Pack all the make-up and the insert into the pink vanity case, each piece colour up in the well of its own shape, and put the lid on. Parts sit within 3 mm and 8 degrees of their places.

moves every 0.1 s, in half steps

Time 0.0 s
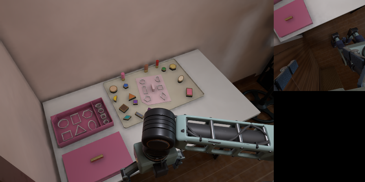C550 R513663301500600500595500532138e599608292

hold
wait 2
Re501500510
hold
hold
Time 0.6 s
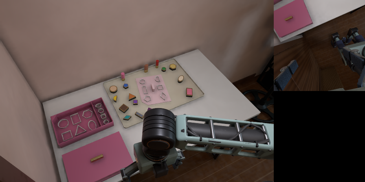C550 R513663301500600501595500531138e599608294

Re501502508
hold
hold
hold
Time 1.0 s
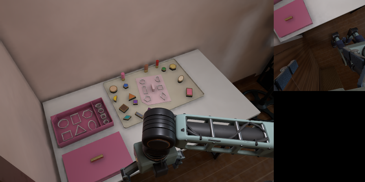C550 R513664301500600500595500531138e599608295

hold
hold
B502500501
B510503504
B522506508
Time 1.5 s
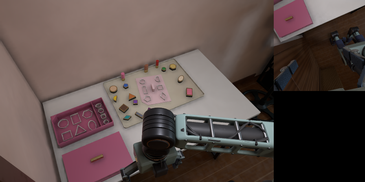C550 R512663302499600501595500532138e599608296

B536509512
B546512516
B554515519
B559516521
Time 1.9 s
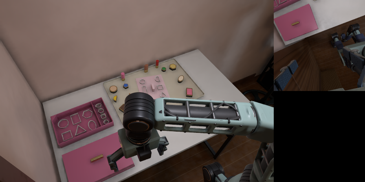C550 R500663313499600501593500536138e587608311

B559515521
B557515520
B551514518
B544512516
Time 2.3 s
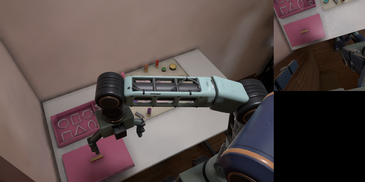C550 R486664326500600500591500541138e571608331

B532508512
B519505507
B507502503
hold
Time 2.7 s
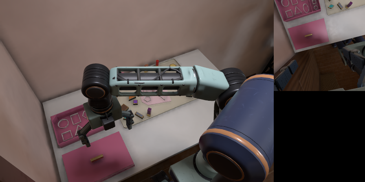C550 R478664333500600500590500544138e564608338

hold
hold
hold
hold
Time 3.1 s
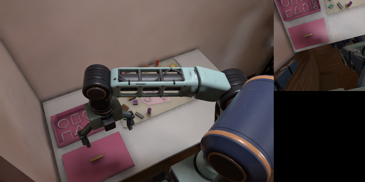C550 R478663332500600500590500544138e565608338

R503500522500492500460
R507500548500482500460
R511500571500472500460
R514500587500464500460
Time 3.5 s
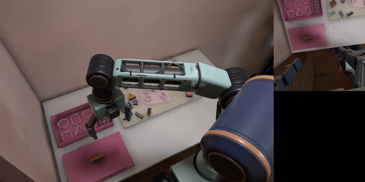C550 R479663344499600500581500558113e566608338

R514500595500462500460
R514500593500464500460
R514502593500462500460
R516504595502462500460
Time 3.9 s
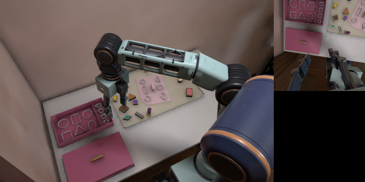C550 R482664362499600499564501577063e566608342

R514512595502462500473
R514524593502464498500
R514546589500464498500
R513566581500466500500
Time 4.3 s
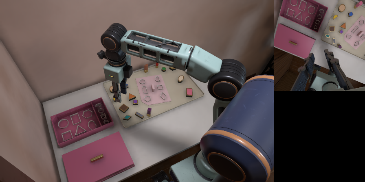C550 R485671385500600499538501593036e564609348

R513582569502472500500
R510592555502478500500
R507598542502484502500
R506602534502486502500
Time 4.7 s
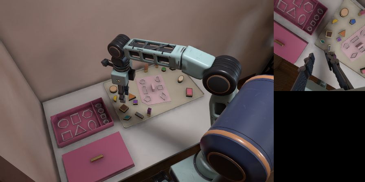C550 R486689395500600499524501597036e563611354

R506606526502488500500
R503608520502492500500
R503608514
R503606508500496502500
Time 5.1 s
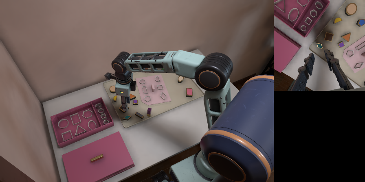C550 R487712400501600500518500598036e559614360

R502598506
R502586504
R500568500
R500548500
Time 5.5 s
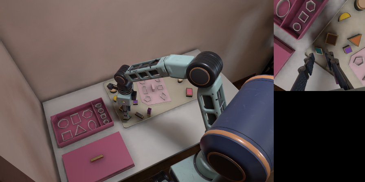C550 R487733401500600500516500599036e554617366

R500524500
hold
hold
R500500498
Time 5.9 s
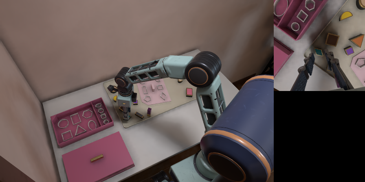C550 R487735401500600500516500599036e553618367

hold
hold
R498500500
R496500500500498500500
R496500498
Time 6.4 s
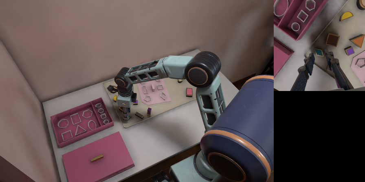C550 R487735401500600500516500599036e553618367

hold
hold
hold
R500510500
R500520500
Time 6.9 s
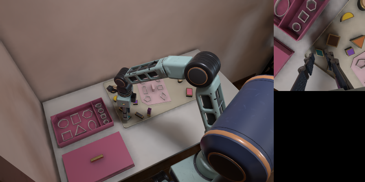C550 R486735401500600500515500599036e553619368

R500526500502500500500
R500524500
R500518500
R500512502500500500482
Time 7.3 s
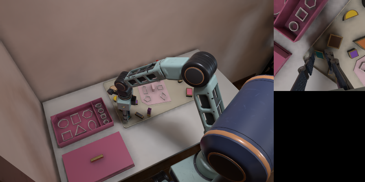C550 R486740401500600501515499599036e551620369

hold
R502502500
hold
hold
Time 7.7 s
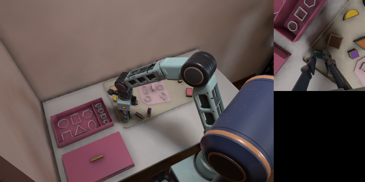C550 R486741401500600501515499599023e551620369

hold
R500496500500500500493
R500476500500500500504
R502456504500506500500
R525458520500526500500
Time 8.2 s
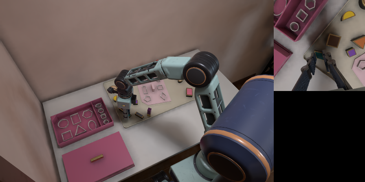C550 R487736401500600501517499599023e552618367

R553474537498548500500
R565488546498560500500
R569496547500564500500
R567500548500564500500
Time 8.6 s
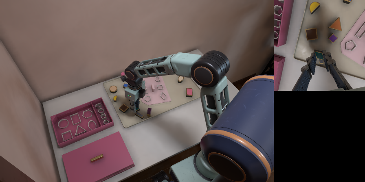C550 R499733410499600500555500583023e558616365

R567500548500564500500
R567500548500562498500
R567500550500562498500
R565500548502562500500
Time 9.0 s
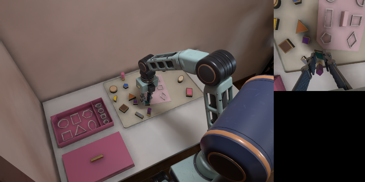C550 R514733421500600500588500548023e562615366

R567500548502562500500
R567500546500562498500
R565502546500562498500
R561504544500556500500
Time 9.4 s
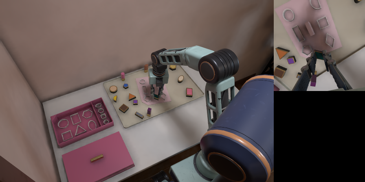C550 R527733431500600500600500508023e564615368

R555506538500550500500
R544508529502540500500
R529508520502528498500
R515504511502514498500
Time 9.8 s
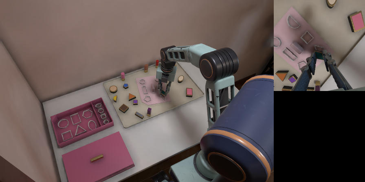C550 R538734439500600500596500472023e565616371

R504502504500504500500
R500500500
hold
hold
R500508498
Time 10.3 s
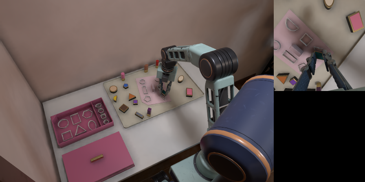C550 R538735439500600500595500470023e565616371

R500516498
R498518498
R498518500
R500516500
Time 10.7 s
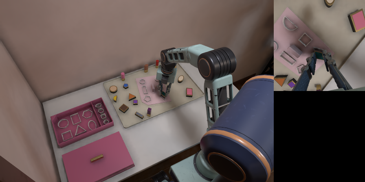C550 R538738439500600500595500470023e564617373

R502512500
R500508498
hold
R500502500
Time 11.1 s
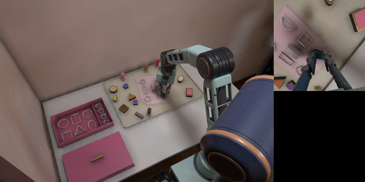C550 R538740439500600500595500470023e564618373

hold
hold
hold
R500500500500500500510
R500500500500500500506
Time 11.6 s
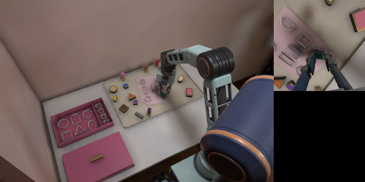C550 R538740439500600500595500470031e564618374

hold
hold
R498488500
R494466500
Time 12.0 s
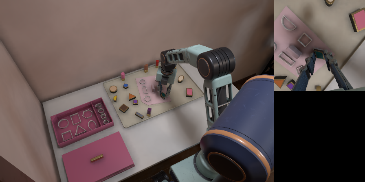C550 R538739439500600500595500470029e564618373

R470456498500496500500
R431464495500492500500
R403480494500490500500
R395494495500490500500
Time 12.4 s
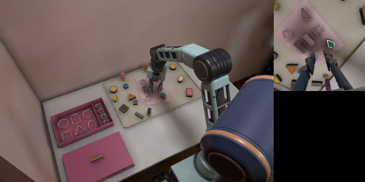C550 R523732438500600500597501475029e561617371

R395498495500492500497
R395502493500490500500
R395502493500490500500
R393502493500490502500
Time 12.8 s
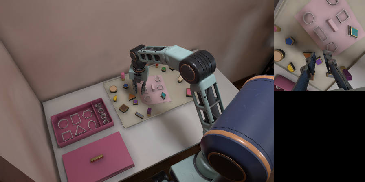C550 R500732436500600500598500482026e551623374

R393502493500490502500
R397502495500490502500
R397504495500490500500
R409506494502492500500
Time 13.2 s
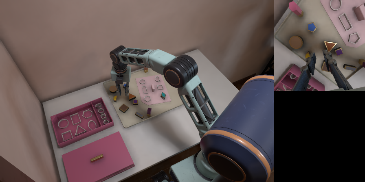C550 R480732434500600500599500489026e539631378

R425506495502494502500
R446508496500494502500
R466508498
R484506499
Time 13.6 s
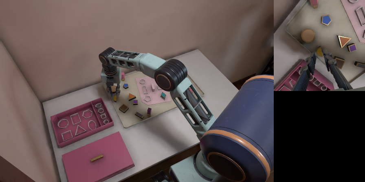C550 R467734433500600500600500493026e531638379

R496500500
hold
hold
hold
R502510500500504500500e504500506
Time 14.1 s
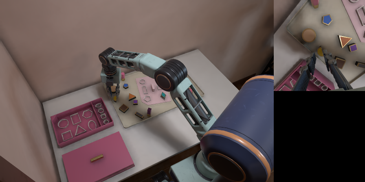C550 R467734433500600500600500493026e531638379

R504520500500506500500
R504526502500506500500
R502522502
R500518500500502500500
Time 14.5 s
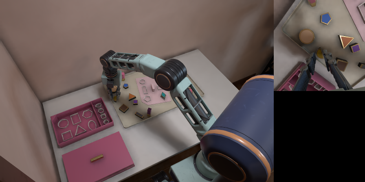C550 R468738433500600500599500489026e531639381

R500512500
R500506500
hold
hold
R500500500500500500487
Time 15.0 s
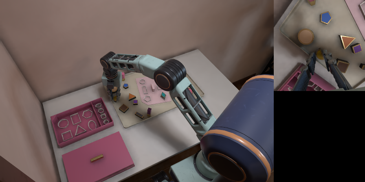C550 R468740433500600500599500488026e531639381

hold
hold
hold
hold
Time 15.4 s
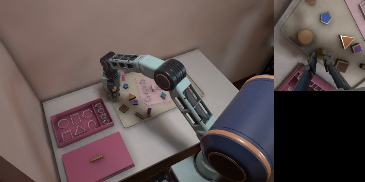C550 R468740433500600500599500488019e531639381

R500500500500500500493
R504488504500500500504
R511466507500498500500
R531450520500494500500
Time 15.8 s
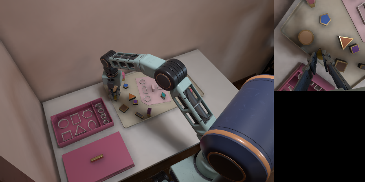C550 R469737434500600500599500489019e532638380

R563450536500490500500
R583464549498488500500
R594474554498486500500
R596486556500486500500
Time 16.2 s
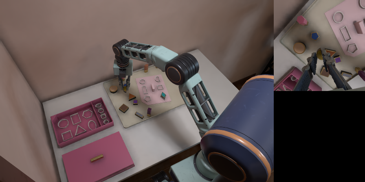C550 R485729444499600500600501498019e542632383

R594494554500486498500
R594498556500486498500
R596502556500486498500
R596502556500486500500
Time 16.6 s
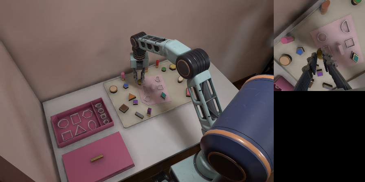C550 R505728456499600500600501509019e552631387

R596500558502486500500
R592506554502486500500
R581514547500488498500
R563522538500490498500
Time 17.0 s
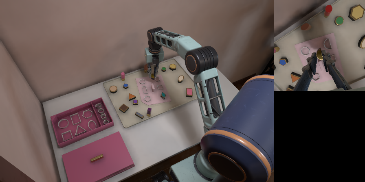C550 R525729468499600500598501519019e560632393

R542528525
R521524511502498500500
R506512504
hold
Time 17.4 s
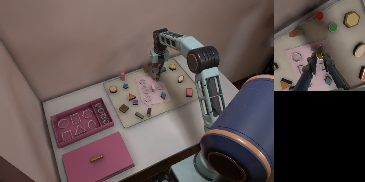C550 R530734472500600500598500522019e562634395

hold
hold
R500506500500492500500
R502514502498486500500
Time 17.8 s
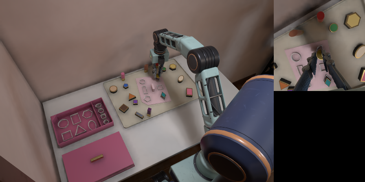C550 R530735472500600500597500525019e562634396

R502520502
R502518500
R500516498
R500512500
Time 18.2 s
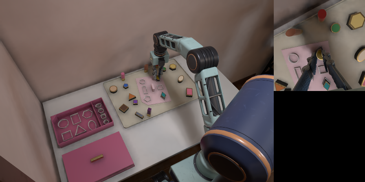C550 R531739472500600499596501527019e562636397

R500508500
R500504500
R500502500
hold
hold
R500500500500500500510
R500500500500500500506
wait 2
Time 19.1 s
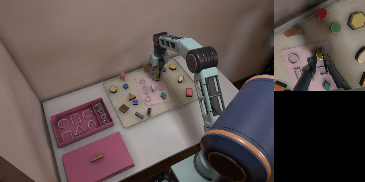C550 R531740472500600500596501527019e562636397

hold
hold
hold
hold
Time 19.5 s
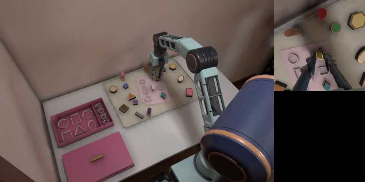C550 R531740472500600500596501527025e562636397

R500496500500498500500
R502476504500496500500
R505458512500488500517
R516464529500468500500
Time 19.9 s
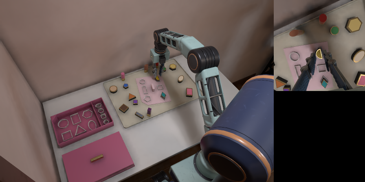C550 R531735473500600500595500532026e563636397

R529482548500446500500
R536496560500436500500
R534500558500436500500
R530504554500440500500
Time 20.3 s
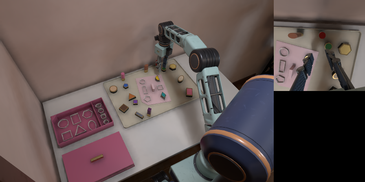C550 R539732486500600499568501573042e567643405

R527506546500448500500
R522508537500458500500
R516510527502470500500
R507508516502484500500
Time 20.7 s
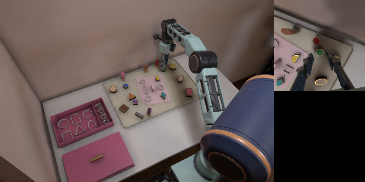C550 R543734493500600499547501588042e569652411

hold
hold
hold
R500510498
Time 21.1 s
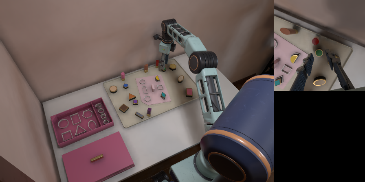C550 R543734494500600500545500589042e569653411

R500520496
R500526498
R500524498
R500520498
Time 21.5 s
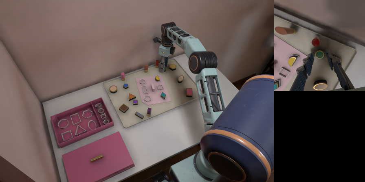C550 R543740493500600500545500589042e569653411

R500512500
hold
R500502500
R500500500500500500481
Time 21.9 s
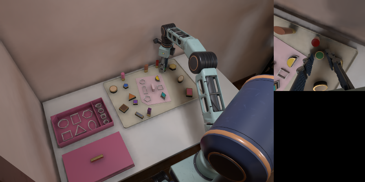C550 R543741493500600500545500589042e569654411

R500500500
hold
hold
hold
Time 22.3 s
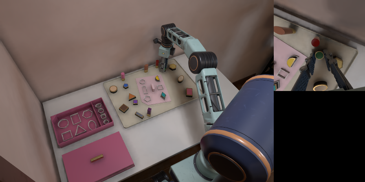C550 R543741493500600500545500589029e569654411

hold
R500496500500500500493
R496480496500500500504
R485460491
R462454472500504500500
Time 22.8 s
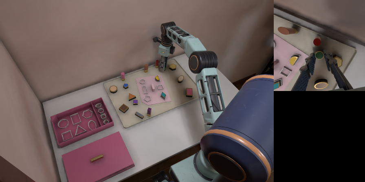C550 R542736492500600500545500589029e569652410

R439460458500506500500
R428476449500506500500
R422488445498506500500
R420496441498506500500
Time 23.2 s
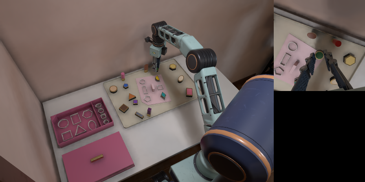C550 R527730481500600500549500587029e563643403

R422502445498506500500
R426506449500506502500
R437510456500506502500
R456514467
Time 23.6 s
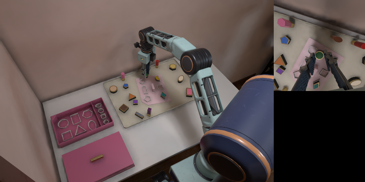C550 R512732470500600500553500585029e557639398

R471520480
R487514491
hold
hold
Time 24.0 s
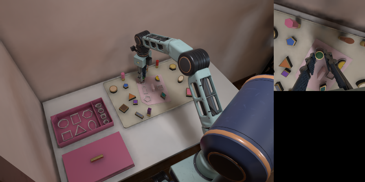C550 R508734467499600500553501585029e555639397

hold
R500508500
R500516500
R500520500
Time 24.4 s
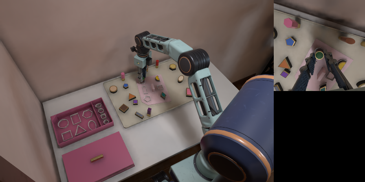C550 R508736467499600500553501585029e555640398

R500518500e505508508
R500514500
R500510500500502500500
R500508500
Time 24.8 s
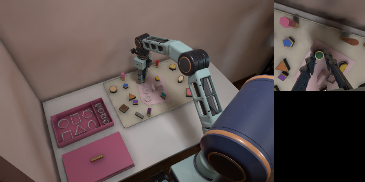C550 R508739467499600500554501584029e555641399

R500506500
hold
hold
R500500500500500500510
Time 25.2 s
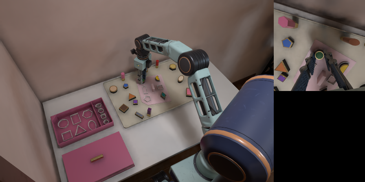C550 R508740467499600500554501584029e555641399

R500500500500500500506
hold
hold
R500496500
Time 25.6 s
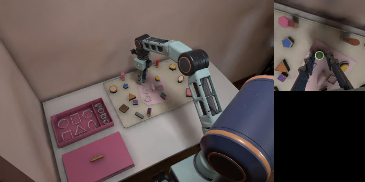C550 R508740467499600500554501584035e555641399

R494478498
R482458493500504500510
R449460481500510500500
R418478471500516500500
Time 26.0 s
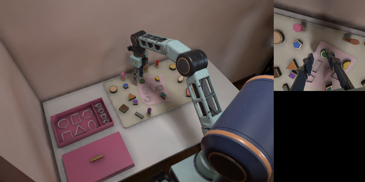C550 R500732464499600500558501581045e553640397

R410496468500516498500
R420502473500516498500
R438508478500512500500
R459512485500508502500
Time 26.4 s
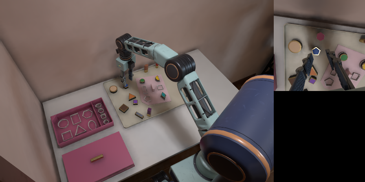C550 R485733459500600500566500575045e543645395

R478508493
R494502498
hold
hold
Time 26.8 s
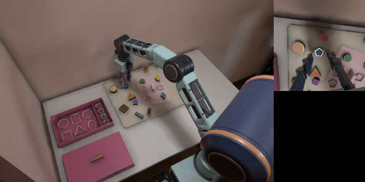C550 R483734458499600500567501574045e541645395

hold
hold
R500510500
R500522500
R500528500
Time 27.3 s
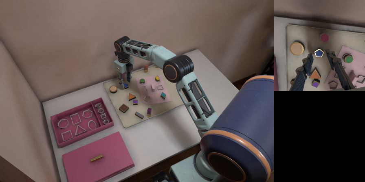C550 R483737458499600500567501574045e541646395

R500526500
R500518500
R500512502500502500500
R500506502
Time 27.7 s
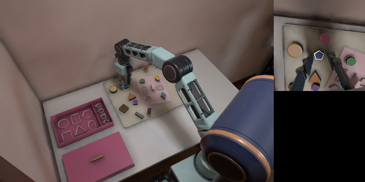C550 R483740458499600500568501574045e541647396

R500502500
hold
R500498500500500500481
R500500500
hold
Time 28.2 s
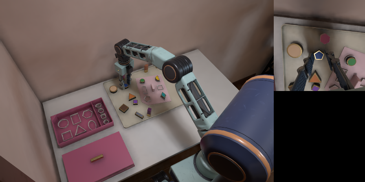C550 R483741458499600499568501573034e540647396

hold
hold
hold
R506490496500500500493
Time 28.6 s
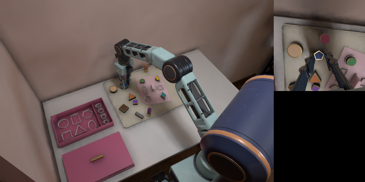C550 R483741458500600499568501573031e540647396

R513472489500500500504
R534464474
R561472454500498500500
R578486441
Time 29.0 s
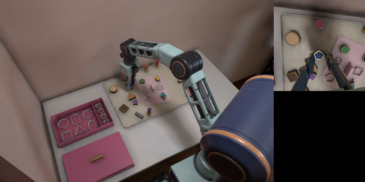C550 R492735450499600500567500574031e547637391

R586494436
R582498438
R574500443
R561500452498498498500
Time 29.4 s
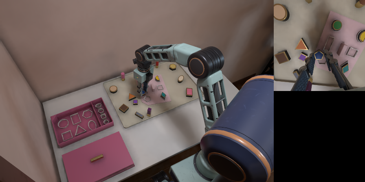C550 R510734438499600501567500574031e559623380

R546500463
R529500478
R511500491
hold
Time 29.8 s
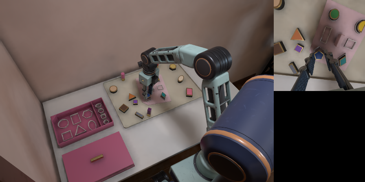C550 R515734434500600500566500575031e562619375

hold
R500508502
R500516500
R500520500
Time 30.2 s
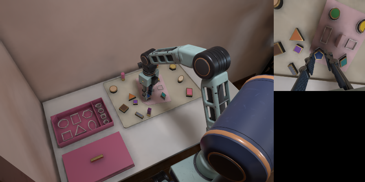C550 R515737434500600500566500575031e562620376

R500518500
R500514500
R500512500
R500508500
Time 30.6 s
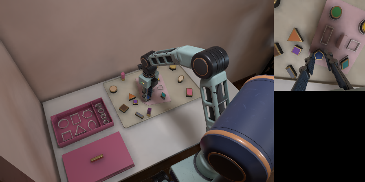C550 R515740434500600500566500575031e561621378

R500506500
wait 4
R502502500
R502502498
hold
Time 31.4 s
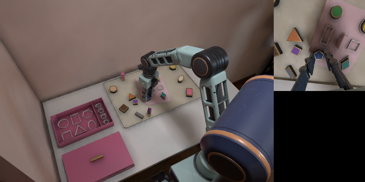C550 R515740434500600500566500575031e561621378

hold
hold
R500502500500500500510
R500502500500500500506
hold
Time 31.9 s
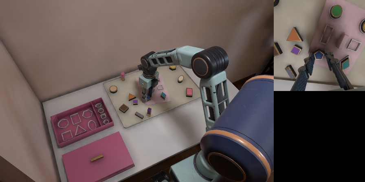C550 R515740434500600500566500575038e561621378

hold
R500488498
R498472496
R488466477500498500490
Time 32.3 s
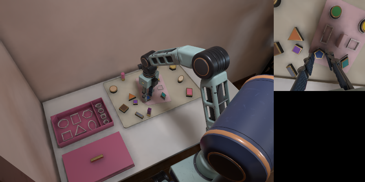C550 R515739434500600500566500575038e562620376

R474478448500494500500
R467490424500490500500
R465498420500490500500
R467500426500490500500
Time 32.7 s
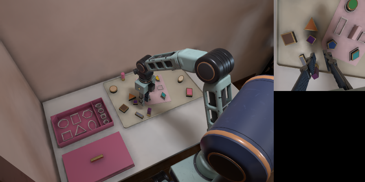C550 R509735419499600501562500579028e562616368

R469500430498490500500
R474500444498492500500
R479500457
R488500473500498500500
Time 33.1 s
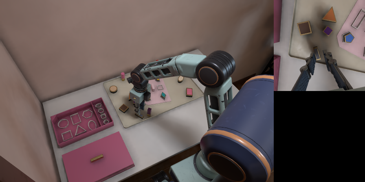C550 R504735407500600500557500582028e561614363

R495500488500498500500
hold
hold
hold
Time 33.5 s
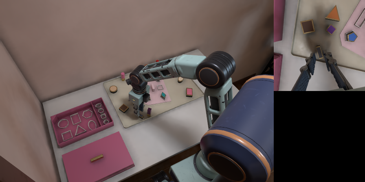C550 R503735405500600500556500583028e561614362

R502510500
R502522500
R500526500
R500524500500498500500
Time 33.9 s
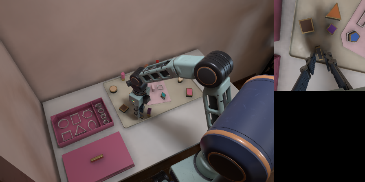C550 R503738405500600500556500583028e559615364

R500518500
R500512500
R500506500
hold
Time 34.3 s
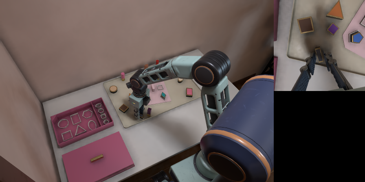C550 R503741405500600500556500583028e558616366

hold
R500498500500500500482
hold
hold
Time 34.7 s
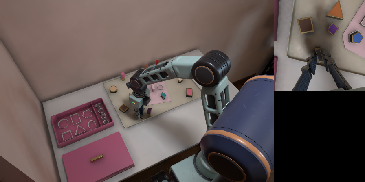C550 R503741405500600500556500583017e558616366

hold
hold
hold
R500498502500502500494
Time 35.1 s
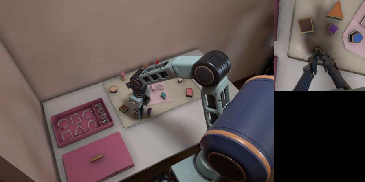C550 R503741405500600500556500583015e558616366

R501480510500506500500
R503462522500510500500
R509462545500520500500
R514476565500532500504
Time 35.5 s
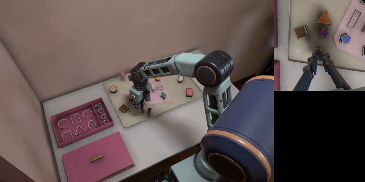C550 R504734412500600500565500576016e560615365

R515486573498536500500
R515492573500536500500
R517496575502536500500
R515498577502536500500
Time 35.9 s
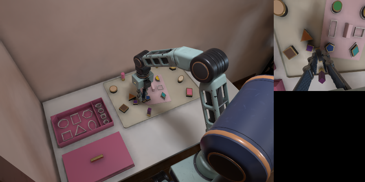C550 R507733429500600500584501555015e559618372

R515502573500534500500
R515502573500536500500
R515504569502534500500
R512504561502528500500
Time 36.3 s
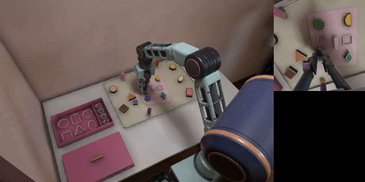C550 R510733444500600499595501531015e556624380

R509508547502522500500
R506510532502516500500
R503506516
hold
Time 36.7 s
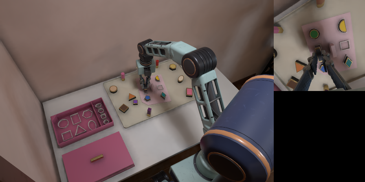C550 R511735450500600500598500522015e555627384

hold
R500500498500500500500
R500502500
R500508500500504500500
R500516500500506500500
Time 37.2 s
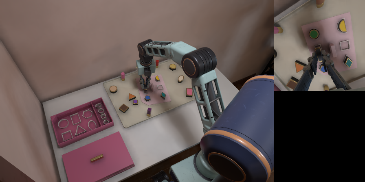C550 R511735450500600500598500521015e555627384

R500518498500504500500
R500518500
R500516500
R500514500
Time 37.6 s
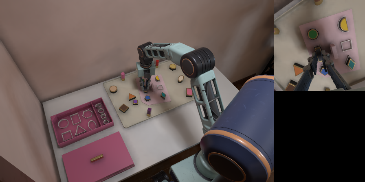C550 R511739450500600500598500519015e554629385

R500508500
R500504500
hold
hold
R500500500
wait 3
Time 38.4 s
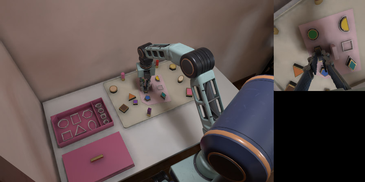C550 R511740450500600500598500519015e554629385

R500500500500500500510
R500500500500500500506
hold
hold
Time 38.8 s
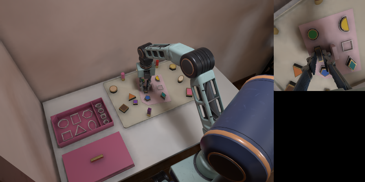C550 R511740450500600500598500519021e554629385

R500492500
R500472498
R491462481500504500517
R466476446500512500500
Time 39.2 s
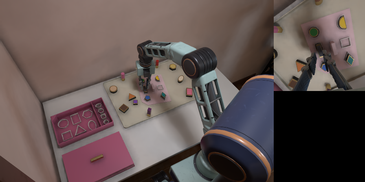C550 R510734447499600500599501517026e554627383

R449494419500516500500
R446500415500516500500
R455500427500514500500
R466500444498512500500
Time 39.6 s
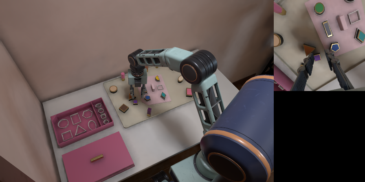C550 R499734430500600501600500506038e551622374

R478502463498508500500
R489500485
hold
hold
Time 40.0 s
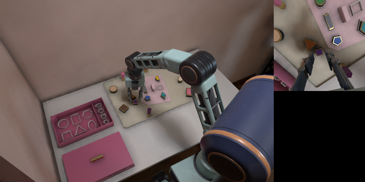C550 R497734427500600500600500503038e550621371

hold
hold
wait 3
R500510500
R500520500
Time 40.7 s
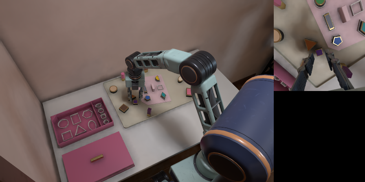C550 R497735427499600500600501503038e550622372

R500526500500498500500
R500524500
R500520500
R500514500
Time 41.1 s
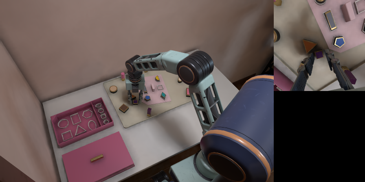C550 R497740427500600500600500504038e549623374

hold
hold
R500500500500500500481
hold
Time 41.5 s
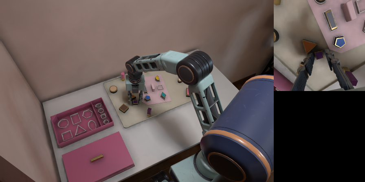C550 R497741427500600500600500504036e548623374

hold
hold
hold
R500500500500500500493
R500496502500500500504
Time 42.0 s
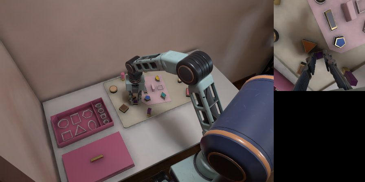C550 R497741427500600500600500504025e548623374

R502478502
R508458505
R527444518500496500500
R546444535500494500500
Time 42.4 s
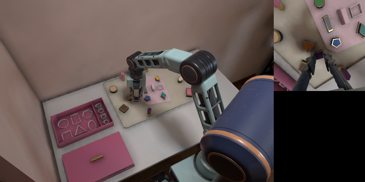C550 R499735428499600500600501505025e552621372

R561458544498492500500
R567476550498490500500
R572490553500490500500
R576496555502490498500
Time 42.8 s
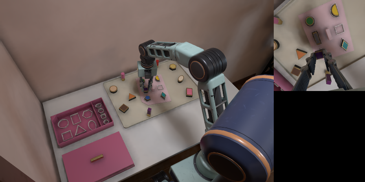C550 R514727440499600499599501512025e559619374

R576504555500490498500
R574510555500490500500
R563518548500492500500
R555524540502494500500
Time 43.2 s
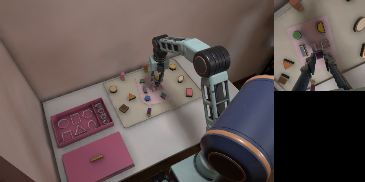C550 R529729451499600499598501519025e563622380

R536530526502496498500
R521530513
R506520506502498500500
hold
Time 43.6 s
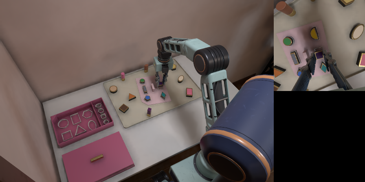C550 R535734455500600500598501522025e564624384

R500500500500500500500
hold
hold
R500508498
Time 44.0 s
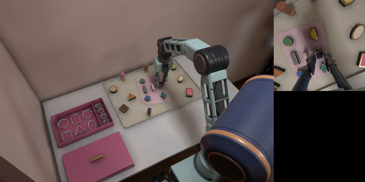C550 R535734455500600500598501522025e564624384

R500516498
R500518498
R500518500
R500516500
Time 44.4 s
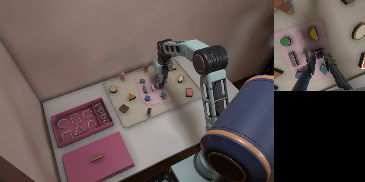C550 R535738455500600500598501522025e564625385

R500512500
R500508500
hold
R502502500
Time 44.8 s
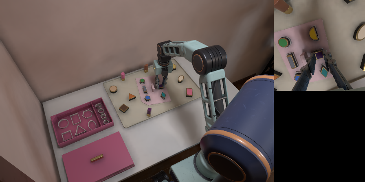C550 R535740455499600500598501522025e563626386

hold
R500500500
hold
R500500500500500500510
R500500500500500500506
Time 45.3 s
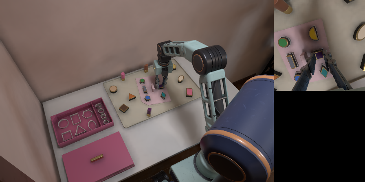C550 R535740455499600500598501522026e563626386

hold
hold
R500496500
R500476502
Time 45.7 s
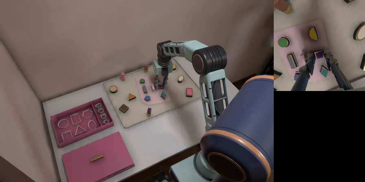C550 R535740455499600500598501522031e564625385

R499454510
R498438532500498500500
R498434556500496500500
R497450580506494502500
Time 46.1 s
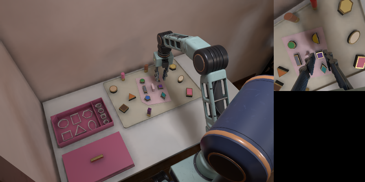C550 R534727462499600500597501523031e564626386

R496472594514494503500
R497488604518494505500
R497496602520492505500
R496500596518494503500
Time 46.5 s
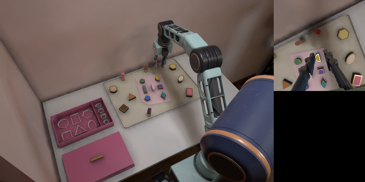C550 R533723480497600509596501527031e564633395

R496502586512494503500
R496502566
R497502546502498500500
R498500526502498500500
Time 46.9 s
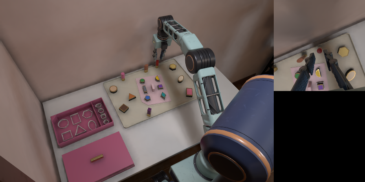C550 R533723498495599515595501531031e562644404

hold
hold
hold
R498514500
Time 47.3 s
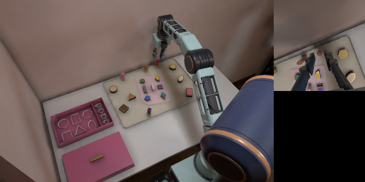C550 R533723499494599516595501531031e563645404

R498528500
R498536500
R500534500
R500526500
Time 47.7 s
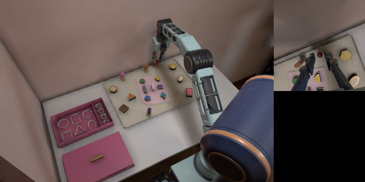C550 R532730499494599516595500531031e562646405

R500518500
R500508500
hold
hold
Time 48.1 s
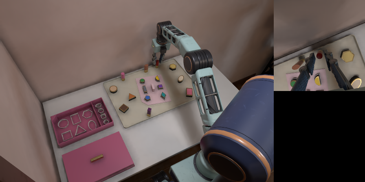C550 R532732499494599516595501531031e562647406

R500498500500500500481
hold
R500500500
hold
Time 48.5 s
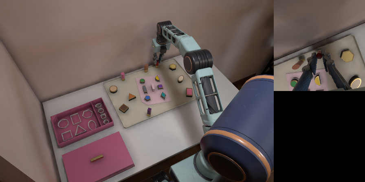C550 R532732499494599516595500531018e562647406

hold
hold
R500496498500500500493
R498476496500500500504
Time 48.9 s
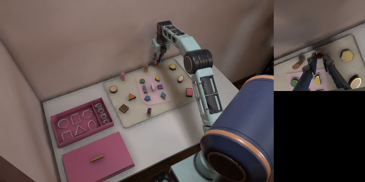C550 R532732499494599516595501531018e562647405

R491454489
R474442464500498500500
R456444439
R443456422500496500500
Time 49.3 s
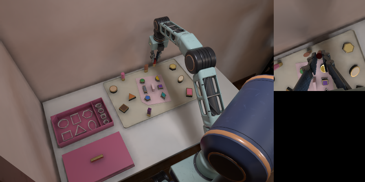C550 R525720489494598517595500532018e561638399

R440472414
R438486414498496500500
R440494416498496500500
R440498414498496500500
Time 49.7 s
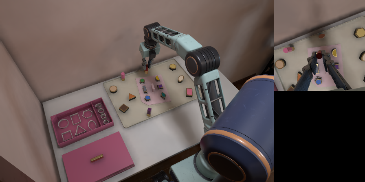C550 R512717470493598516594500535018e558627385

R438498414500496500500
R436500412498496500500
R438500414498496500500
R438500414498496500500
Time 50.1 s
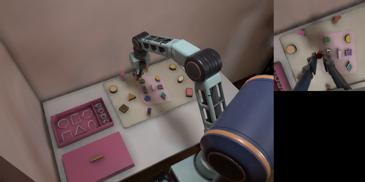C550 R501717453493598516593500537018e555621375

R438500412500496500500
R438500414500496500500
R436500414498496500500
R438500414498496500500
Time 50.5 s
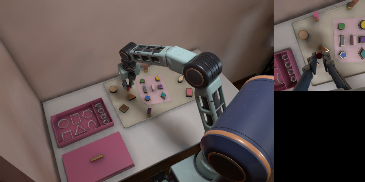C550 R488717434493598516592500540018e552618366

R438502412
R438500414500496500500
R438502414
R438502414498496500500
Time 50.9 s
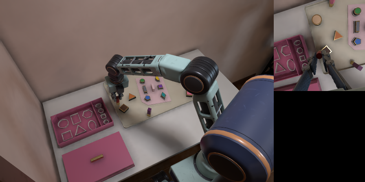C550 R473718412493598516590500543018e549617359

R436504414498496500500
R443508422500496500500
R451512431500496502500
R464516448
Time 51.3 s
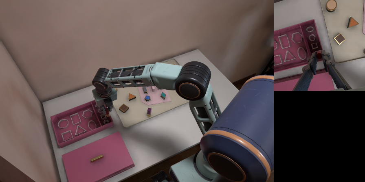C550 R461720395492598516589500545018e543618355

R476518466
R487512483
hold
hold
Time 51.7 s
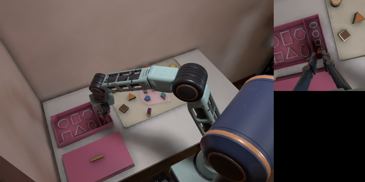C550 R459722392491598515589501545018e541619354

R502508500
R502516498
R502522500
R500524500
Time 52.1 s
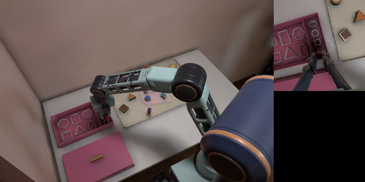C550 R459724392491598515589501545018e541619354

R500524500
R500522500
R500520500
R500522500
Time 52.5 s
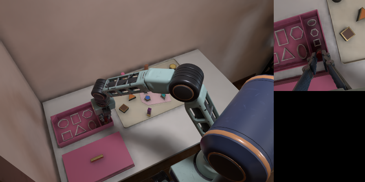C550 R459730392491598515589501545018e539620355

R500518500
R500512500
hold
hold
hold
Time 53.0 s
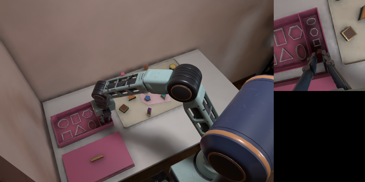C550 R459732392491598515589501545018e538621356

R500500500500500498510
R500500500500500498506
hold
hold
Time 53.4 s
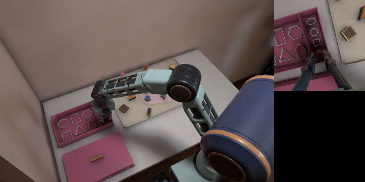C550 R459732392492599515589500545024e537621356

R500486500
R500462500
R505454518
R513466551
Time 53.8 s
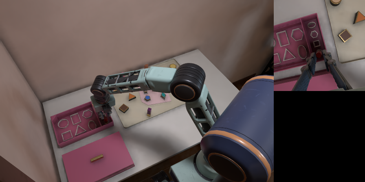C550 R460726393492598516589500545024e540620355

R519482581498502500500
R525492599498504500500
R527498600500504500508e505516550
R527500600498504498500e502522554
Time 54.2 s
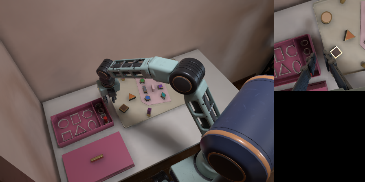C550 R465723416493599514590500543031e541622364

R527500602496504498500
R525502603496504498500
R527500606496504498500
R527500602496504498500
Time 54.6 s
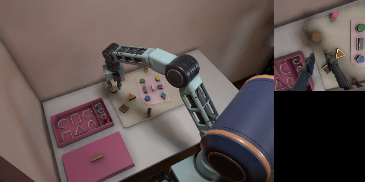C550 R470723439495599510591501540032e540629376

R527500602498504498500
R525502603498504498500
R525502601
R522502591502502500500
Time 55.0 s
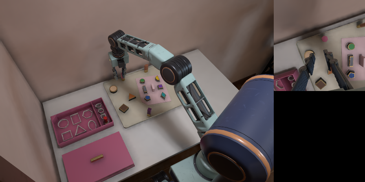C550 R475723461496600508592500538032e538642389

R519500575502502502500
R514500555
R508500536502502500500
hold
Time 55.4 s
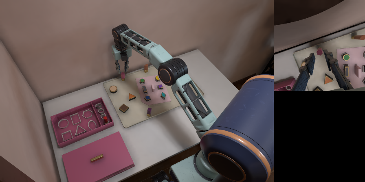C550 R478723471496600509593501537032e537652397

hold
hold
hold
R500514500500496500500
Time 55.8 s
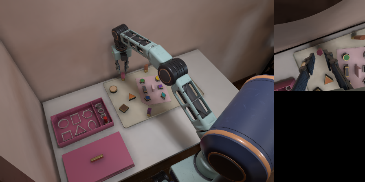C550 R478723471496599509593500537032e537652397

R500528500500490500500
R500536502500490500500
R500534500
R500526500500498500500
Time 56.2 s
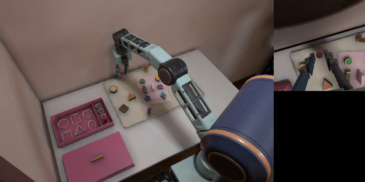C550 R478731471496600509591500542032e537653397

R500516500
R500506500
hold
R500500500
R500500500500500500482
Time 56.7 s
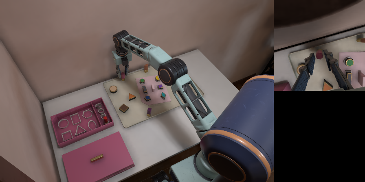C550 R478732471495599509591500542032e537653398

hold
hold
hold
hold
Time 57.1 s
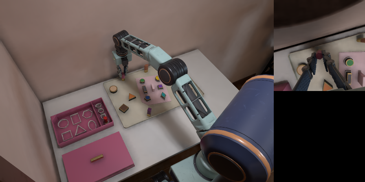C550 R478732471495599509591500542020e537653398

hold
R500496500500500500493
R498478496500500500504
R493456486500504500500
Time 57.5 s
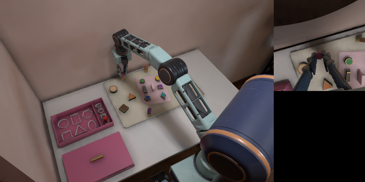C550 R478729471495599509591500542019e537652397

R482442463500510500500
R470444438500514500500
R461456420500518500500
R456472411500520500500
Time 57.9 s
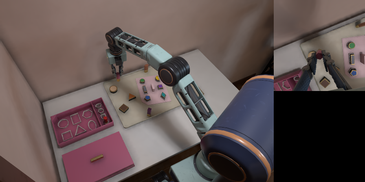C550 R471718456496599510595501531019e536643389

R456486409498520500500
R456492409498522500500
R456496409498522500500
R454500407500522498500
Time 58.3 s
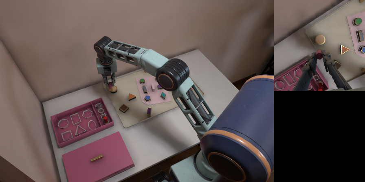C550 R462717436498599510599501515019e533635377

R456504409500520498500
R456506409500520500500
R458506415498520502500
R463510424498518500500
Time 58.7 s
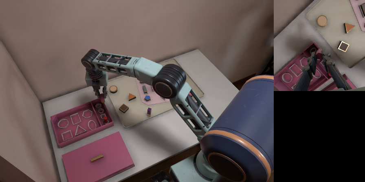C550 R453718417499599510600501500019e528633368

R472516446498512500500
R484518465500508500500
R493512482
hold
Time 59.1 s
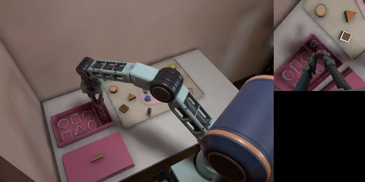C550 R450721410500599510600500495019e526633364

hold
hold
R500508502
R500516502
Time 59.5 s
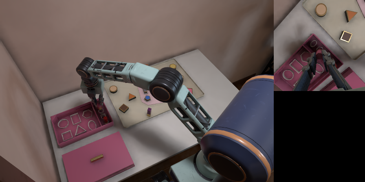C550 R450722410500599510600500495019e526633364

R502524502
R502524500
R500524500
R500522500
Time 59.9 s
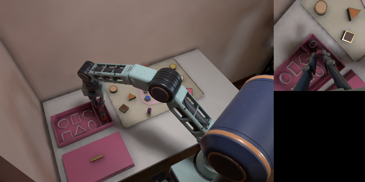C550 R450728410500599510600500495019e525634365

R500524500
R500522500
R500516500
R500510500
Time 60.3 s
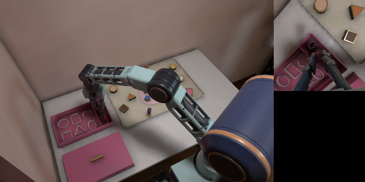C550 R450732410500599510600500495019e524635365

R500506500
hold
hold
R500500500500500500510
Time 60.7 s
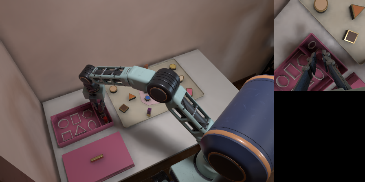C550 R450732410500599510600500495020e524636365

R500500500500500500506
hold
hold
R500496500
R500476500
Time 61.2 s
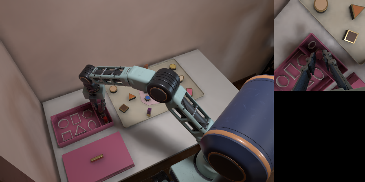C550 R450732410500599510600500495026e524635365

R504454506500502500500
R522442527500510500500
R544444551500520500500
R559466568500528500500
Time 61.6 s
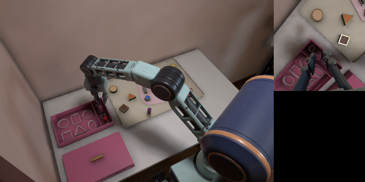C550 R453722414501599510599501490026e528632366

R565486576498530500500
R570498582498532502500
R570500582498532504503
R569500580498532504500
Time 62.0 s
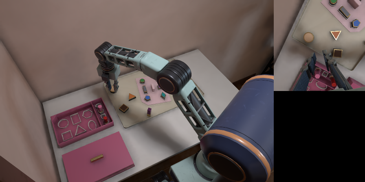C550 R467719431501600509594502467026e533631372

R567502580498530506500
R565500578499530508500
R567500580499532508500
R570500582499532508500
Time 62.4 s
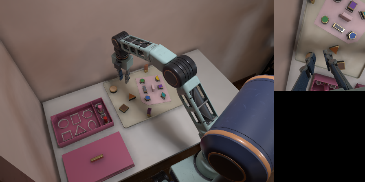C550 R483719451498600507582506443029e539632379

R569500580499530508500
R567500580501530508500
R568502582503532508500
R567502580502532504500
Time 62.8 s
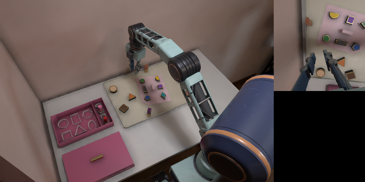C550 R497719469493600507566510426029e544636388

R569504580500532502500
R561508572500528500500
R554512565502524500500
R539514547502518500500
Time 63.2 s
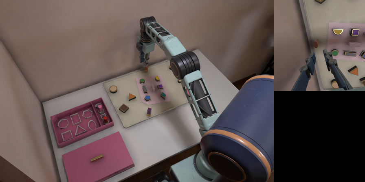C550 R510721483494599508550510414029e548644398

R528516532502512500500
R513512515502506500500
hold
hold
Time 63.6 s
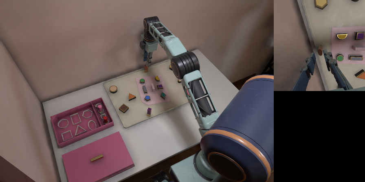C550 R515724489494599509544511411029e549647401

hold
R500514500
R500528500500502500500
R500536500
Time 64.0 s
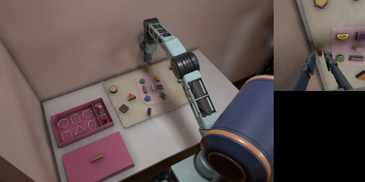C550 R514725489495599509544511411029e548648401

R500534500
R500526500
R500518498
hold
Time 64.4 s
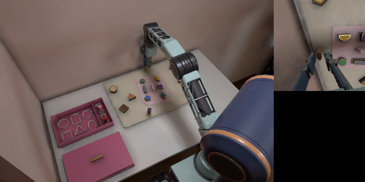C550 R514732489495599509543511410029e548649401

hold
hold
R500500500500500500481
hold
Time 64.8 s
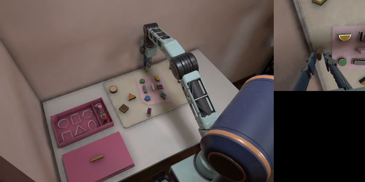C550 R514732489494599509543511410021e548649401

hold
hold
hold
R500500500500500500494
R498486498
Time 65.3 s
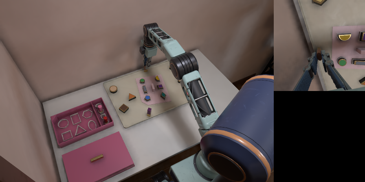C550 R514732489494599509543511410015e548649401

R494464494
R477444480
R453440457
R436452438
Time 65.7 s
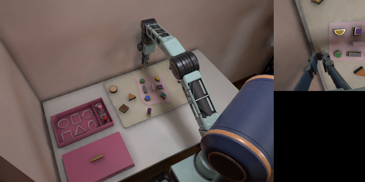C550 R509722484494599509543511410015e546644397

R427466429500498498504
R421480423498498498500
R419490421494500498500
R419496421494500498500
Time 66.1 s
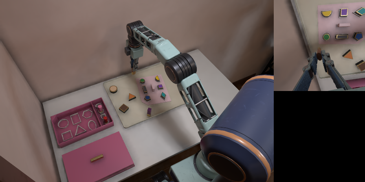C550 R495717470495599509544510411016e540637386

R419500421494498498500
R419500421492498499500
R421500425492500497500
R419502421492500497500
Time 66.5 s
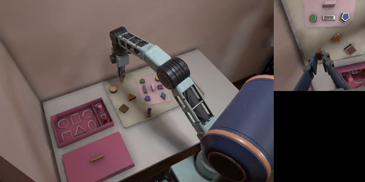C550 R476717450498600503544504410015e532638380

R421502423494498496500
R421502423
R419502423496500500500
R423506427
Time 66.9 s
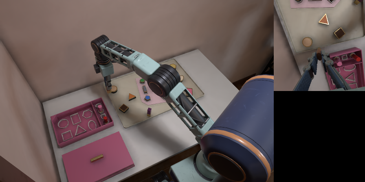C550 R459717433500600500545500411015e524641374

R429510435
R442514444500498500500
R459516461
R479514479
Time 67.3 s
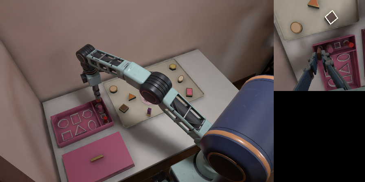C550 R446720420500600500546500411015e518645370

R491506493
R498500498500500502500
R500500500
hold
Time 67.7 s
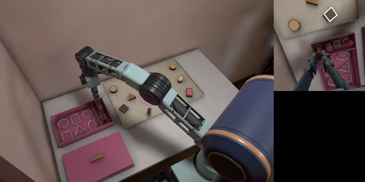C550 R445721419499600500545500411015e517645369

R500504500500504500500
R500512502500512500500
R502522502500512500500
R502526500e502502506
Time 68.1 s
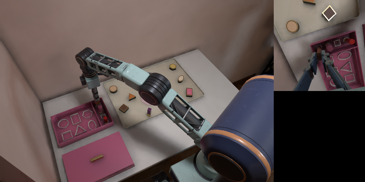C550 R445724420499600500540500408015e517646369

R500524500
R500522502
R500522500
R500522500
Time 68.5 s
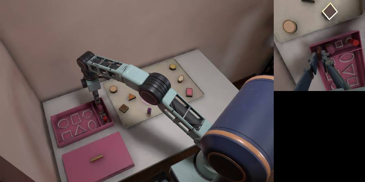C550 R445729420499600500540500408015e517646370

R500522498
R500516500
R500508500
R500504500
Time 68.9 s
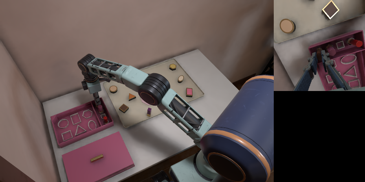C550 R445732420499600500540500408015e517647370

hold
hold
R500500500500500500510
R500500500500500500506
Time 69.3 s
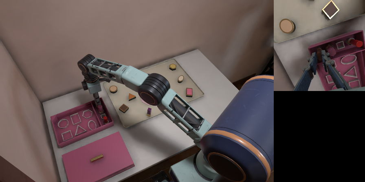C550 R445733420499600500540500408020e517647370

hold
hold
R500486500
R500462500
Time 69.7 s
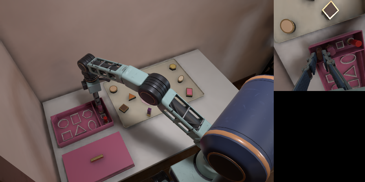C550 R445730420499600500540500408021e517647370

R517450513
R550458533500502500500
R576472551
R586488556
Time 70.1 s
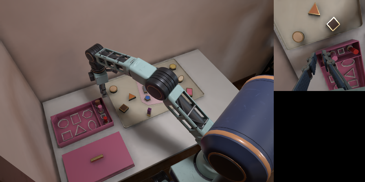C550 R454723426499600500539501408021e523641371

R590498560498502498500
R590500560
R592500562500502500534
R588500558
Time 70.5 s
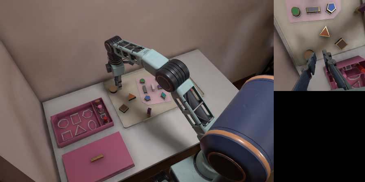C550 R476723441499600500538500407029e532635376

R590500558
R590500558500502498500
R590500560
R590500560500502498500
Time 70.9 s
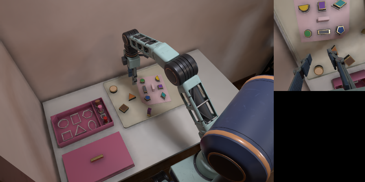C550 R493723453499600499537500407055e540633381

R592500560
R590500558500502500500
R588500558
R586500558502502500500
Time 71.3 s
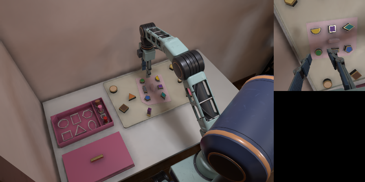C550 R515723468499600499536500407055e547634388

R588500558
R588500558500502500500
R588502560
R588504560500502498500
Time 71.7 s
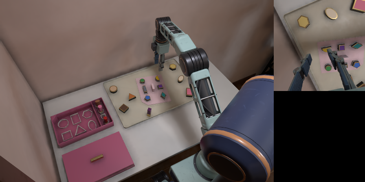C550 R534723482499600499535500406055e555639397

R588508556
R586514556
R582522555502502500500
R573532549
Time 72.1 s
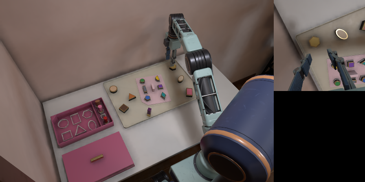C550 R550725493499600499534500406055e563648406

R552540535
R530542522
R513530509
R504512502
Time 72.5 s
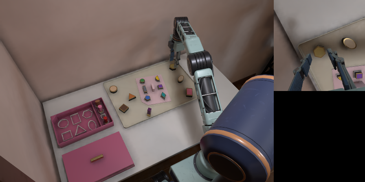C550 R558734498499600500533500406055e566655411

hold
hold
hold
R500510500
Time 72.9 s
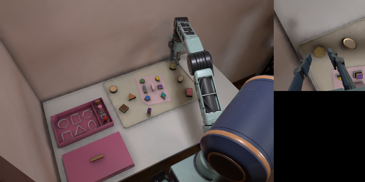C550 R558734498499600500533500406055e566654411

R500522500
R500528500
R500526500
R500518500
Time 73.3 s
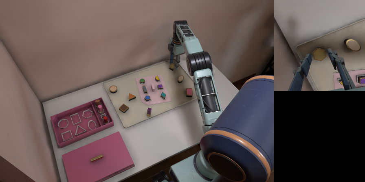C550 R558739498499600500533500406055e566656412

R500512500
hold
R500502500
R500500500500498500482
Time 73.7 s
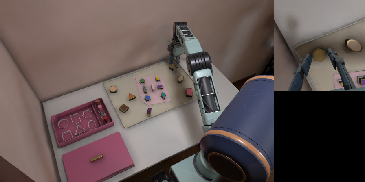C550 R558740498499600500533500406055e566656412

hold
R500500500
hold
hold
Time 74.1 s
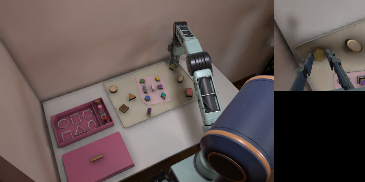C550 R558740498499600500534500406042e566656412

hold
R500496500500500500493
R498476498500500500504
R492450495
R473428482
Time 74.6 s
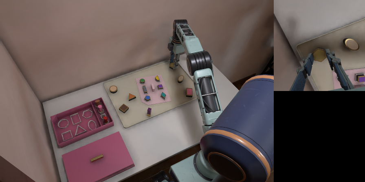C550 R558735498499600500534500406042e566654411

R454422469
R437436456
R424456449498498500500
R416472441498496500500
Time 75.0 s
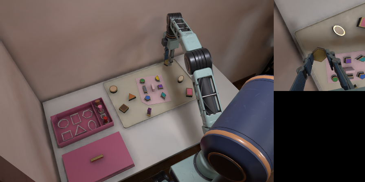C550 R545721488499600500535501406042e560643402

R414484442
R412492440
R412496440498498500500
R412498438500496500500
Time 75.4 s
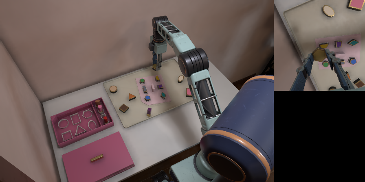C550 R526719475500600500536500407042e552636392

R412500438
R414500440498498500500
R414500442498498500500
R410500440500496502500
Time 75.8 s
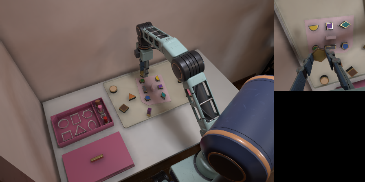C550 R509719463500600500538500408042e545632384

R410500438
R410500440
R412500440498498500500
R414500440498496500500
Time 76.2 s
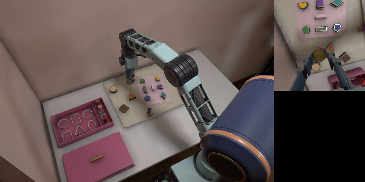C550 R490719449499600500540500408042e538632378

R412500440
R412500440500498502500
R412500440500496502500
R410500438
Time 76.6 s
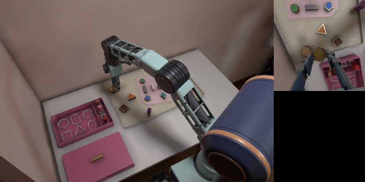C550 R469719434499600500542500409042e530634373

R412500442500498500500
R412500440500498500500
R410502438500496500500
R410504438
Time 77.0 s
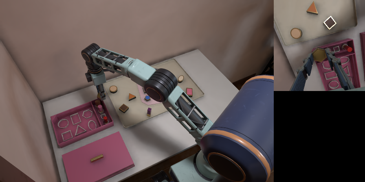C550 R452719422500600500543500410042e521641369

R412508440500498502500
R424522449500498502500
R439536460
R462544474498498502500
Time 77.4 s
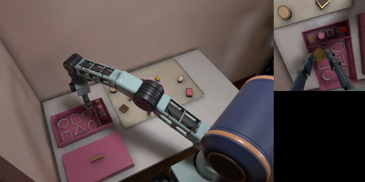C550 R435722409500600500545500411042e511653366

R481540487
R496522498
hold
R500500500
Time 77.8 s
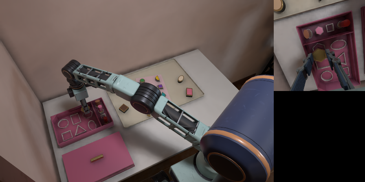C550 R431729407499600499545500411042e509655366

hold
R500502500
R502510502
R502520502500498500500
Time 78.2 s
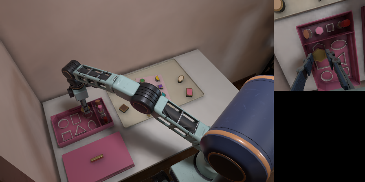C550 R431730407499600499546500411042e509655366

R500530500
R500532500
R500528500
R500524500
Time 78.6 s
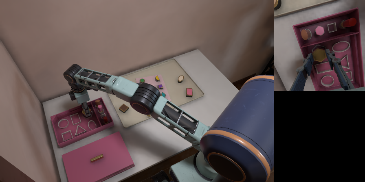C550 R432736407499600499546500411042e509656366

R500520500
R500516500
R500510500
R500506500
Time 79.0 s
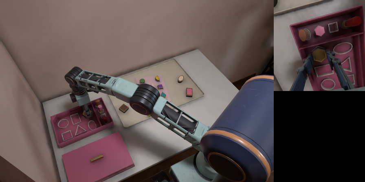C550 R431740407499600499546500411042e508657366

hold
hold
R500502500500500500510
R500502500500500498506
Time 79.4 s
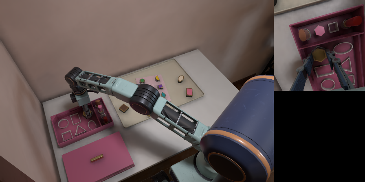C550 R431740407499600499546500411044e508657366

hold
hold
R500496500
R502474502
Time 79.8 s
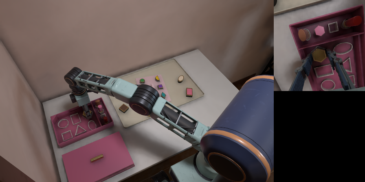C550 R432740407500600499546499411048e508657366

R506450504
R521430511500498502500
R541424519500494500500
R566436530500492500500
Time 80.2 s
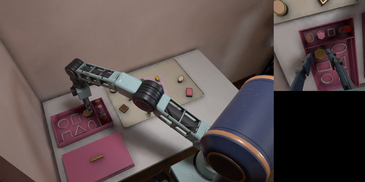C550 R435729409499600499547500412048e513649366

R585464536500490500500
R593484542500490500500
R595494544500488498500e559448514
R595500544500488498500
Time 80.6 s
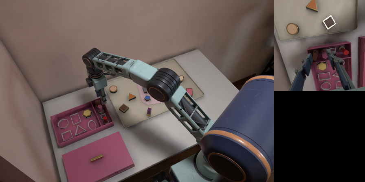C550 R455722418499600500555501417048e525635367

R595500542500488498496
R595498542500490498500
R595498542500490498500
R597500544500488500500
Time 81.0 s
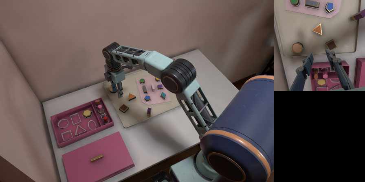C550 R473722427499600500561501421044e537627370

R595500542500488500500
R595500542500488498500
R595500542500488498500
R597500542500490498500
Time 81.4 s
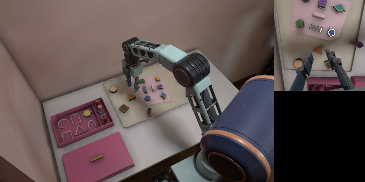C550 R496722438499600500569501428044e547623372

R597498544500490498500
R597500544500488500500
R593500542500488500500
R595500542500490498500
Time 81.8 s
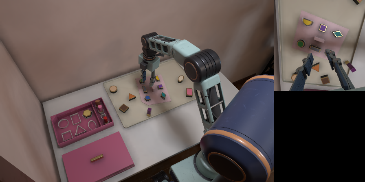C550 R517722448499600500575501434044e555621374

R593500542500490498500
R595500542500488498500
R597500544500488500500
R593504542500488500500
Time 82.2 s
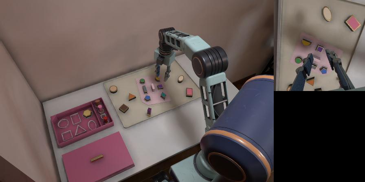C550 R538722457499600500581500441044e562621379

R593506542500488500500
R595512542500490498500
R593520540500490498500
R581530537502490500500
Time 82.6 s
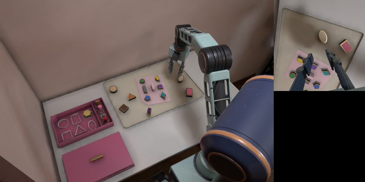C550 R558724467499600499585500448044e569625386

R564540528502492500500
R539540517
R519536509500498498500
R508522503
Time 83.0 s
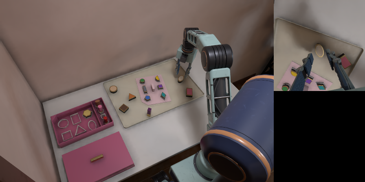C550 R567733471499600499587500451044e572629391

hold
R500500500502500500500
hold
hold
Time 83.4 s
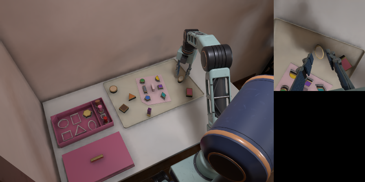C550 R568734472500600500587500451044e572629392

R500508500
R500520500
R500526500
R500526498
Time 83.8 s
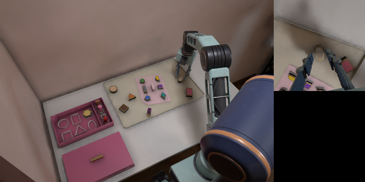C550 R568737472500600500587500451044e572630393

R500520498
R500512500
hold
hold
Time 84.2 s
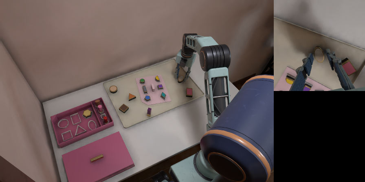C550 R568740472500600500587500451044e571631394

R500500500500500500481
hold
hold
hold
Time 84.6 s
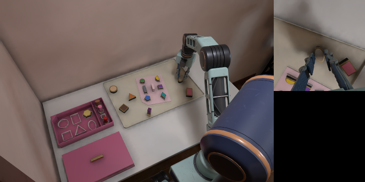C550 R568740472500600500587500451032e571631394

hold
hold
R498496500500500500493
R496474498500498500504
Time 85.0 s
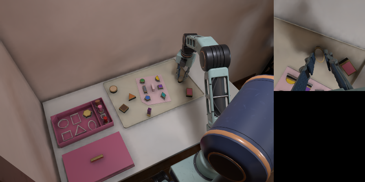C550 R568740472500600500587500451031e571631394

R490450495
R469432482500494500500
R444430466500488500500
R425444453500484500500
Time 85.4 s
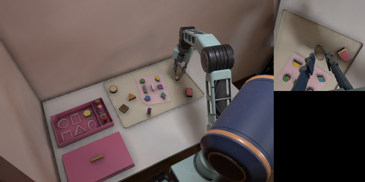C550 R559725466499600501591501458028e570625386

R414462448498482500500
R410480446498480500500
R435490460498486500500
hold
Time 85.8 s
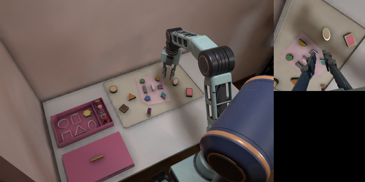C550 R544721456500600500595500468025e566620377

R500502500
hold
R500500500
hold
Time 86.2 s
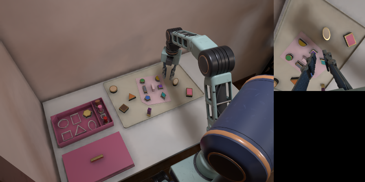C550 R544722456500600500595500468025e566620378

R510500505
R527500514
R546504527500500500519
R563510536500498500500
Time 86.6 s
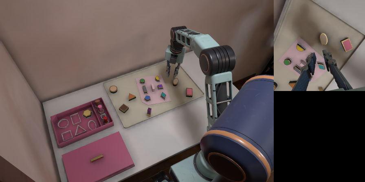C550 R551722460500600500595500468029e567621380

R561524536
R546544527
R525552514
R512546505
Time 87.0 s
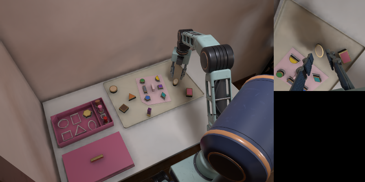C550 R560731466499600499595500469044e570625386

R504528502
R500512500
hold
hold
hold
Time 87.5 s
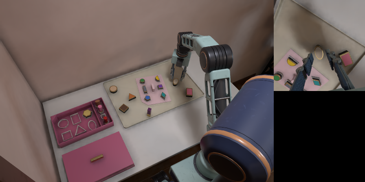C550 R560734466499600500595500469044e570626388

R498510500500504500500
R496520498500508500500
R496526498500506500500
R498524498500504500500
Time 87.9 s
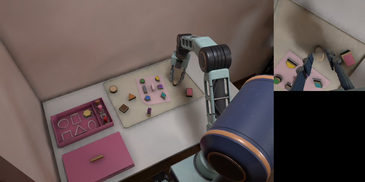C550 R559737466500600500594500465044e569627389

R500518500
R500512500
hold
hold
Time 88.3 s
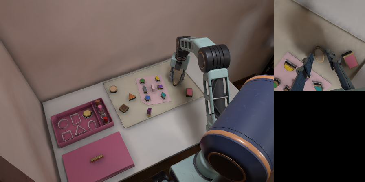C550 R559740466499600500593500464044e569628390

R500500500500500500482
hold
hold
hold
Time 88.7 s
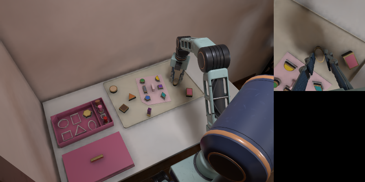C550 R559740466500600500593500464031e569628390

hold
hold
R498496500500500500493
R496476498500500500504
R489450493500498500500
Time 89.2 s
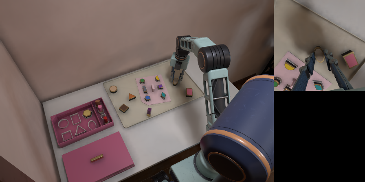C550 R559738465500600500593500464031e569627389

R469432480500494500500
R444428466500490500500
R425444455500486500500
R414464450498482500500
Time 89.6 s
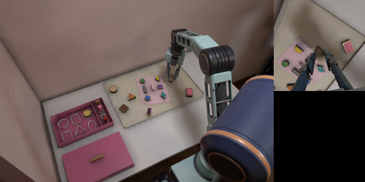C550 R548724458499600501596501471031e567621379

R406478444498480500500
R406488442498482500500
R406496442500482500500
R404500442500480500500
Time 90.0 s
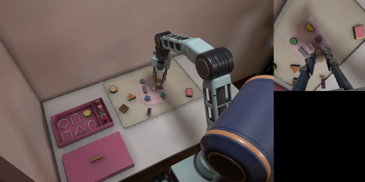C550 R531721447500600500599500483031e562618372

R404500442498480502500
R406500442498482502500
R406500442500482502500
R404500440500480500500
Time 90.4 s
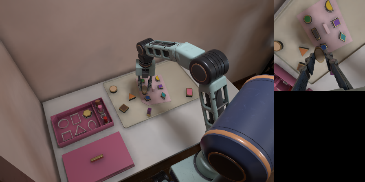C550 R508721432500600500600500500031e557617368

R404500442500480500500
R406500444500482502500
R404500442498482502500
R406500444500480502500
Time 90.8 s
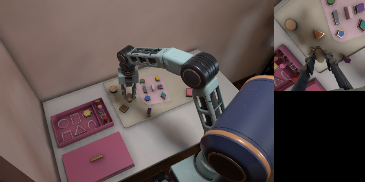C550 R490721421500600500599500512031e549619366

R404500442500480500500
R404500440500480500500
R406502442500482502500
R406502442500482502500
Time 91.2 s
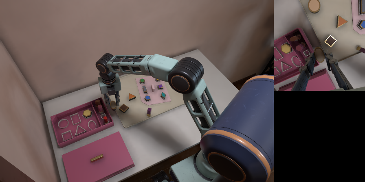C550 R466721406500600500596500528031e539624365

R406502442500480502500
R406504444500480502500
R416514449500484500500
R427526457500486500500
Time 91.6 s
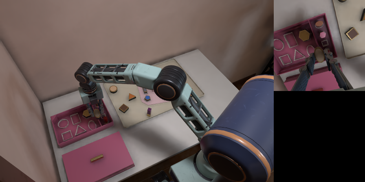C550 R449722395500600499592501540031e527632364

R452536471500490502500
R477536486
R494522494
hold
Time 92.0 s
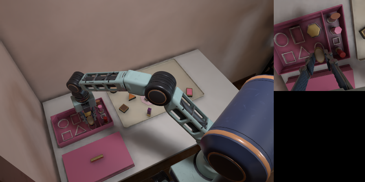C550 R440729389500600499589501545031e521637363

hold
hold
R500512500
R500522500
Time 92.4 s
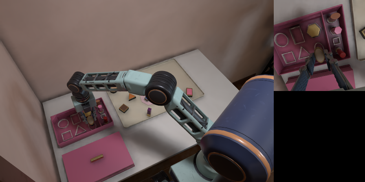C550 R440730389499600499589501545031e521637363

R500530502
R500532502
R500530500
R500524500
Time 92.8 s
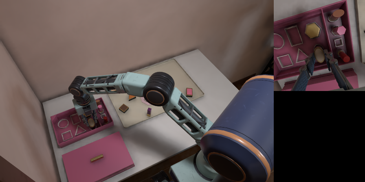C550 R440736389499600499589501545031e520639364

R500518500
R500516500
R502512500
R500508500
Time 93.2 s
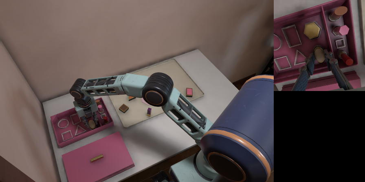C550 R440740389499600499589501545031e519640364

hold
hold
R500504500500502500510
R500504500500502500506
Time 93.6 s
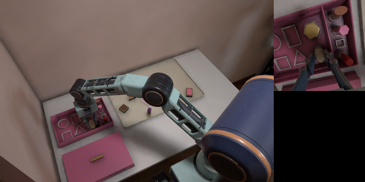C550 R440740389499600499590501544032e519640364

R500502500500500500500
hold
R500486500
R500466500
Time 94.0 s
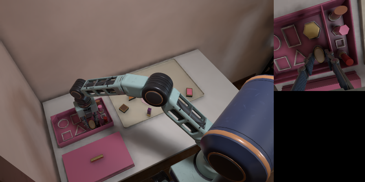C550 R440739389500600499590501544037e519640364

R508442503
R520422507
R543424513
R565444520
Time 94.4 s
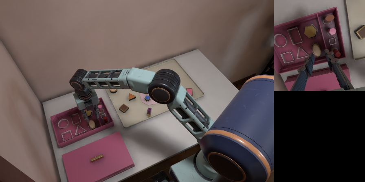C550 R445725391499600500590501545037e526633363

R580470527
R580490525
R567504520
R547512515
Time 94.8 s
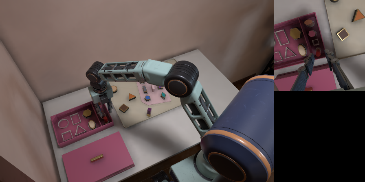C550 R461722396499600500589501545037e538624362

R529512510
hold
hold
R500500500
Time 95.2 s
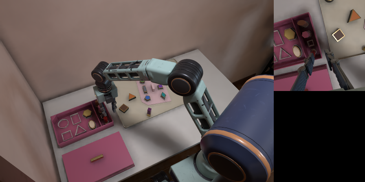C550 R465723397499600500589501545037e539623363

hold
B500501500
B499505500
B498511500
B496518500
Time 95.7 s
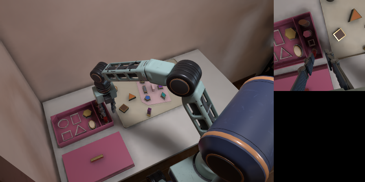C550 R463723396499600500589501545037e538623361

B495523500
B494527500
B494530499
B493533499
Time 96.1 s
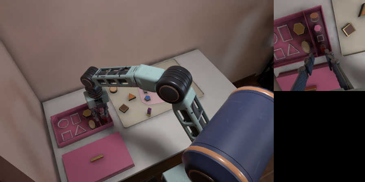C550 R454723389499600500590501545037e528623354

B493535500
B493535500
B492536500
B493534499
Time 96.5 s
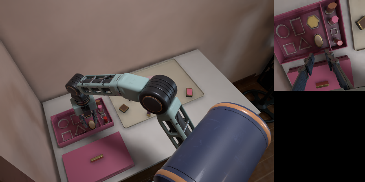C550 R441723380500600500590501545037e516623344

B494530499
B494527500
B495524500
B496519500
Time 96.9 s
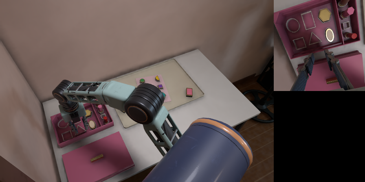C550 R431723372500600500590500544037e506623337

B497513500
B498507500
hold
hold
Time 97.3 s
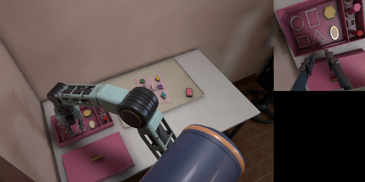C550 R428723370500600500590500544037e503623335

hold
hold
R523500509500504500500
R549500519500510500500
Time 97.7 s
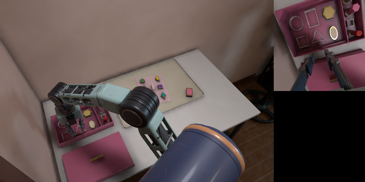C550 R430723370500600500590500543037e504622334

R574498527500516500500
R590498532500520500500
R597500536500522500500
R599500536500522500493
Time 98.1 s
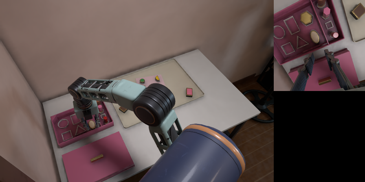C550 R448723378499600500595501530037e514616332

R599500536500520498500
R599498536500520498500
R601498537500522498500
R599500536500522500500
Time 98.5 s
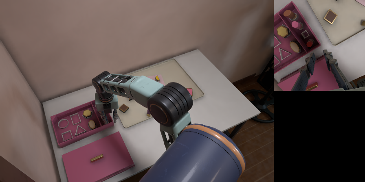C550 R467723385499600500599501517030e524612330

R597500536500520498500
R599500536500520498500
R597500536500522498500
R597500536500522498500
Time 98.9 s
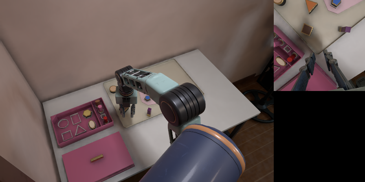C550 R491723394499600500600501499030e531611329

R599500536500520498500
R596500534500520500500
R590500532500520500500
R578502529500516498500
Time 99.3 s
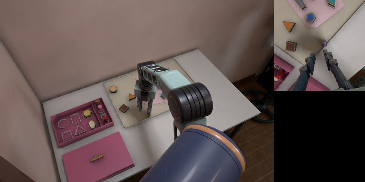C550 R512723402499600500599501483030e536610330

R562502522500512498500
R543502515500510498500
R523500509
hold
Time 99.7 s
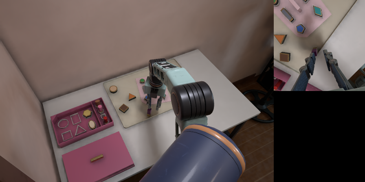C550 R522724406499600499597501476030e537611332

hold
hold
R488500503502508500500
R476500504502516500500
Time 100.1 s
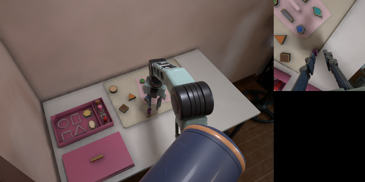C550 R521723406500600500597500474030e537611331

R474500504500518500500
R480502503500516500500
hold
R496500500
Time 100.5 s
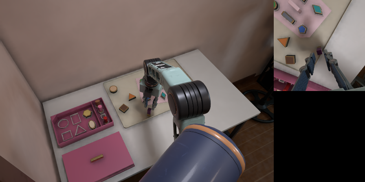C550 R516724407500600500593500464030e535611332

hold
R500500500
R500502500
R502514500500502500500
R502528500
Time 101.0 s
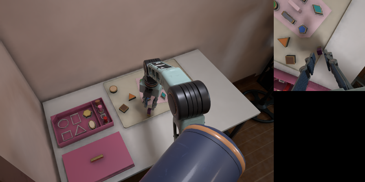C550 R516725407500600501593500463030e535611333

R502534500
R500534500
R500526500
R500518500
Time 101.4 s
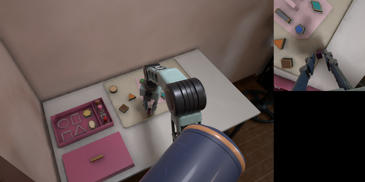C550 R516732407500600500593500463030e533613336

hold
hold
hold
R500500500500500500481
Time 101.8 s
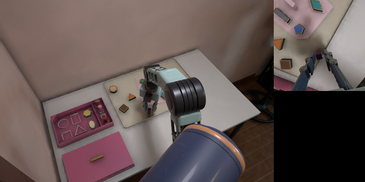C550 R516733407500600500593500463030e533613337

hold
hold
hold
hold
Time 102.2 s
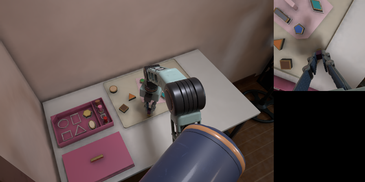C550 R517733407500600500593500463017e533613337

hold
R496488500500500500493
R492464501500498500504
R472446498500490500500
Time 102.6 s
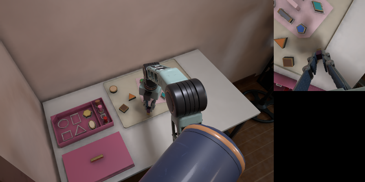C550 R516729407500600500593500464017e534612335

R444440498500478500500
R420450497498468500500
R412468496498464500500
R408482496500464500500
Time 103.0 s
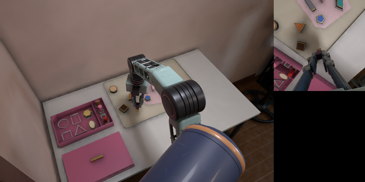C550 R498718406500600500599500487017e532612333

R405492494500464502500
R405496494500464502500
R408500496500464500500
R410502496500464500500
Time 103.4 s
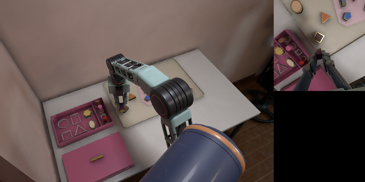C550 R478717404500600500599500515017e525615337

R408504496500464502500
R411506494500464502500
R422508495500468502500
R436512496500476502500
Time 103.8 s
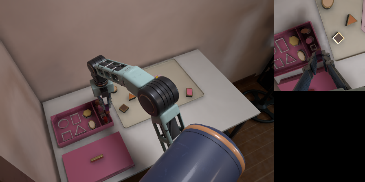C550 R459719402500600499592500539017e517619342

R454516499502482502500
R472516498502488502500
R488508499500496500500
hold
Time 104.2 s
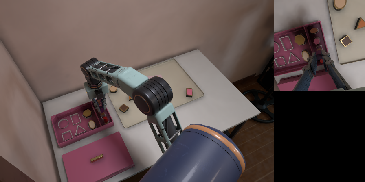C550 R454721402500600500589500546017e513622344

hold
hold
hold
R502508500
R502518500500498500500
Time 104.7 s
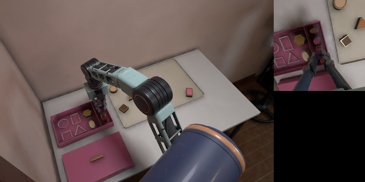C550 R454722402500600500589500545017e513622344

R502524502
R500524502
R500524500
R500522500
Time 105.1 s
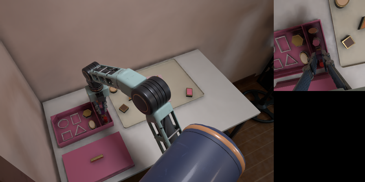C550 R454728402500600500589500546017e512623346

R500522500
R500522500
R500518500
R500512500
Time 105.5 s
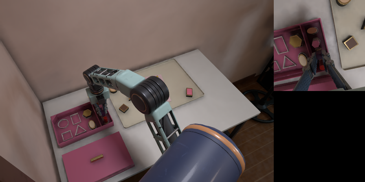C550 R454732402500600500589500546017e511625347

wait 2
R500500500
hold
R500500500500500500510
R500500500500500500506
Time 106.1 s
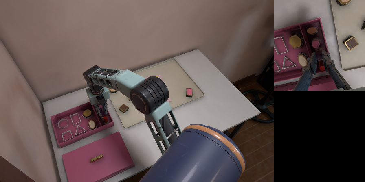C550 R454732402500600500589500546022e511625347

hold
hold
R500496500
R500476500
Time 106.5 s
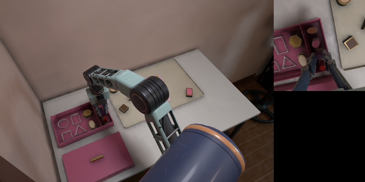C550 R454732402500600500589500546023e511625347

R504456502
R529452508500504500500
R557462518500508500500
R580480527500512500500
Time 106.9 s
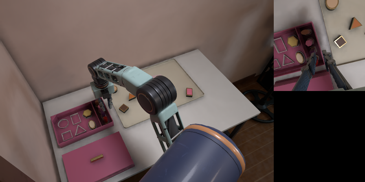C550 R463723405499600500590500543023e515621344

R592494532500514500500
R596500532498514500500
R598500532498514500500
R600500531500514500500
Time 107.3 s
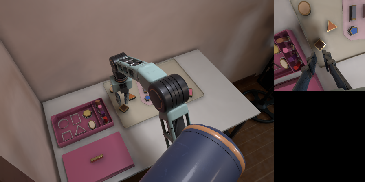C550 R484722413499600500595501533023e524618343

R598500532500514498525
R598500532500514498500
R600500533500514498500
R602500533500514500500
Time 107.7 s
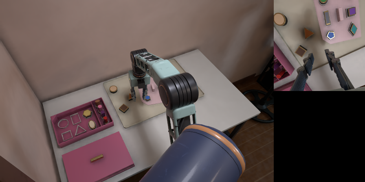C550 R505722420499600500597501523047e530617344

R598500532500512500500
R600500533500514498500
R598500534500514498500
R598500532500514500500
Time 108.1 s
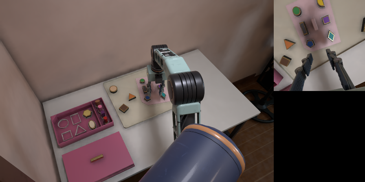C550 R527722428499600499599501513048e536618348

R598500530500514500500
R600502531500514498500
R596502534502514498500
R598502534502514498500
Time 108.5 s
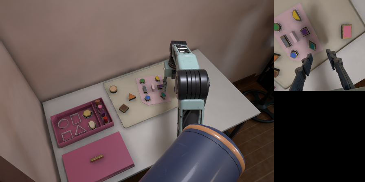C550 R545723434499600500600501503048e542620353

R600504533500514500500
R598512532500514500500
R594518530502512498500
R584528526502510498500
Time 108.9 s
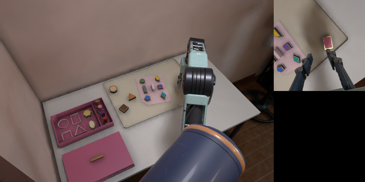C550 R567725442499600499600501493048e549626361

R570538523500510500500
R545540515
R522536507502504498500
R506520504
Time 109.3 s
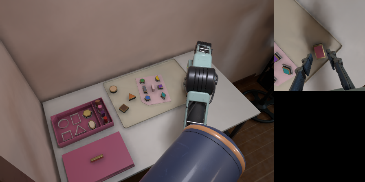C550 R577734445499600499599501487048e554632368

hold
R500500500
hold
hold
R500510500
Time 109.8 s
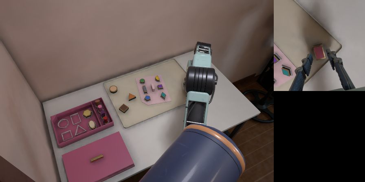C550 R577734446500600500599500487048e554632368

R500520498
R498526498
R498524500
R500520500
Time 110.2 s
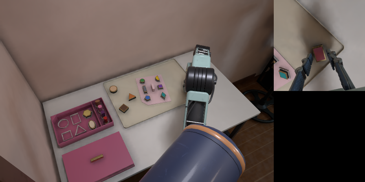C550 R577739445500600500599500487048e554633369

R500512500
R500506500
hold
hold
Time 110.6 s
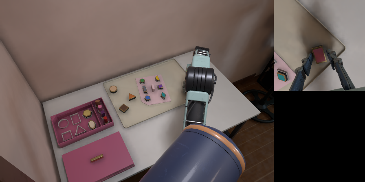C550 R577741446500600500599500487048e554634369

R500500500500500500481
hold
hold
hold
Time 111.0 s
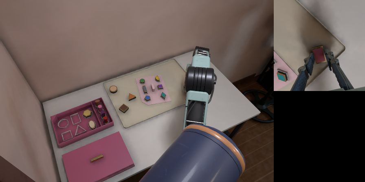C550 R577741446500600500599500487035e554634369

hold
R500500500500500500493
R500496500500500500504
R498476500
R490452499500498500500
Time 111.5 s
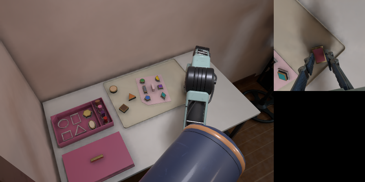C550 R577739446500600500599500487035e554633369

R467434492500496500500
R443430486500494500500
R420442479500492500500
R408462476498490500500
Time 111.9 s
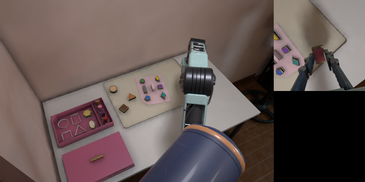C550 R566725442500600501600500492035e549626361

R402476474498490500500
R400486475498490500500
R398494473498490502500
R400498475500490502500
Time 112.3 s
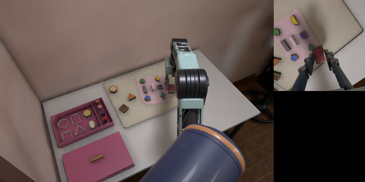C550 R544721436500600500600500500035e541621354

R398498475500488502500
R396498473500488500500
R398500473498490500500
R400500473498490502500
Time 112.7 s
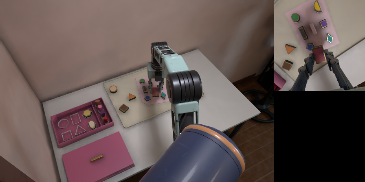C550 R522721430500600500600500508035e535619349

R400500475500490502500
R400500475500490500500
R400500475500488500500
R400500475500488502500
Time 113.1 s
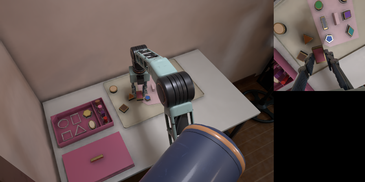C550 R500721423500600500599500516035e528619347

R400498475500490502500
R396500473500490502500
R400502475500490500500
R398500473500488500500
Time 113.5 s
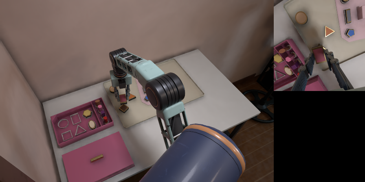C550 R478721417500600500597500524035e520621347

R400500475500488502500
R400500475500490502500
R398500475500490500500
R398500475500488500500
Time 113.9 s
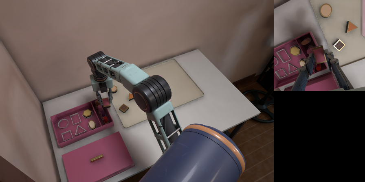C550 R459721412500600500595500531035e511625348

R398502473500488502500
R398504473500490502500
R398506473500490502500
R400512475500488500500
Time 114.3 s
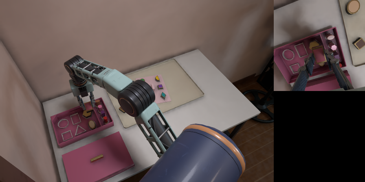C550 R437721405500600499592501538035e499633349

R410518476500490502500
R422524479500492502500
R447528487502494502500
R469530492
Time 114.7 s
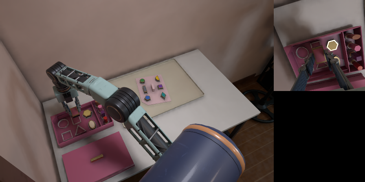C550 R418727400500600499589500545035e489643350

R488518497
hold
hold
R500500500
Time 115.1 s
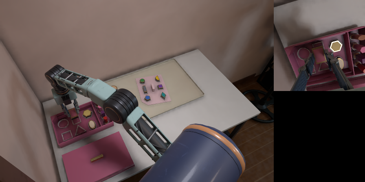C550 R416729400499600500589501545035e488644350

hold
R500506500
R500516500
R500526498
R500532498
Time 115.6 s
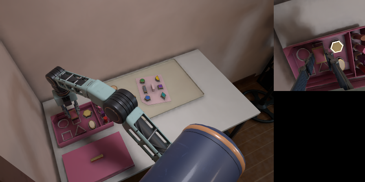C550 R416731399499600500589501545035e487645351

R500530500
R502528500
R502522502
R500518500
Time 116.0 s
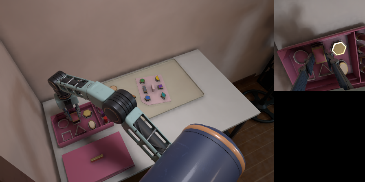C550 R416738399499600500589501545035e487646351

R500514500
R500508500
R500504500
hold
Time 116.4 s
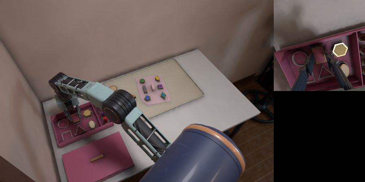C550 R416740399499600500589501545035e486647352

hold
R500500500500502498510
R500500500498502498506
R500500500500500500500
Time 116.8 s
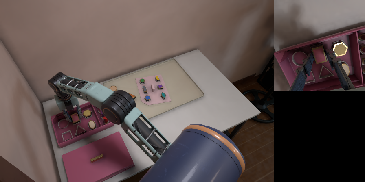C550 R416740399500600499590500544044e486648352

hold
R500496500
R502478502
R507454508500496500500
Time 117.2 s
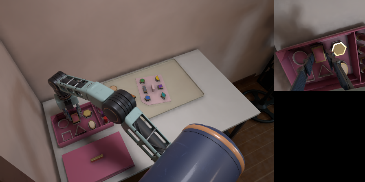C550 R416737400500600500589500545041e486647351

R522436523500490500500
R539434542498486500500
R554446555498482500500
R562464564500476500519
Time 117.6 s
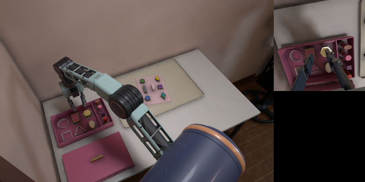C550 R426725409500600499583501556041e492643354

R567476570500474500500
R569486570500474500500
R571494571500474498500
R569498572500474498500
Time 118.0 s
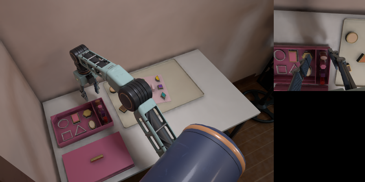C550 R441722425500600499570501571060e500643361

R567504572500474500500
R569508570500474500500
R569514570500474500500
R567520570500476500500
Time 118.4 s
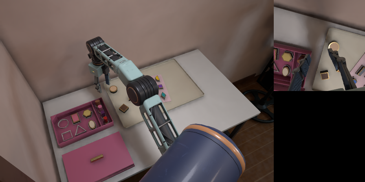C550 R455724441499600499555501584060e506648370

R558530560502480500500
R547538547502482500500
R530542530502488500500
R513536515
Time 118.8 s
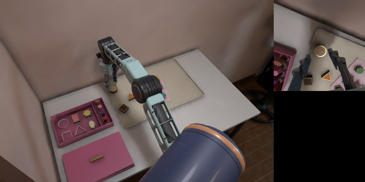C550 R464732450499600499545501589060e510654376

R504522506500498498500
hold
hold
hold
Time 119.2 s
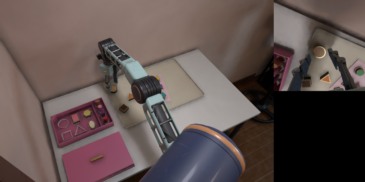C550 R464734451500600499545501589060e510656377

R500510498
R500520500
R500524500
R500524500
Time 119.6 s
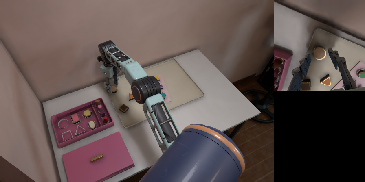C550 R464738451500600499545501589060e510656377

R500520500
R500512500
R500506500
hold
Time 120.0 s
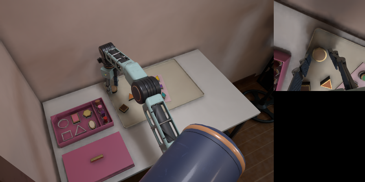C550 R464740451500600499545501589060e510657378

hold
R500500500500500500481
hold
hold
hold
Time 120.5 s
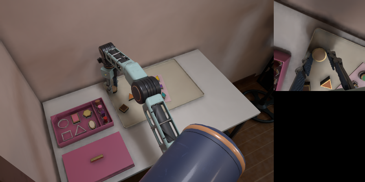C550 R464740451500600499545501589047e510657378

hold
R500500500500500500494
R498486498
R496464496
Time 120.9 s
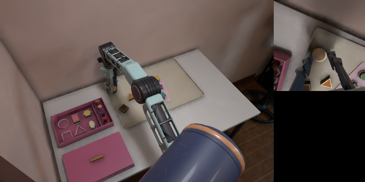C550 R464738450500600499545501589047e510657377

R483442487
R466430470500498500500
R447434453500496500500
R436454442500496500500
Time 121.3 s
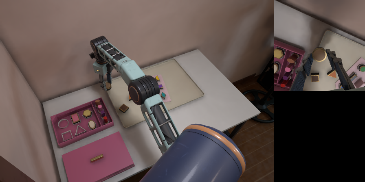C550 R457725444500600500544500590047e507651373

R428472437500494500500
R423480433500494500500
R425490433498496500500
R425496433498496500500
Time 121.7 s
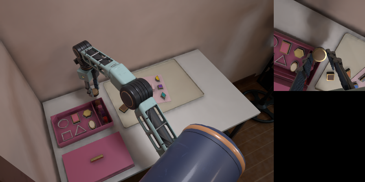C550 R439721428500600499540501592047e501647365

R423500431500494502500
R423500433500494502500
R421500429500494500500
R423504431500494500500
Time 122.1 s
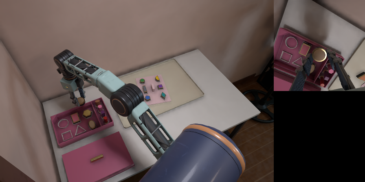C550 R423721412500600500535500594047e493647359

R423506431
R421508431498496502500
R425514435498494500500
R436520444500494500500
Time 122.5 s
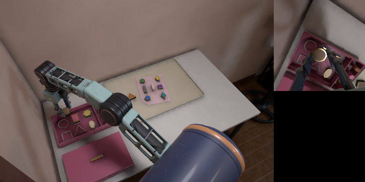C550 R407723397500600499532501595047e483653353

R451526455
R468530472500498502500
R485524487
R496512494
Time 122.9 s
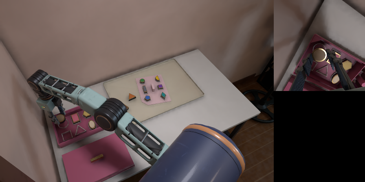C550 R401729392500600499531501595047e478657350

R498502500
hold
hold
R502510500
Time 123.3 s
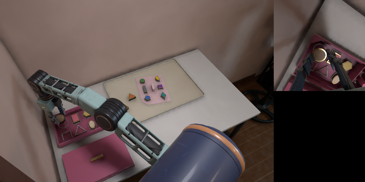C550 R401729392499600499531501595047e478657350

R502522500
R502530502
R500532500
R500528500
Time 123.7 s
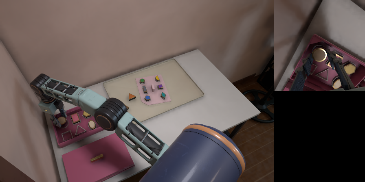C550 R401736392499600499531501595047e478658351

R500524500
R500520500
R500516500
R500510500
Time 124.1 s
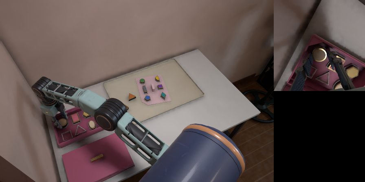C550 R401740392499600499531501595047e478659351

R500506500
R500504500
hold
hold
R500502500500500498510
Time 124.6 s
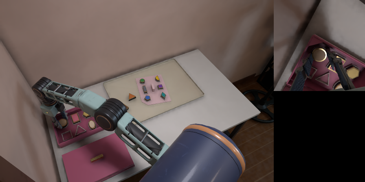C550 R401740392499600499531501595047e478659351

R500502500500500498506
R500502500500500500500
hold
R502486500
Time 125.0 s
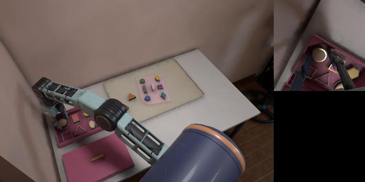C550 R401740392500600499531501595053e478660351

R502462500
R516440507
R539428519500502500500
R564436530500506500500
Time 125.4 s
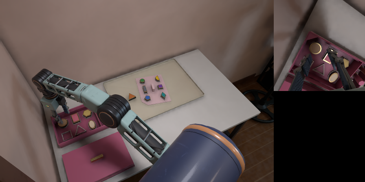C550 R407727395500600500532500595053e481653351

R583458539500506500500
R595482542500506500500
R595496544498508500500
R597498546498508498500
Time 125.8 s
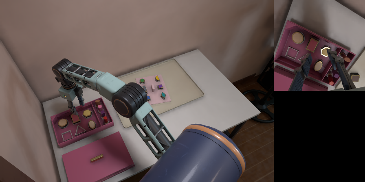C550 R427724404499600499537501593053e495639353

R597500546500506498500
R597500544500506500500
R599498543500506500500
R599500543500506498500
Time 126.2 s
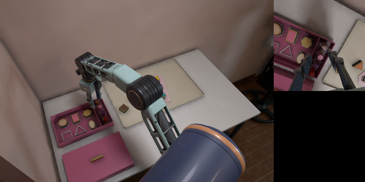C550 R448724415499600500541501591053e507632355

R595500544500506498500
R595500544500508498500
R597502544500508500500
R595506542500506500500
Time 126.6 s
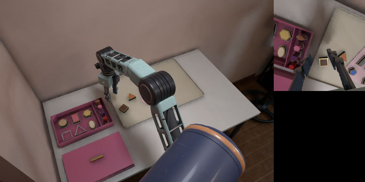C550 R466724423499600500545501589053e517628357

R597510544500506498500
R589518540500506498500
R581528537500506500500
R558534526500504500500
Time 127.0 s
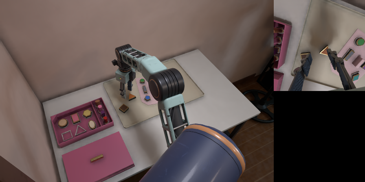C550 R485728433499600499549501587053e525628360

R535536516
R516530507
R506514502
hold
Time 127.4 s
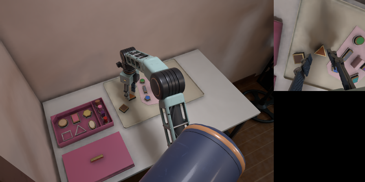C550 R490734435500600499550501587053e526630363

hold
hold
R500510500
R500520500
R500526500
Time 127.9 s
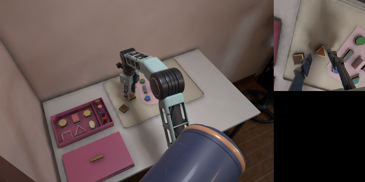C550 R490735435500600499550501587053e525631363

R500524500e503508510
R500520498e505506508
R500512498500502500500
R500506500
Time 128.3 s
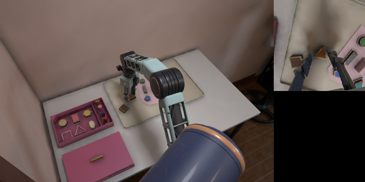C550 R490740435500600499550501587053e526632365

R500502500
hold
R500498500500500500482
hold
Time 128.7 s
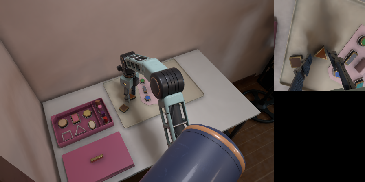C550 R490740435500600499550501586051e526632365

hold
hold
hold
R500502500500500500493
R498498500500500500504
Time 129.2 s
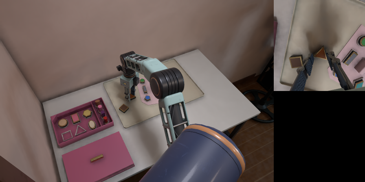C550 R490740435500600499550501586041e526632365

R496478498
R492452495
R475434480
R454430465
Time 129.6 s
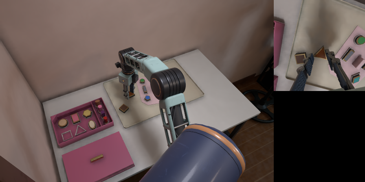C550 R488731433499600500550501586041e526629361

R437442450
R428462443500502500500
R424478441
R420486437500502500500
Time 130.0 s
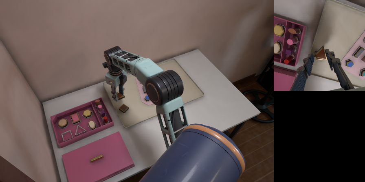C550 R475722422500600500551500586041e521624353

R418494437
R418498435498502500500
R420500437
R420500437500502500500
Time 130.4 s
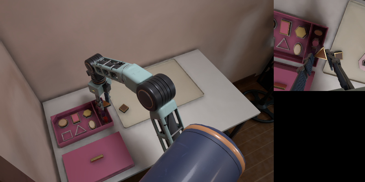C550 R455721406500600500552500585041e515624348

R420502437500502500500
R420504437500502502500
R420508437
R420510437
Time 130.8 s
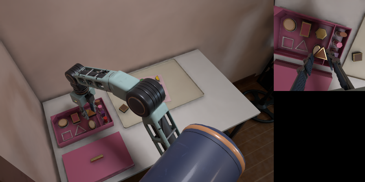C550 R438722392500600500554500584041e507625344

R426518443500502500500
R439526450
R458528467
R475528482
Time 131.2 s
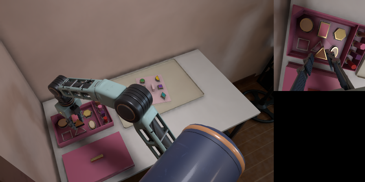C550 R426726382501600500554500584041e498629342

R489518493
R498506498
hold
hold
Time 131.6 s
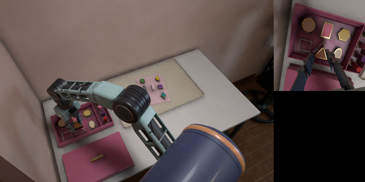C550 R424729380500600500554500584041e497630343

R502512500
R502524500
R502532500
R500532500
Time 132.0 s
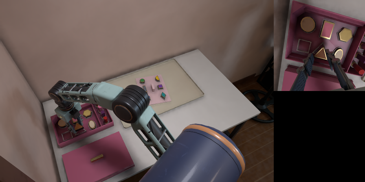C550 R424733380500600500554500584041e497631343

R500528500
R500524500
R500518500
R500516500
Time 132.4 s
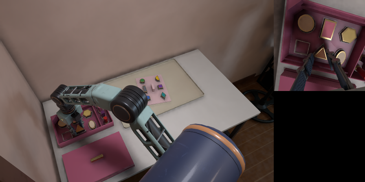C550 R424738380500600500554500584041e495633344

R500512500
R502506500
hold
R500504500
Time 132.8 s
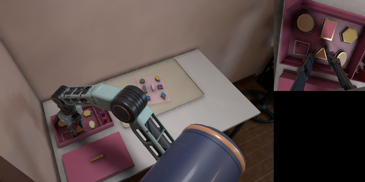C550 R424740380500600500554500584041e495633345

hold
hold
R500500500
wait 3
R500500500500500500510
R500500500500500500506
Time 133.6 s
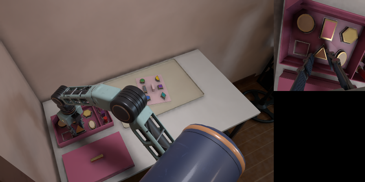C550 R424740380500600500554500584041e495633345

hold
hold
R502492500
R506472504
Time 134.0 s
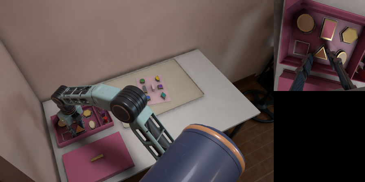C550 R424739380500600500554500584047e495633344

R519450511500502500500
R542436527
R567442540500504500500
R581458549
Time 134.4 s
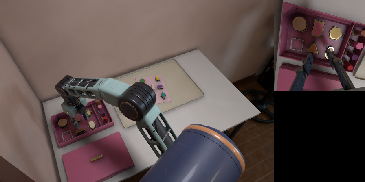C550 R433727386500600500556500583047e503627343

R588474552498504500505
R592486556498504498500
R594494556500504498500
R592500556500504500500
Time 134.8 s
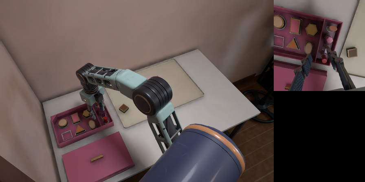C550 R452724398500600500558500581052e514622344

R592504554500504500500
R592510556500504498500
R588518552500504498500
R579528549500504498500
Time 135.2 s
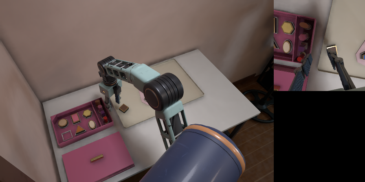C550 R469725409499600500560501580052e521621348

R563532538
R538536524502502500500
R519532511
R506518502
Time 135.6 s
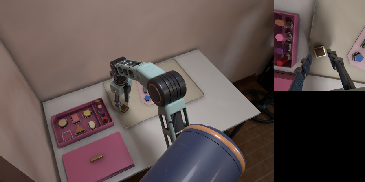C550 R481733416499600500562501579052e524622351

hold
R500498500
hold
hold
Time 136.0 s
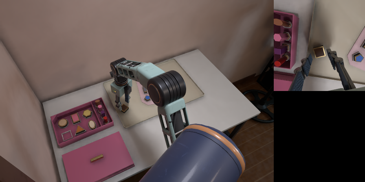C550 R481734416500600500562500579052e523622351

R500510500
R500522500
R500528500
R500524500
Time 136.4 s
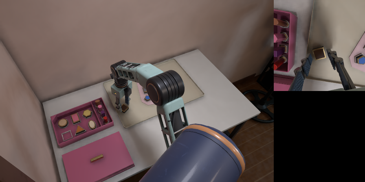C550 R481738416500600500562500579052e523624353

R500518500
R500512500
R500508500
hold
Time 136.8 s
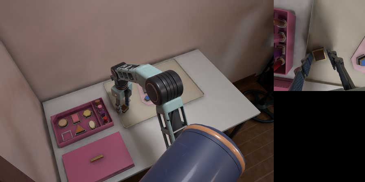C550 R481740416500600500562500579052e522625354

hold
R500498500500500500482
hold
R500500500
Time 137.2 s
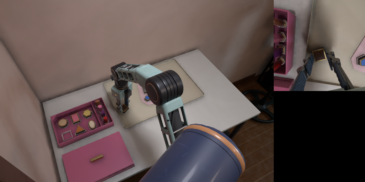C550 R481740416500600500562500579041e522624354

hold
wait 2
R500496500500500500493
R498478498500502500504
R492454497
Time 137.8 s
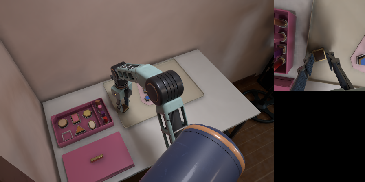C550 R481739416500600500562500578039e522624353

R475432488500504500500
R454424475498508500500
R435436464498510498500
R425456457500512498500
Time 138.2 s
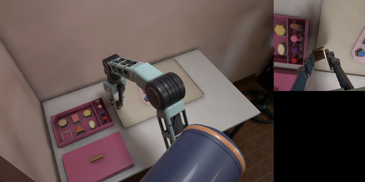C550 R474725412500600500565500576039e521620347

R415472454500514500500
R413482452500514500500
R410492450498516500500
R410498448500516502500
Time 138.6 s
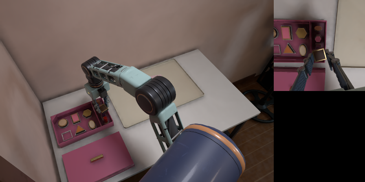C550 R456719401501600500573500568039e514621343

R413500452500514502500
R408498450500514502500
R408502450500516500500
R413506452500516500500
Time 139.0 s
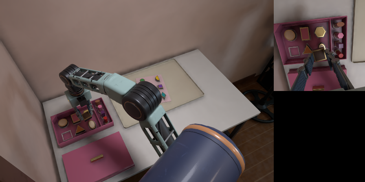C550 R434719389501600500582500558039e504625341

R412510450500514502500
R415516452500514502500
R423524457500512502500
R433532464500510502500
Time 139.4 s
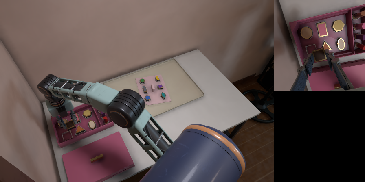C550 R418722379500600499587500550039e492633339

R458534477500508502500
R477534487
R492520497
R498506498
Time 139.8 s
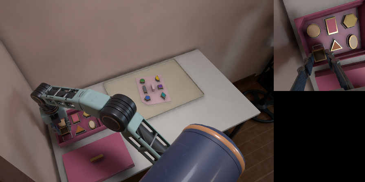C550 R410729374500600499589500546039e487637339

hold
hold
R500510500
R500522500
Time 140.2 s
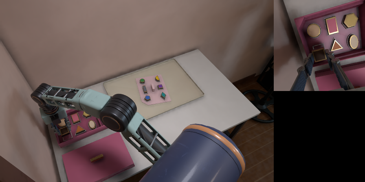C550 R410729374500600499589501546039e487637339

R500530500
R502532500
R502530500
R500524500
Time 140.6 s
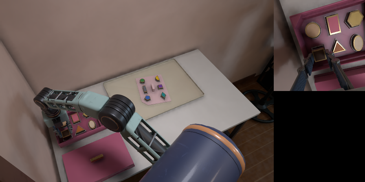C550 R410736374500600499589500546039e486639340

R500518500
R500516500
R500512500
hold
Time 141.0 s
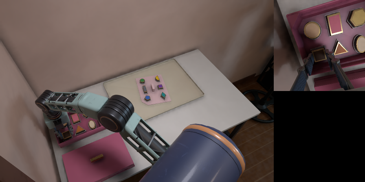C550 R410740374500600499589501546039e485640340

R500502500
R500502500
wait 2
R500502500500500500510
R500502500500500500506
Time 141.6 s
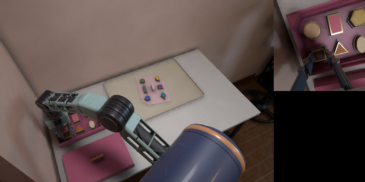C550 R410740374500600500589501546041e485640340

hold
hold
R500486500
R502462502
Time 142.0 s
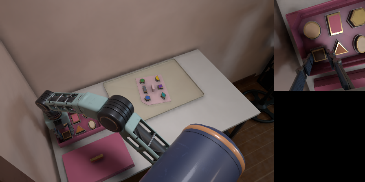C550 R410740374500600500589500546045e485640340

R515440511500502500500
R538428524
R561438540500504500500
R578462551498506500500
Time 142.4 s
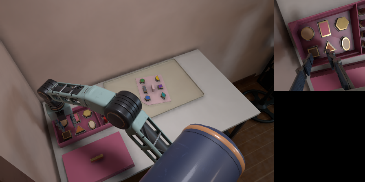C550 R415727378499600500589501545045e493632340

R586484558498506498500
R592494562500506498500
R590498558500506500500
R592500560500506500500
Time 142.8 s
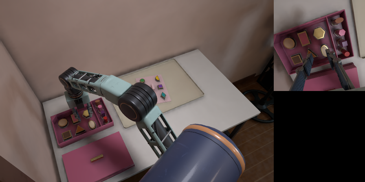C550 R436724392499600499592501540045e503626343

R590500560500506498481
R588500558500506498500
R590500560500506498500
R592500560500506500500
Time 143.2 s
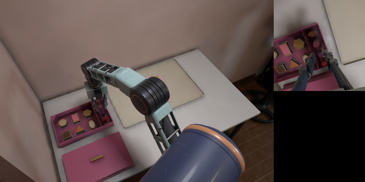C550 R453724404499600500593501537031e512624346

R588500558500506500500
R588500558500506498500
R590500560500506498500
R590500560500506500500
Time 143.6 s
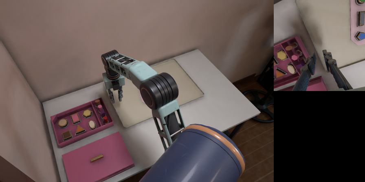C550 R475724419500600499595501532026e519623350

R590500560500506500500
R590500560502506498500
R588500558502506498500
R588502558500506500500
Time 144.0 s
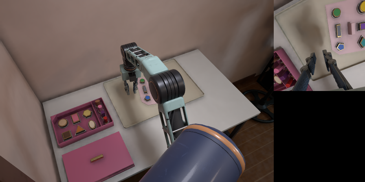C550 R492724431500600499596500528026e525625356

R590504560500506500500
R590506560500506500500
R584508555502504500500
R578514551502504498500
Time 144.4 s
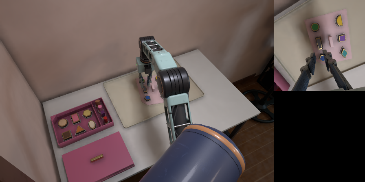C550 R513725446499600499597501524026e531630364

R559520540500504498500
R538526526
R523522514502502500500
hold
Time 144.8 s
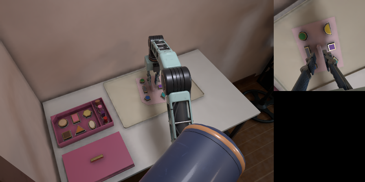C550 R523730453499600499598501521026e534635370

hold
hold
hold
R500516500
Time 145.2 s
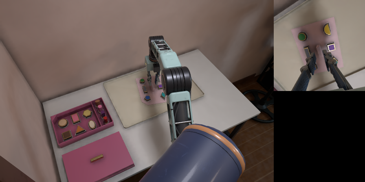C550 R523730453500600500598500521026e534635370

R500532500
R500540500
R502538500
R502528500
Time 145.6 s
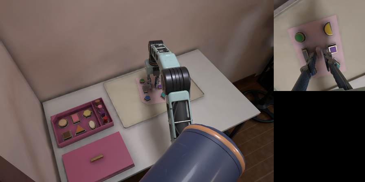C550 R523737453500600499598500521026e534637372

R500518500
hold
hold
R500500500500500500481
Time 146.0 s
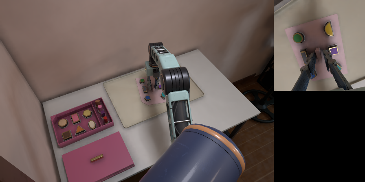C550 R523740453500600500598500521026e534637372

hold
hold
hold
hold
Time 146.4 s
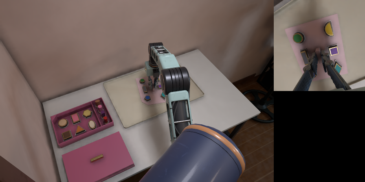C550 R523740453500600500598501521013e534638372

hold
R500496498
R498476498
R490450495500502500500
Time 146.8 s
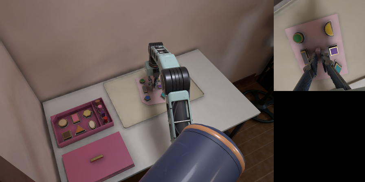C550 R523738452500600500598501521013e534637372

R469432484500510500500
R446428472500520500500
R427440459500526500500
R419458451500530500500
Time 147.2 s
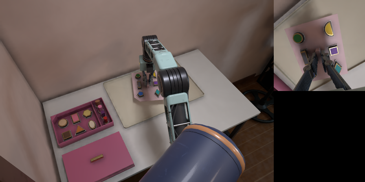C550 R513724446499600500600500508013e530630364

R412476450500532500500
R410486450498532500500
R408494448498532500500
R408496448500532500500
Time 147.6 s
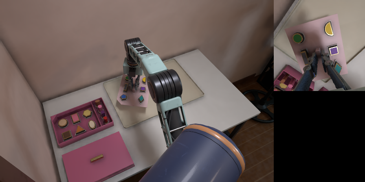C550 R493721435500600500599500484013e522626356

R408498446500534500500
R410498448500532502500
R408498448498532502500
R410498448498532500500
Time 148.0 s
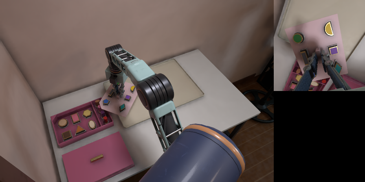C550 R474721423500600500592500460013e514625349

R408500448500534500500
R410500448500532502500
R406498446500532502500
R408500448500532500500
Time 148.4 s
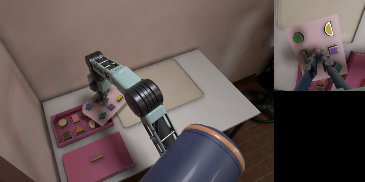C550 R454721411500600500579500438013e505626344

R408500448500534500500
R408498448500534502500
R410498450500532502500
R410500448500532502500
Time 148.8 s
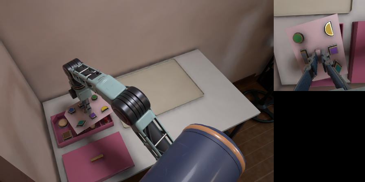C550 R436721400499600500563500422013e495630340

R421506453500528500500
R431510460500524502500
R460524479500514502500
R487532493
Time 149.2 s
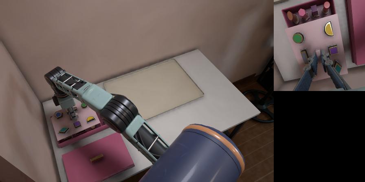C550 R420723390499600500546500411013e487635337

R502524500
hold
hold
hold
hold
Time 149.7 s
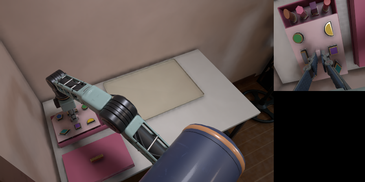C550 R420727390499600500546500411013e487636337

R500504502500502502500
R500508502502502506500
R500508502
R500506500
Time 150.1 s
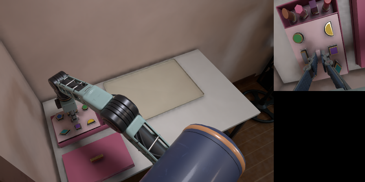C550 R420728390496600501545502411013e488635337

R502504498
R506502498
R506500498
R502502500
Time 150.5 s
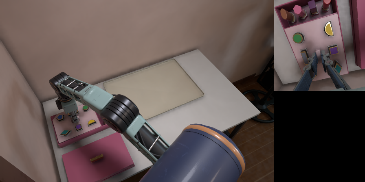C550 R421730390496600501545502411013e488634336

R500504500
R500508502500500498500
R498510500498500496500
R498510500
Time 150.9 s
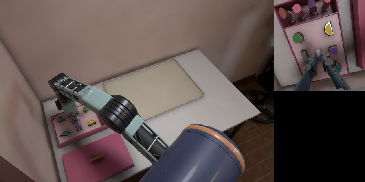C550 R420731390498600500545501411013e487636337

R498510500500500498500
R498508500500500498500
R498506500
R500506500
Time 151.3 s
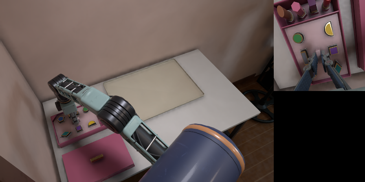C550 R420733390499600500545500411013e486638338

hold
hold
R500502500500500500510
R500502500500500500506
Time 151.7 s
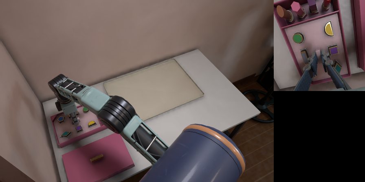C550 R420734390499600499545500411018e486638338

hold
hold
R500488500
R500464500
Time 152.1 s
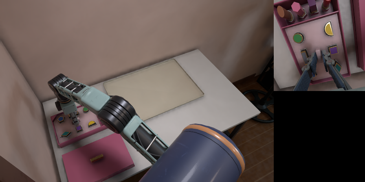C550 R420732390499600499545500411019e486637338

R502436498
R505414490
R520420469
R540454439
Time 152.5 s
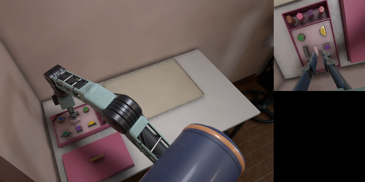C550 R423716385499600500545500411019e491631334

R555486416500502500507
R558500410
R558500410
R558502410
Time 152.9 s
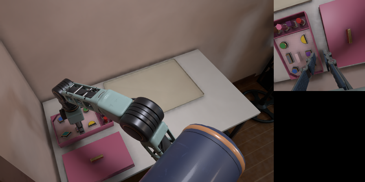C550 R437716366498600501544501410026e505618322

R560506410
R558510412
R556518414498502498500
R549526425
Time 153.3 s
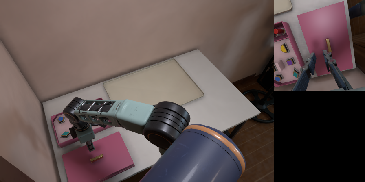C550 R448718349498600501544501410026e519610313

R536532443
R522536466
R511532483
R504516494
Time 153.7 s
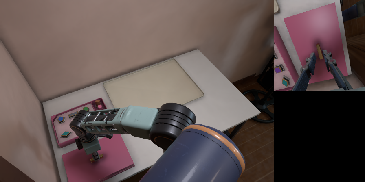C550 R454726341499600500544501410026e523609311

hold
hold
hold
R500514500
R500526500
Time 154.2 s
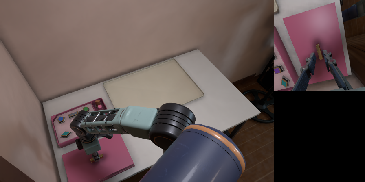C550 R454727341499600500544500410026e522610311

R500532500
R500532500
R500524500
R500516502
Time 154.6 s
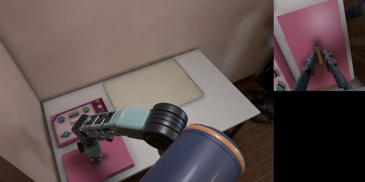C550 R454733341499600500544500410026e518611312

hold
hold
hold
R500500500500500500481
hold
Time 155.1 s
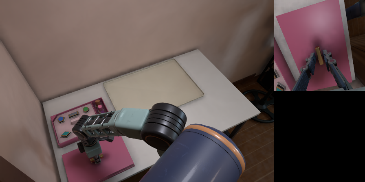C550 R454734341499600500544500410026e518611312

hold
hold
hold
hold
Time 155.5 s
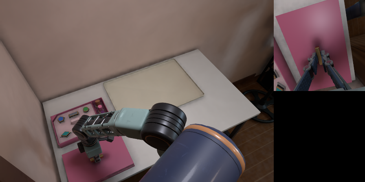C550 R454734341499600500544500410013e518611312

R500488500
R498466502
R493438513
R484420529
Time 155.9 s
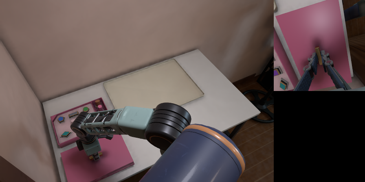C550 R453727342499600500544500410013e521610312

R475422550
R466438566500498500500
R461460579
R458474589
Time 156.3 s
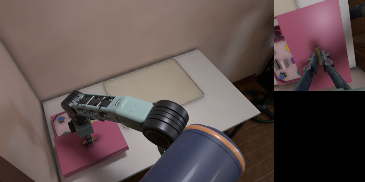C550 R446713355500600499545500411013e517611315

R456486591
R456494593
R456502591
R456508593
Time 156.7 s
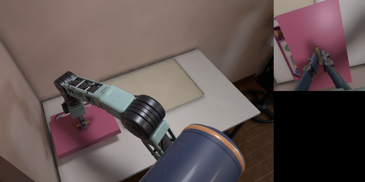C550 R436712375500600499545499411013e504619325

R458514587502498500500
R463520575
R472526558
R482532537
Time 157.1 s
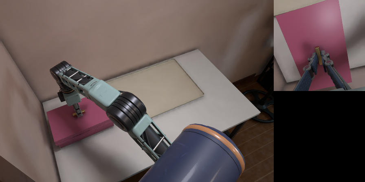C550 R428716392501600499545499411013e493630336

R491524517
hold
hold
R500498498
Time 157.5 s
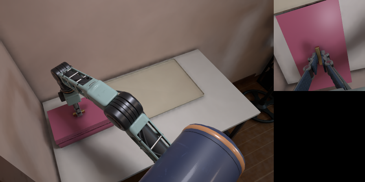C550 R427720394500600500545500411013e492632337

hold
hold
hold
R504502500500500504500
R506506498502500506500
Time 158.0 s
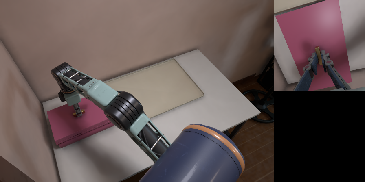C550 R427720394499600500545500411013e492631337

R508506497502500506500
R504506498
R502506500
R498504502
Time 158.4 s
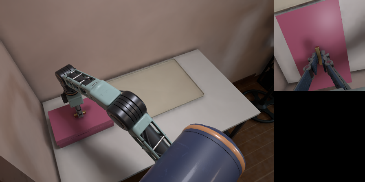C550 R428722393496600501545502411013e494630336

R494502502
hold
R498502500
R500504500500500498500
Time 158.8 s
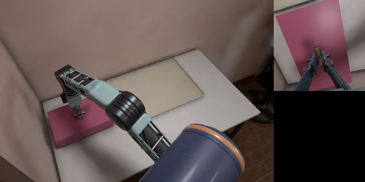C550 R427723394496600501545502411013e493630337

R498508500
R498508500500500496500
R500506500
R500506500498500498500
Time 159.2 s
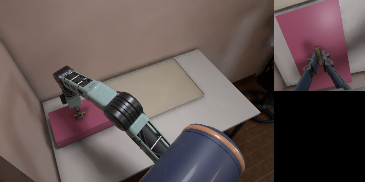C550 R427724394499600500545501411013e491632337

R500504500
hold
hold
R500504500500500500510
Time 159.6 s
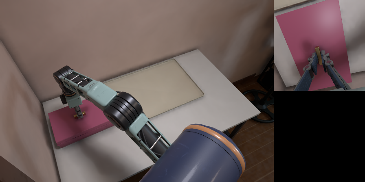C550 R427725394499600499545500411013e491633338

R500504500500500500506
hold
hold
R502494500
R500480500
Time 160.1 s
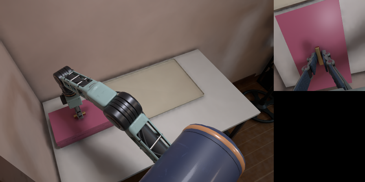C550 R427725394499600499545500411019e491633338

R500462500500500500540
R502440498500500500540
R508426493500500500540
R515420487500500500540
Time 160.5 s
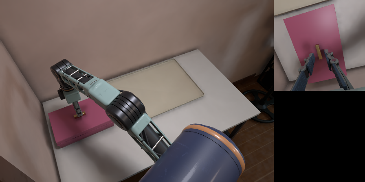C550 R428713393499600500545500411041e494630336

R525422480500500498540
R536434470500500498540
R542450465500500500540
R538468469500500500540
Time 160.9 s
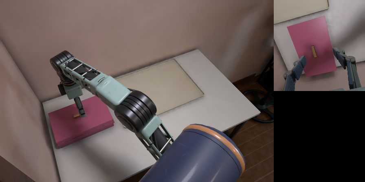C550 R434700388499600500546501411090e502622330

R529484480498500498540
R513496489498500498500
hold
hold
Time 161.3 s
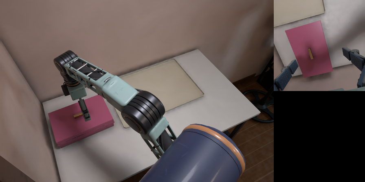C550 R439697385499600500545500411137e506619328

hold
hold
hold
hold
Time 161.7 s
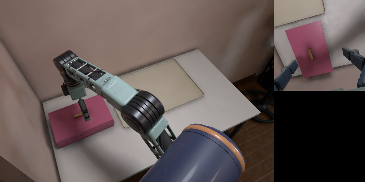C550 R439697385499600500545500411137e505619328

hold
hold
hold
hold
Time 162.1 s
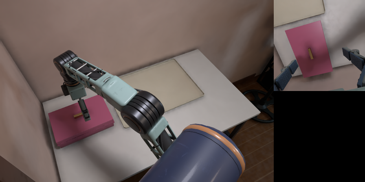C550 R439697385499600500545500411137e505619328

done
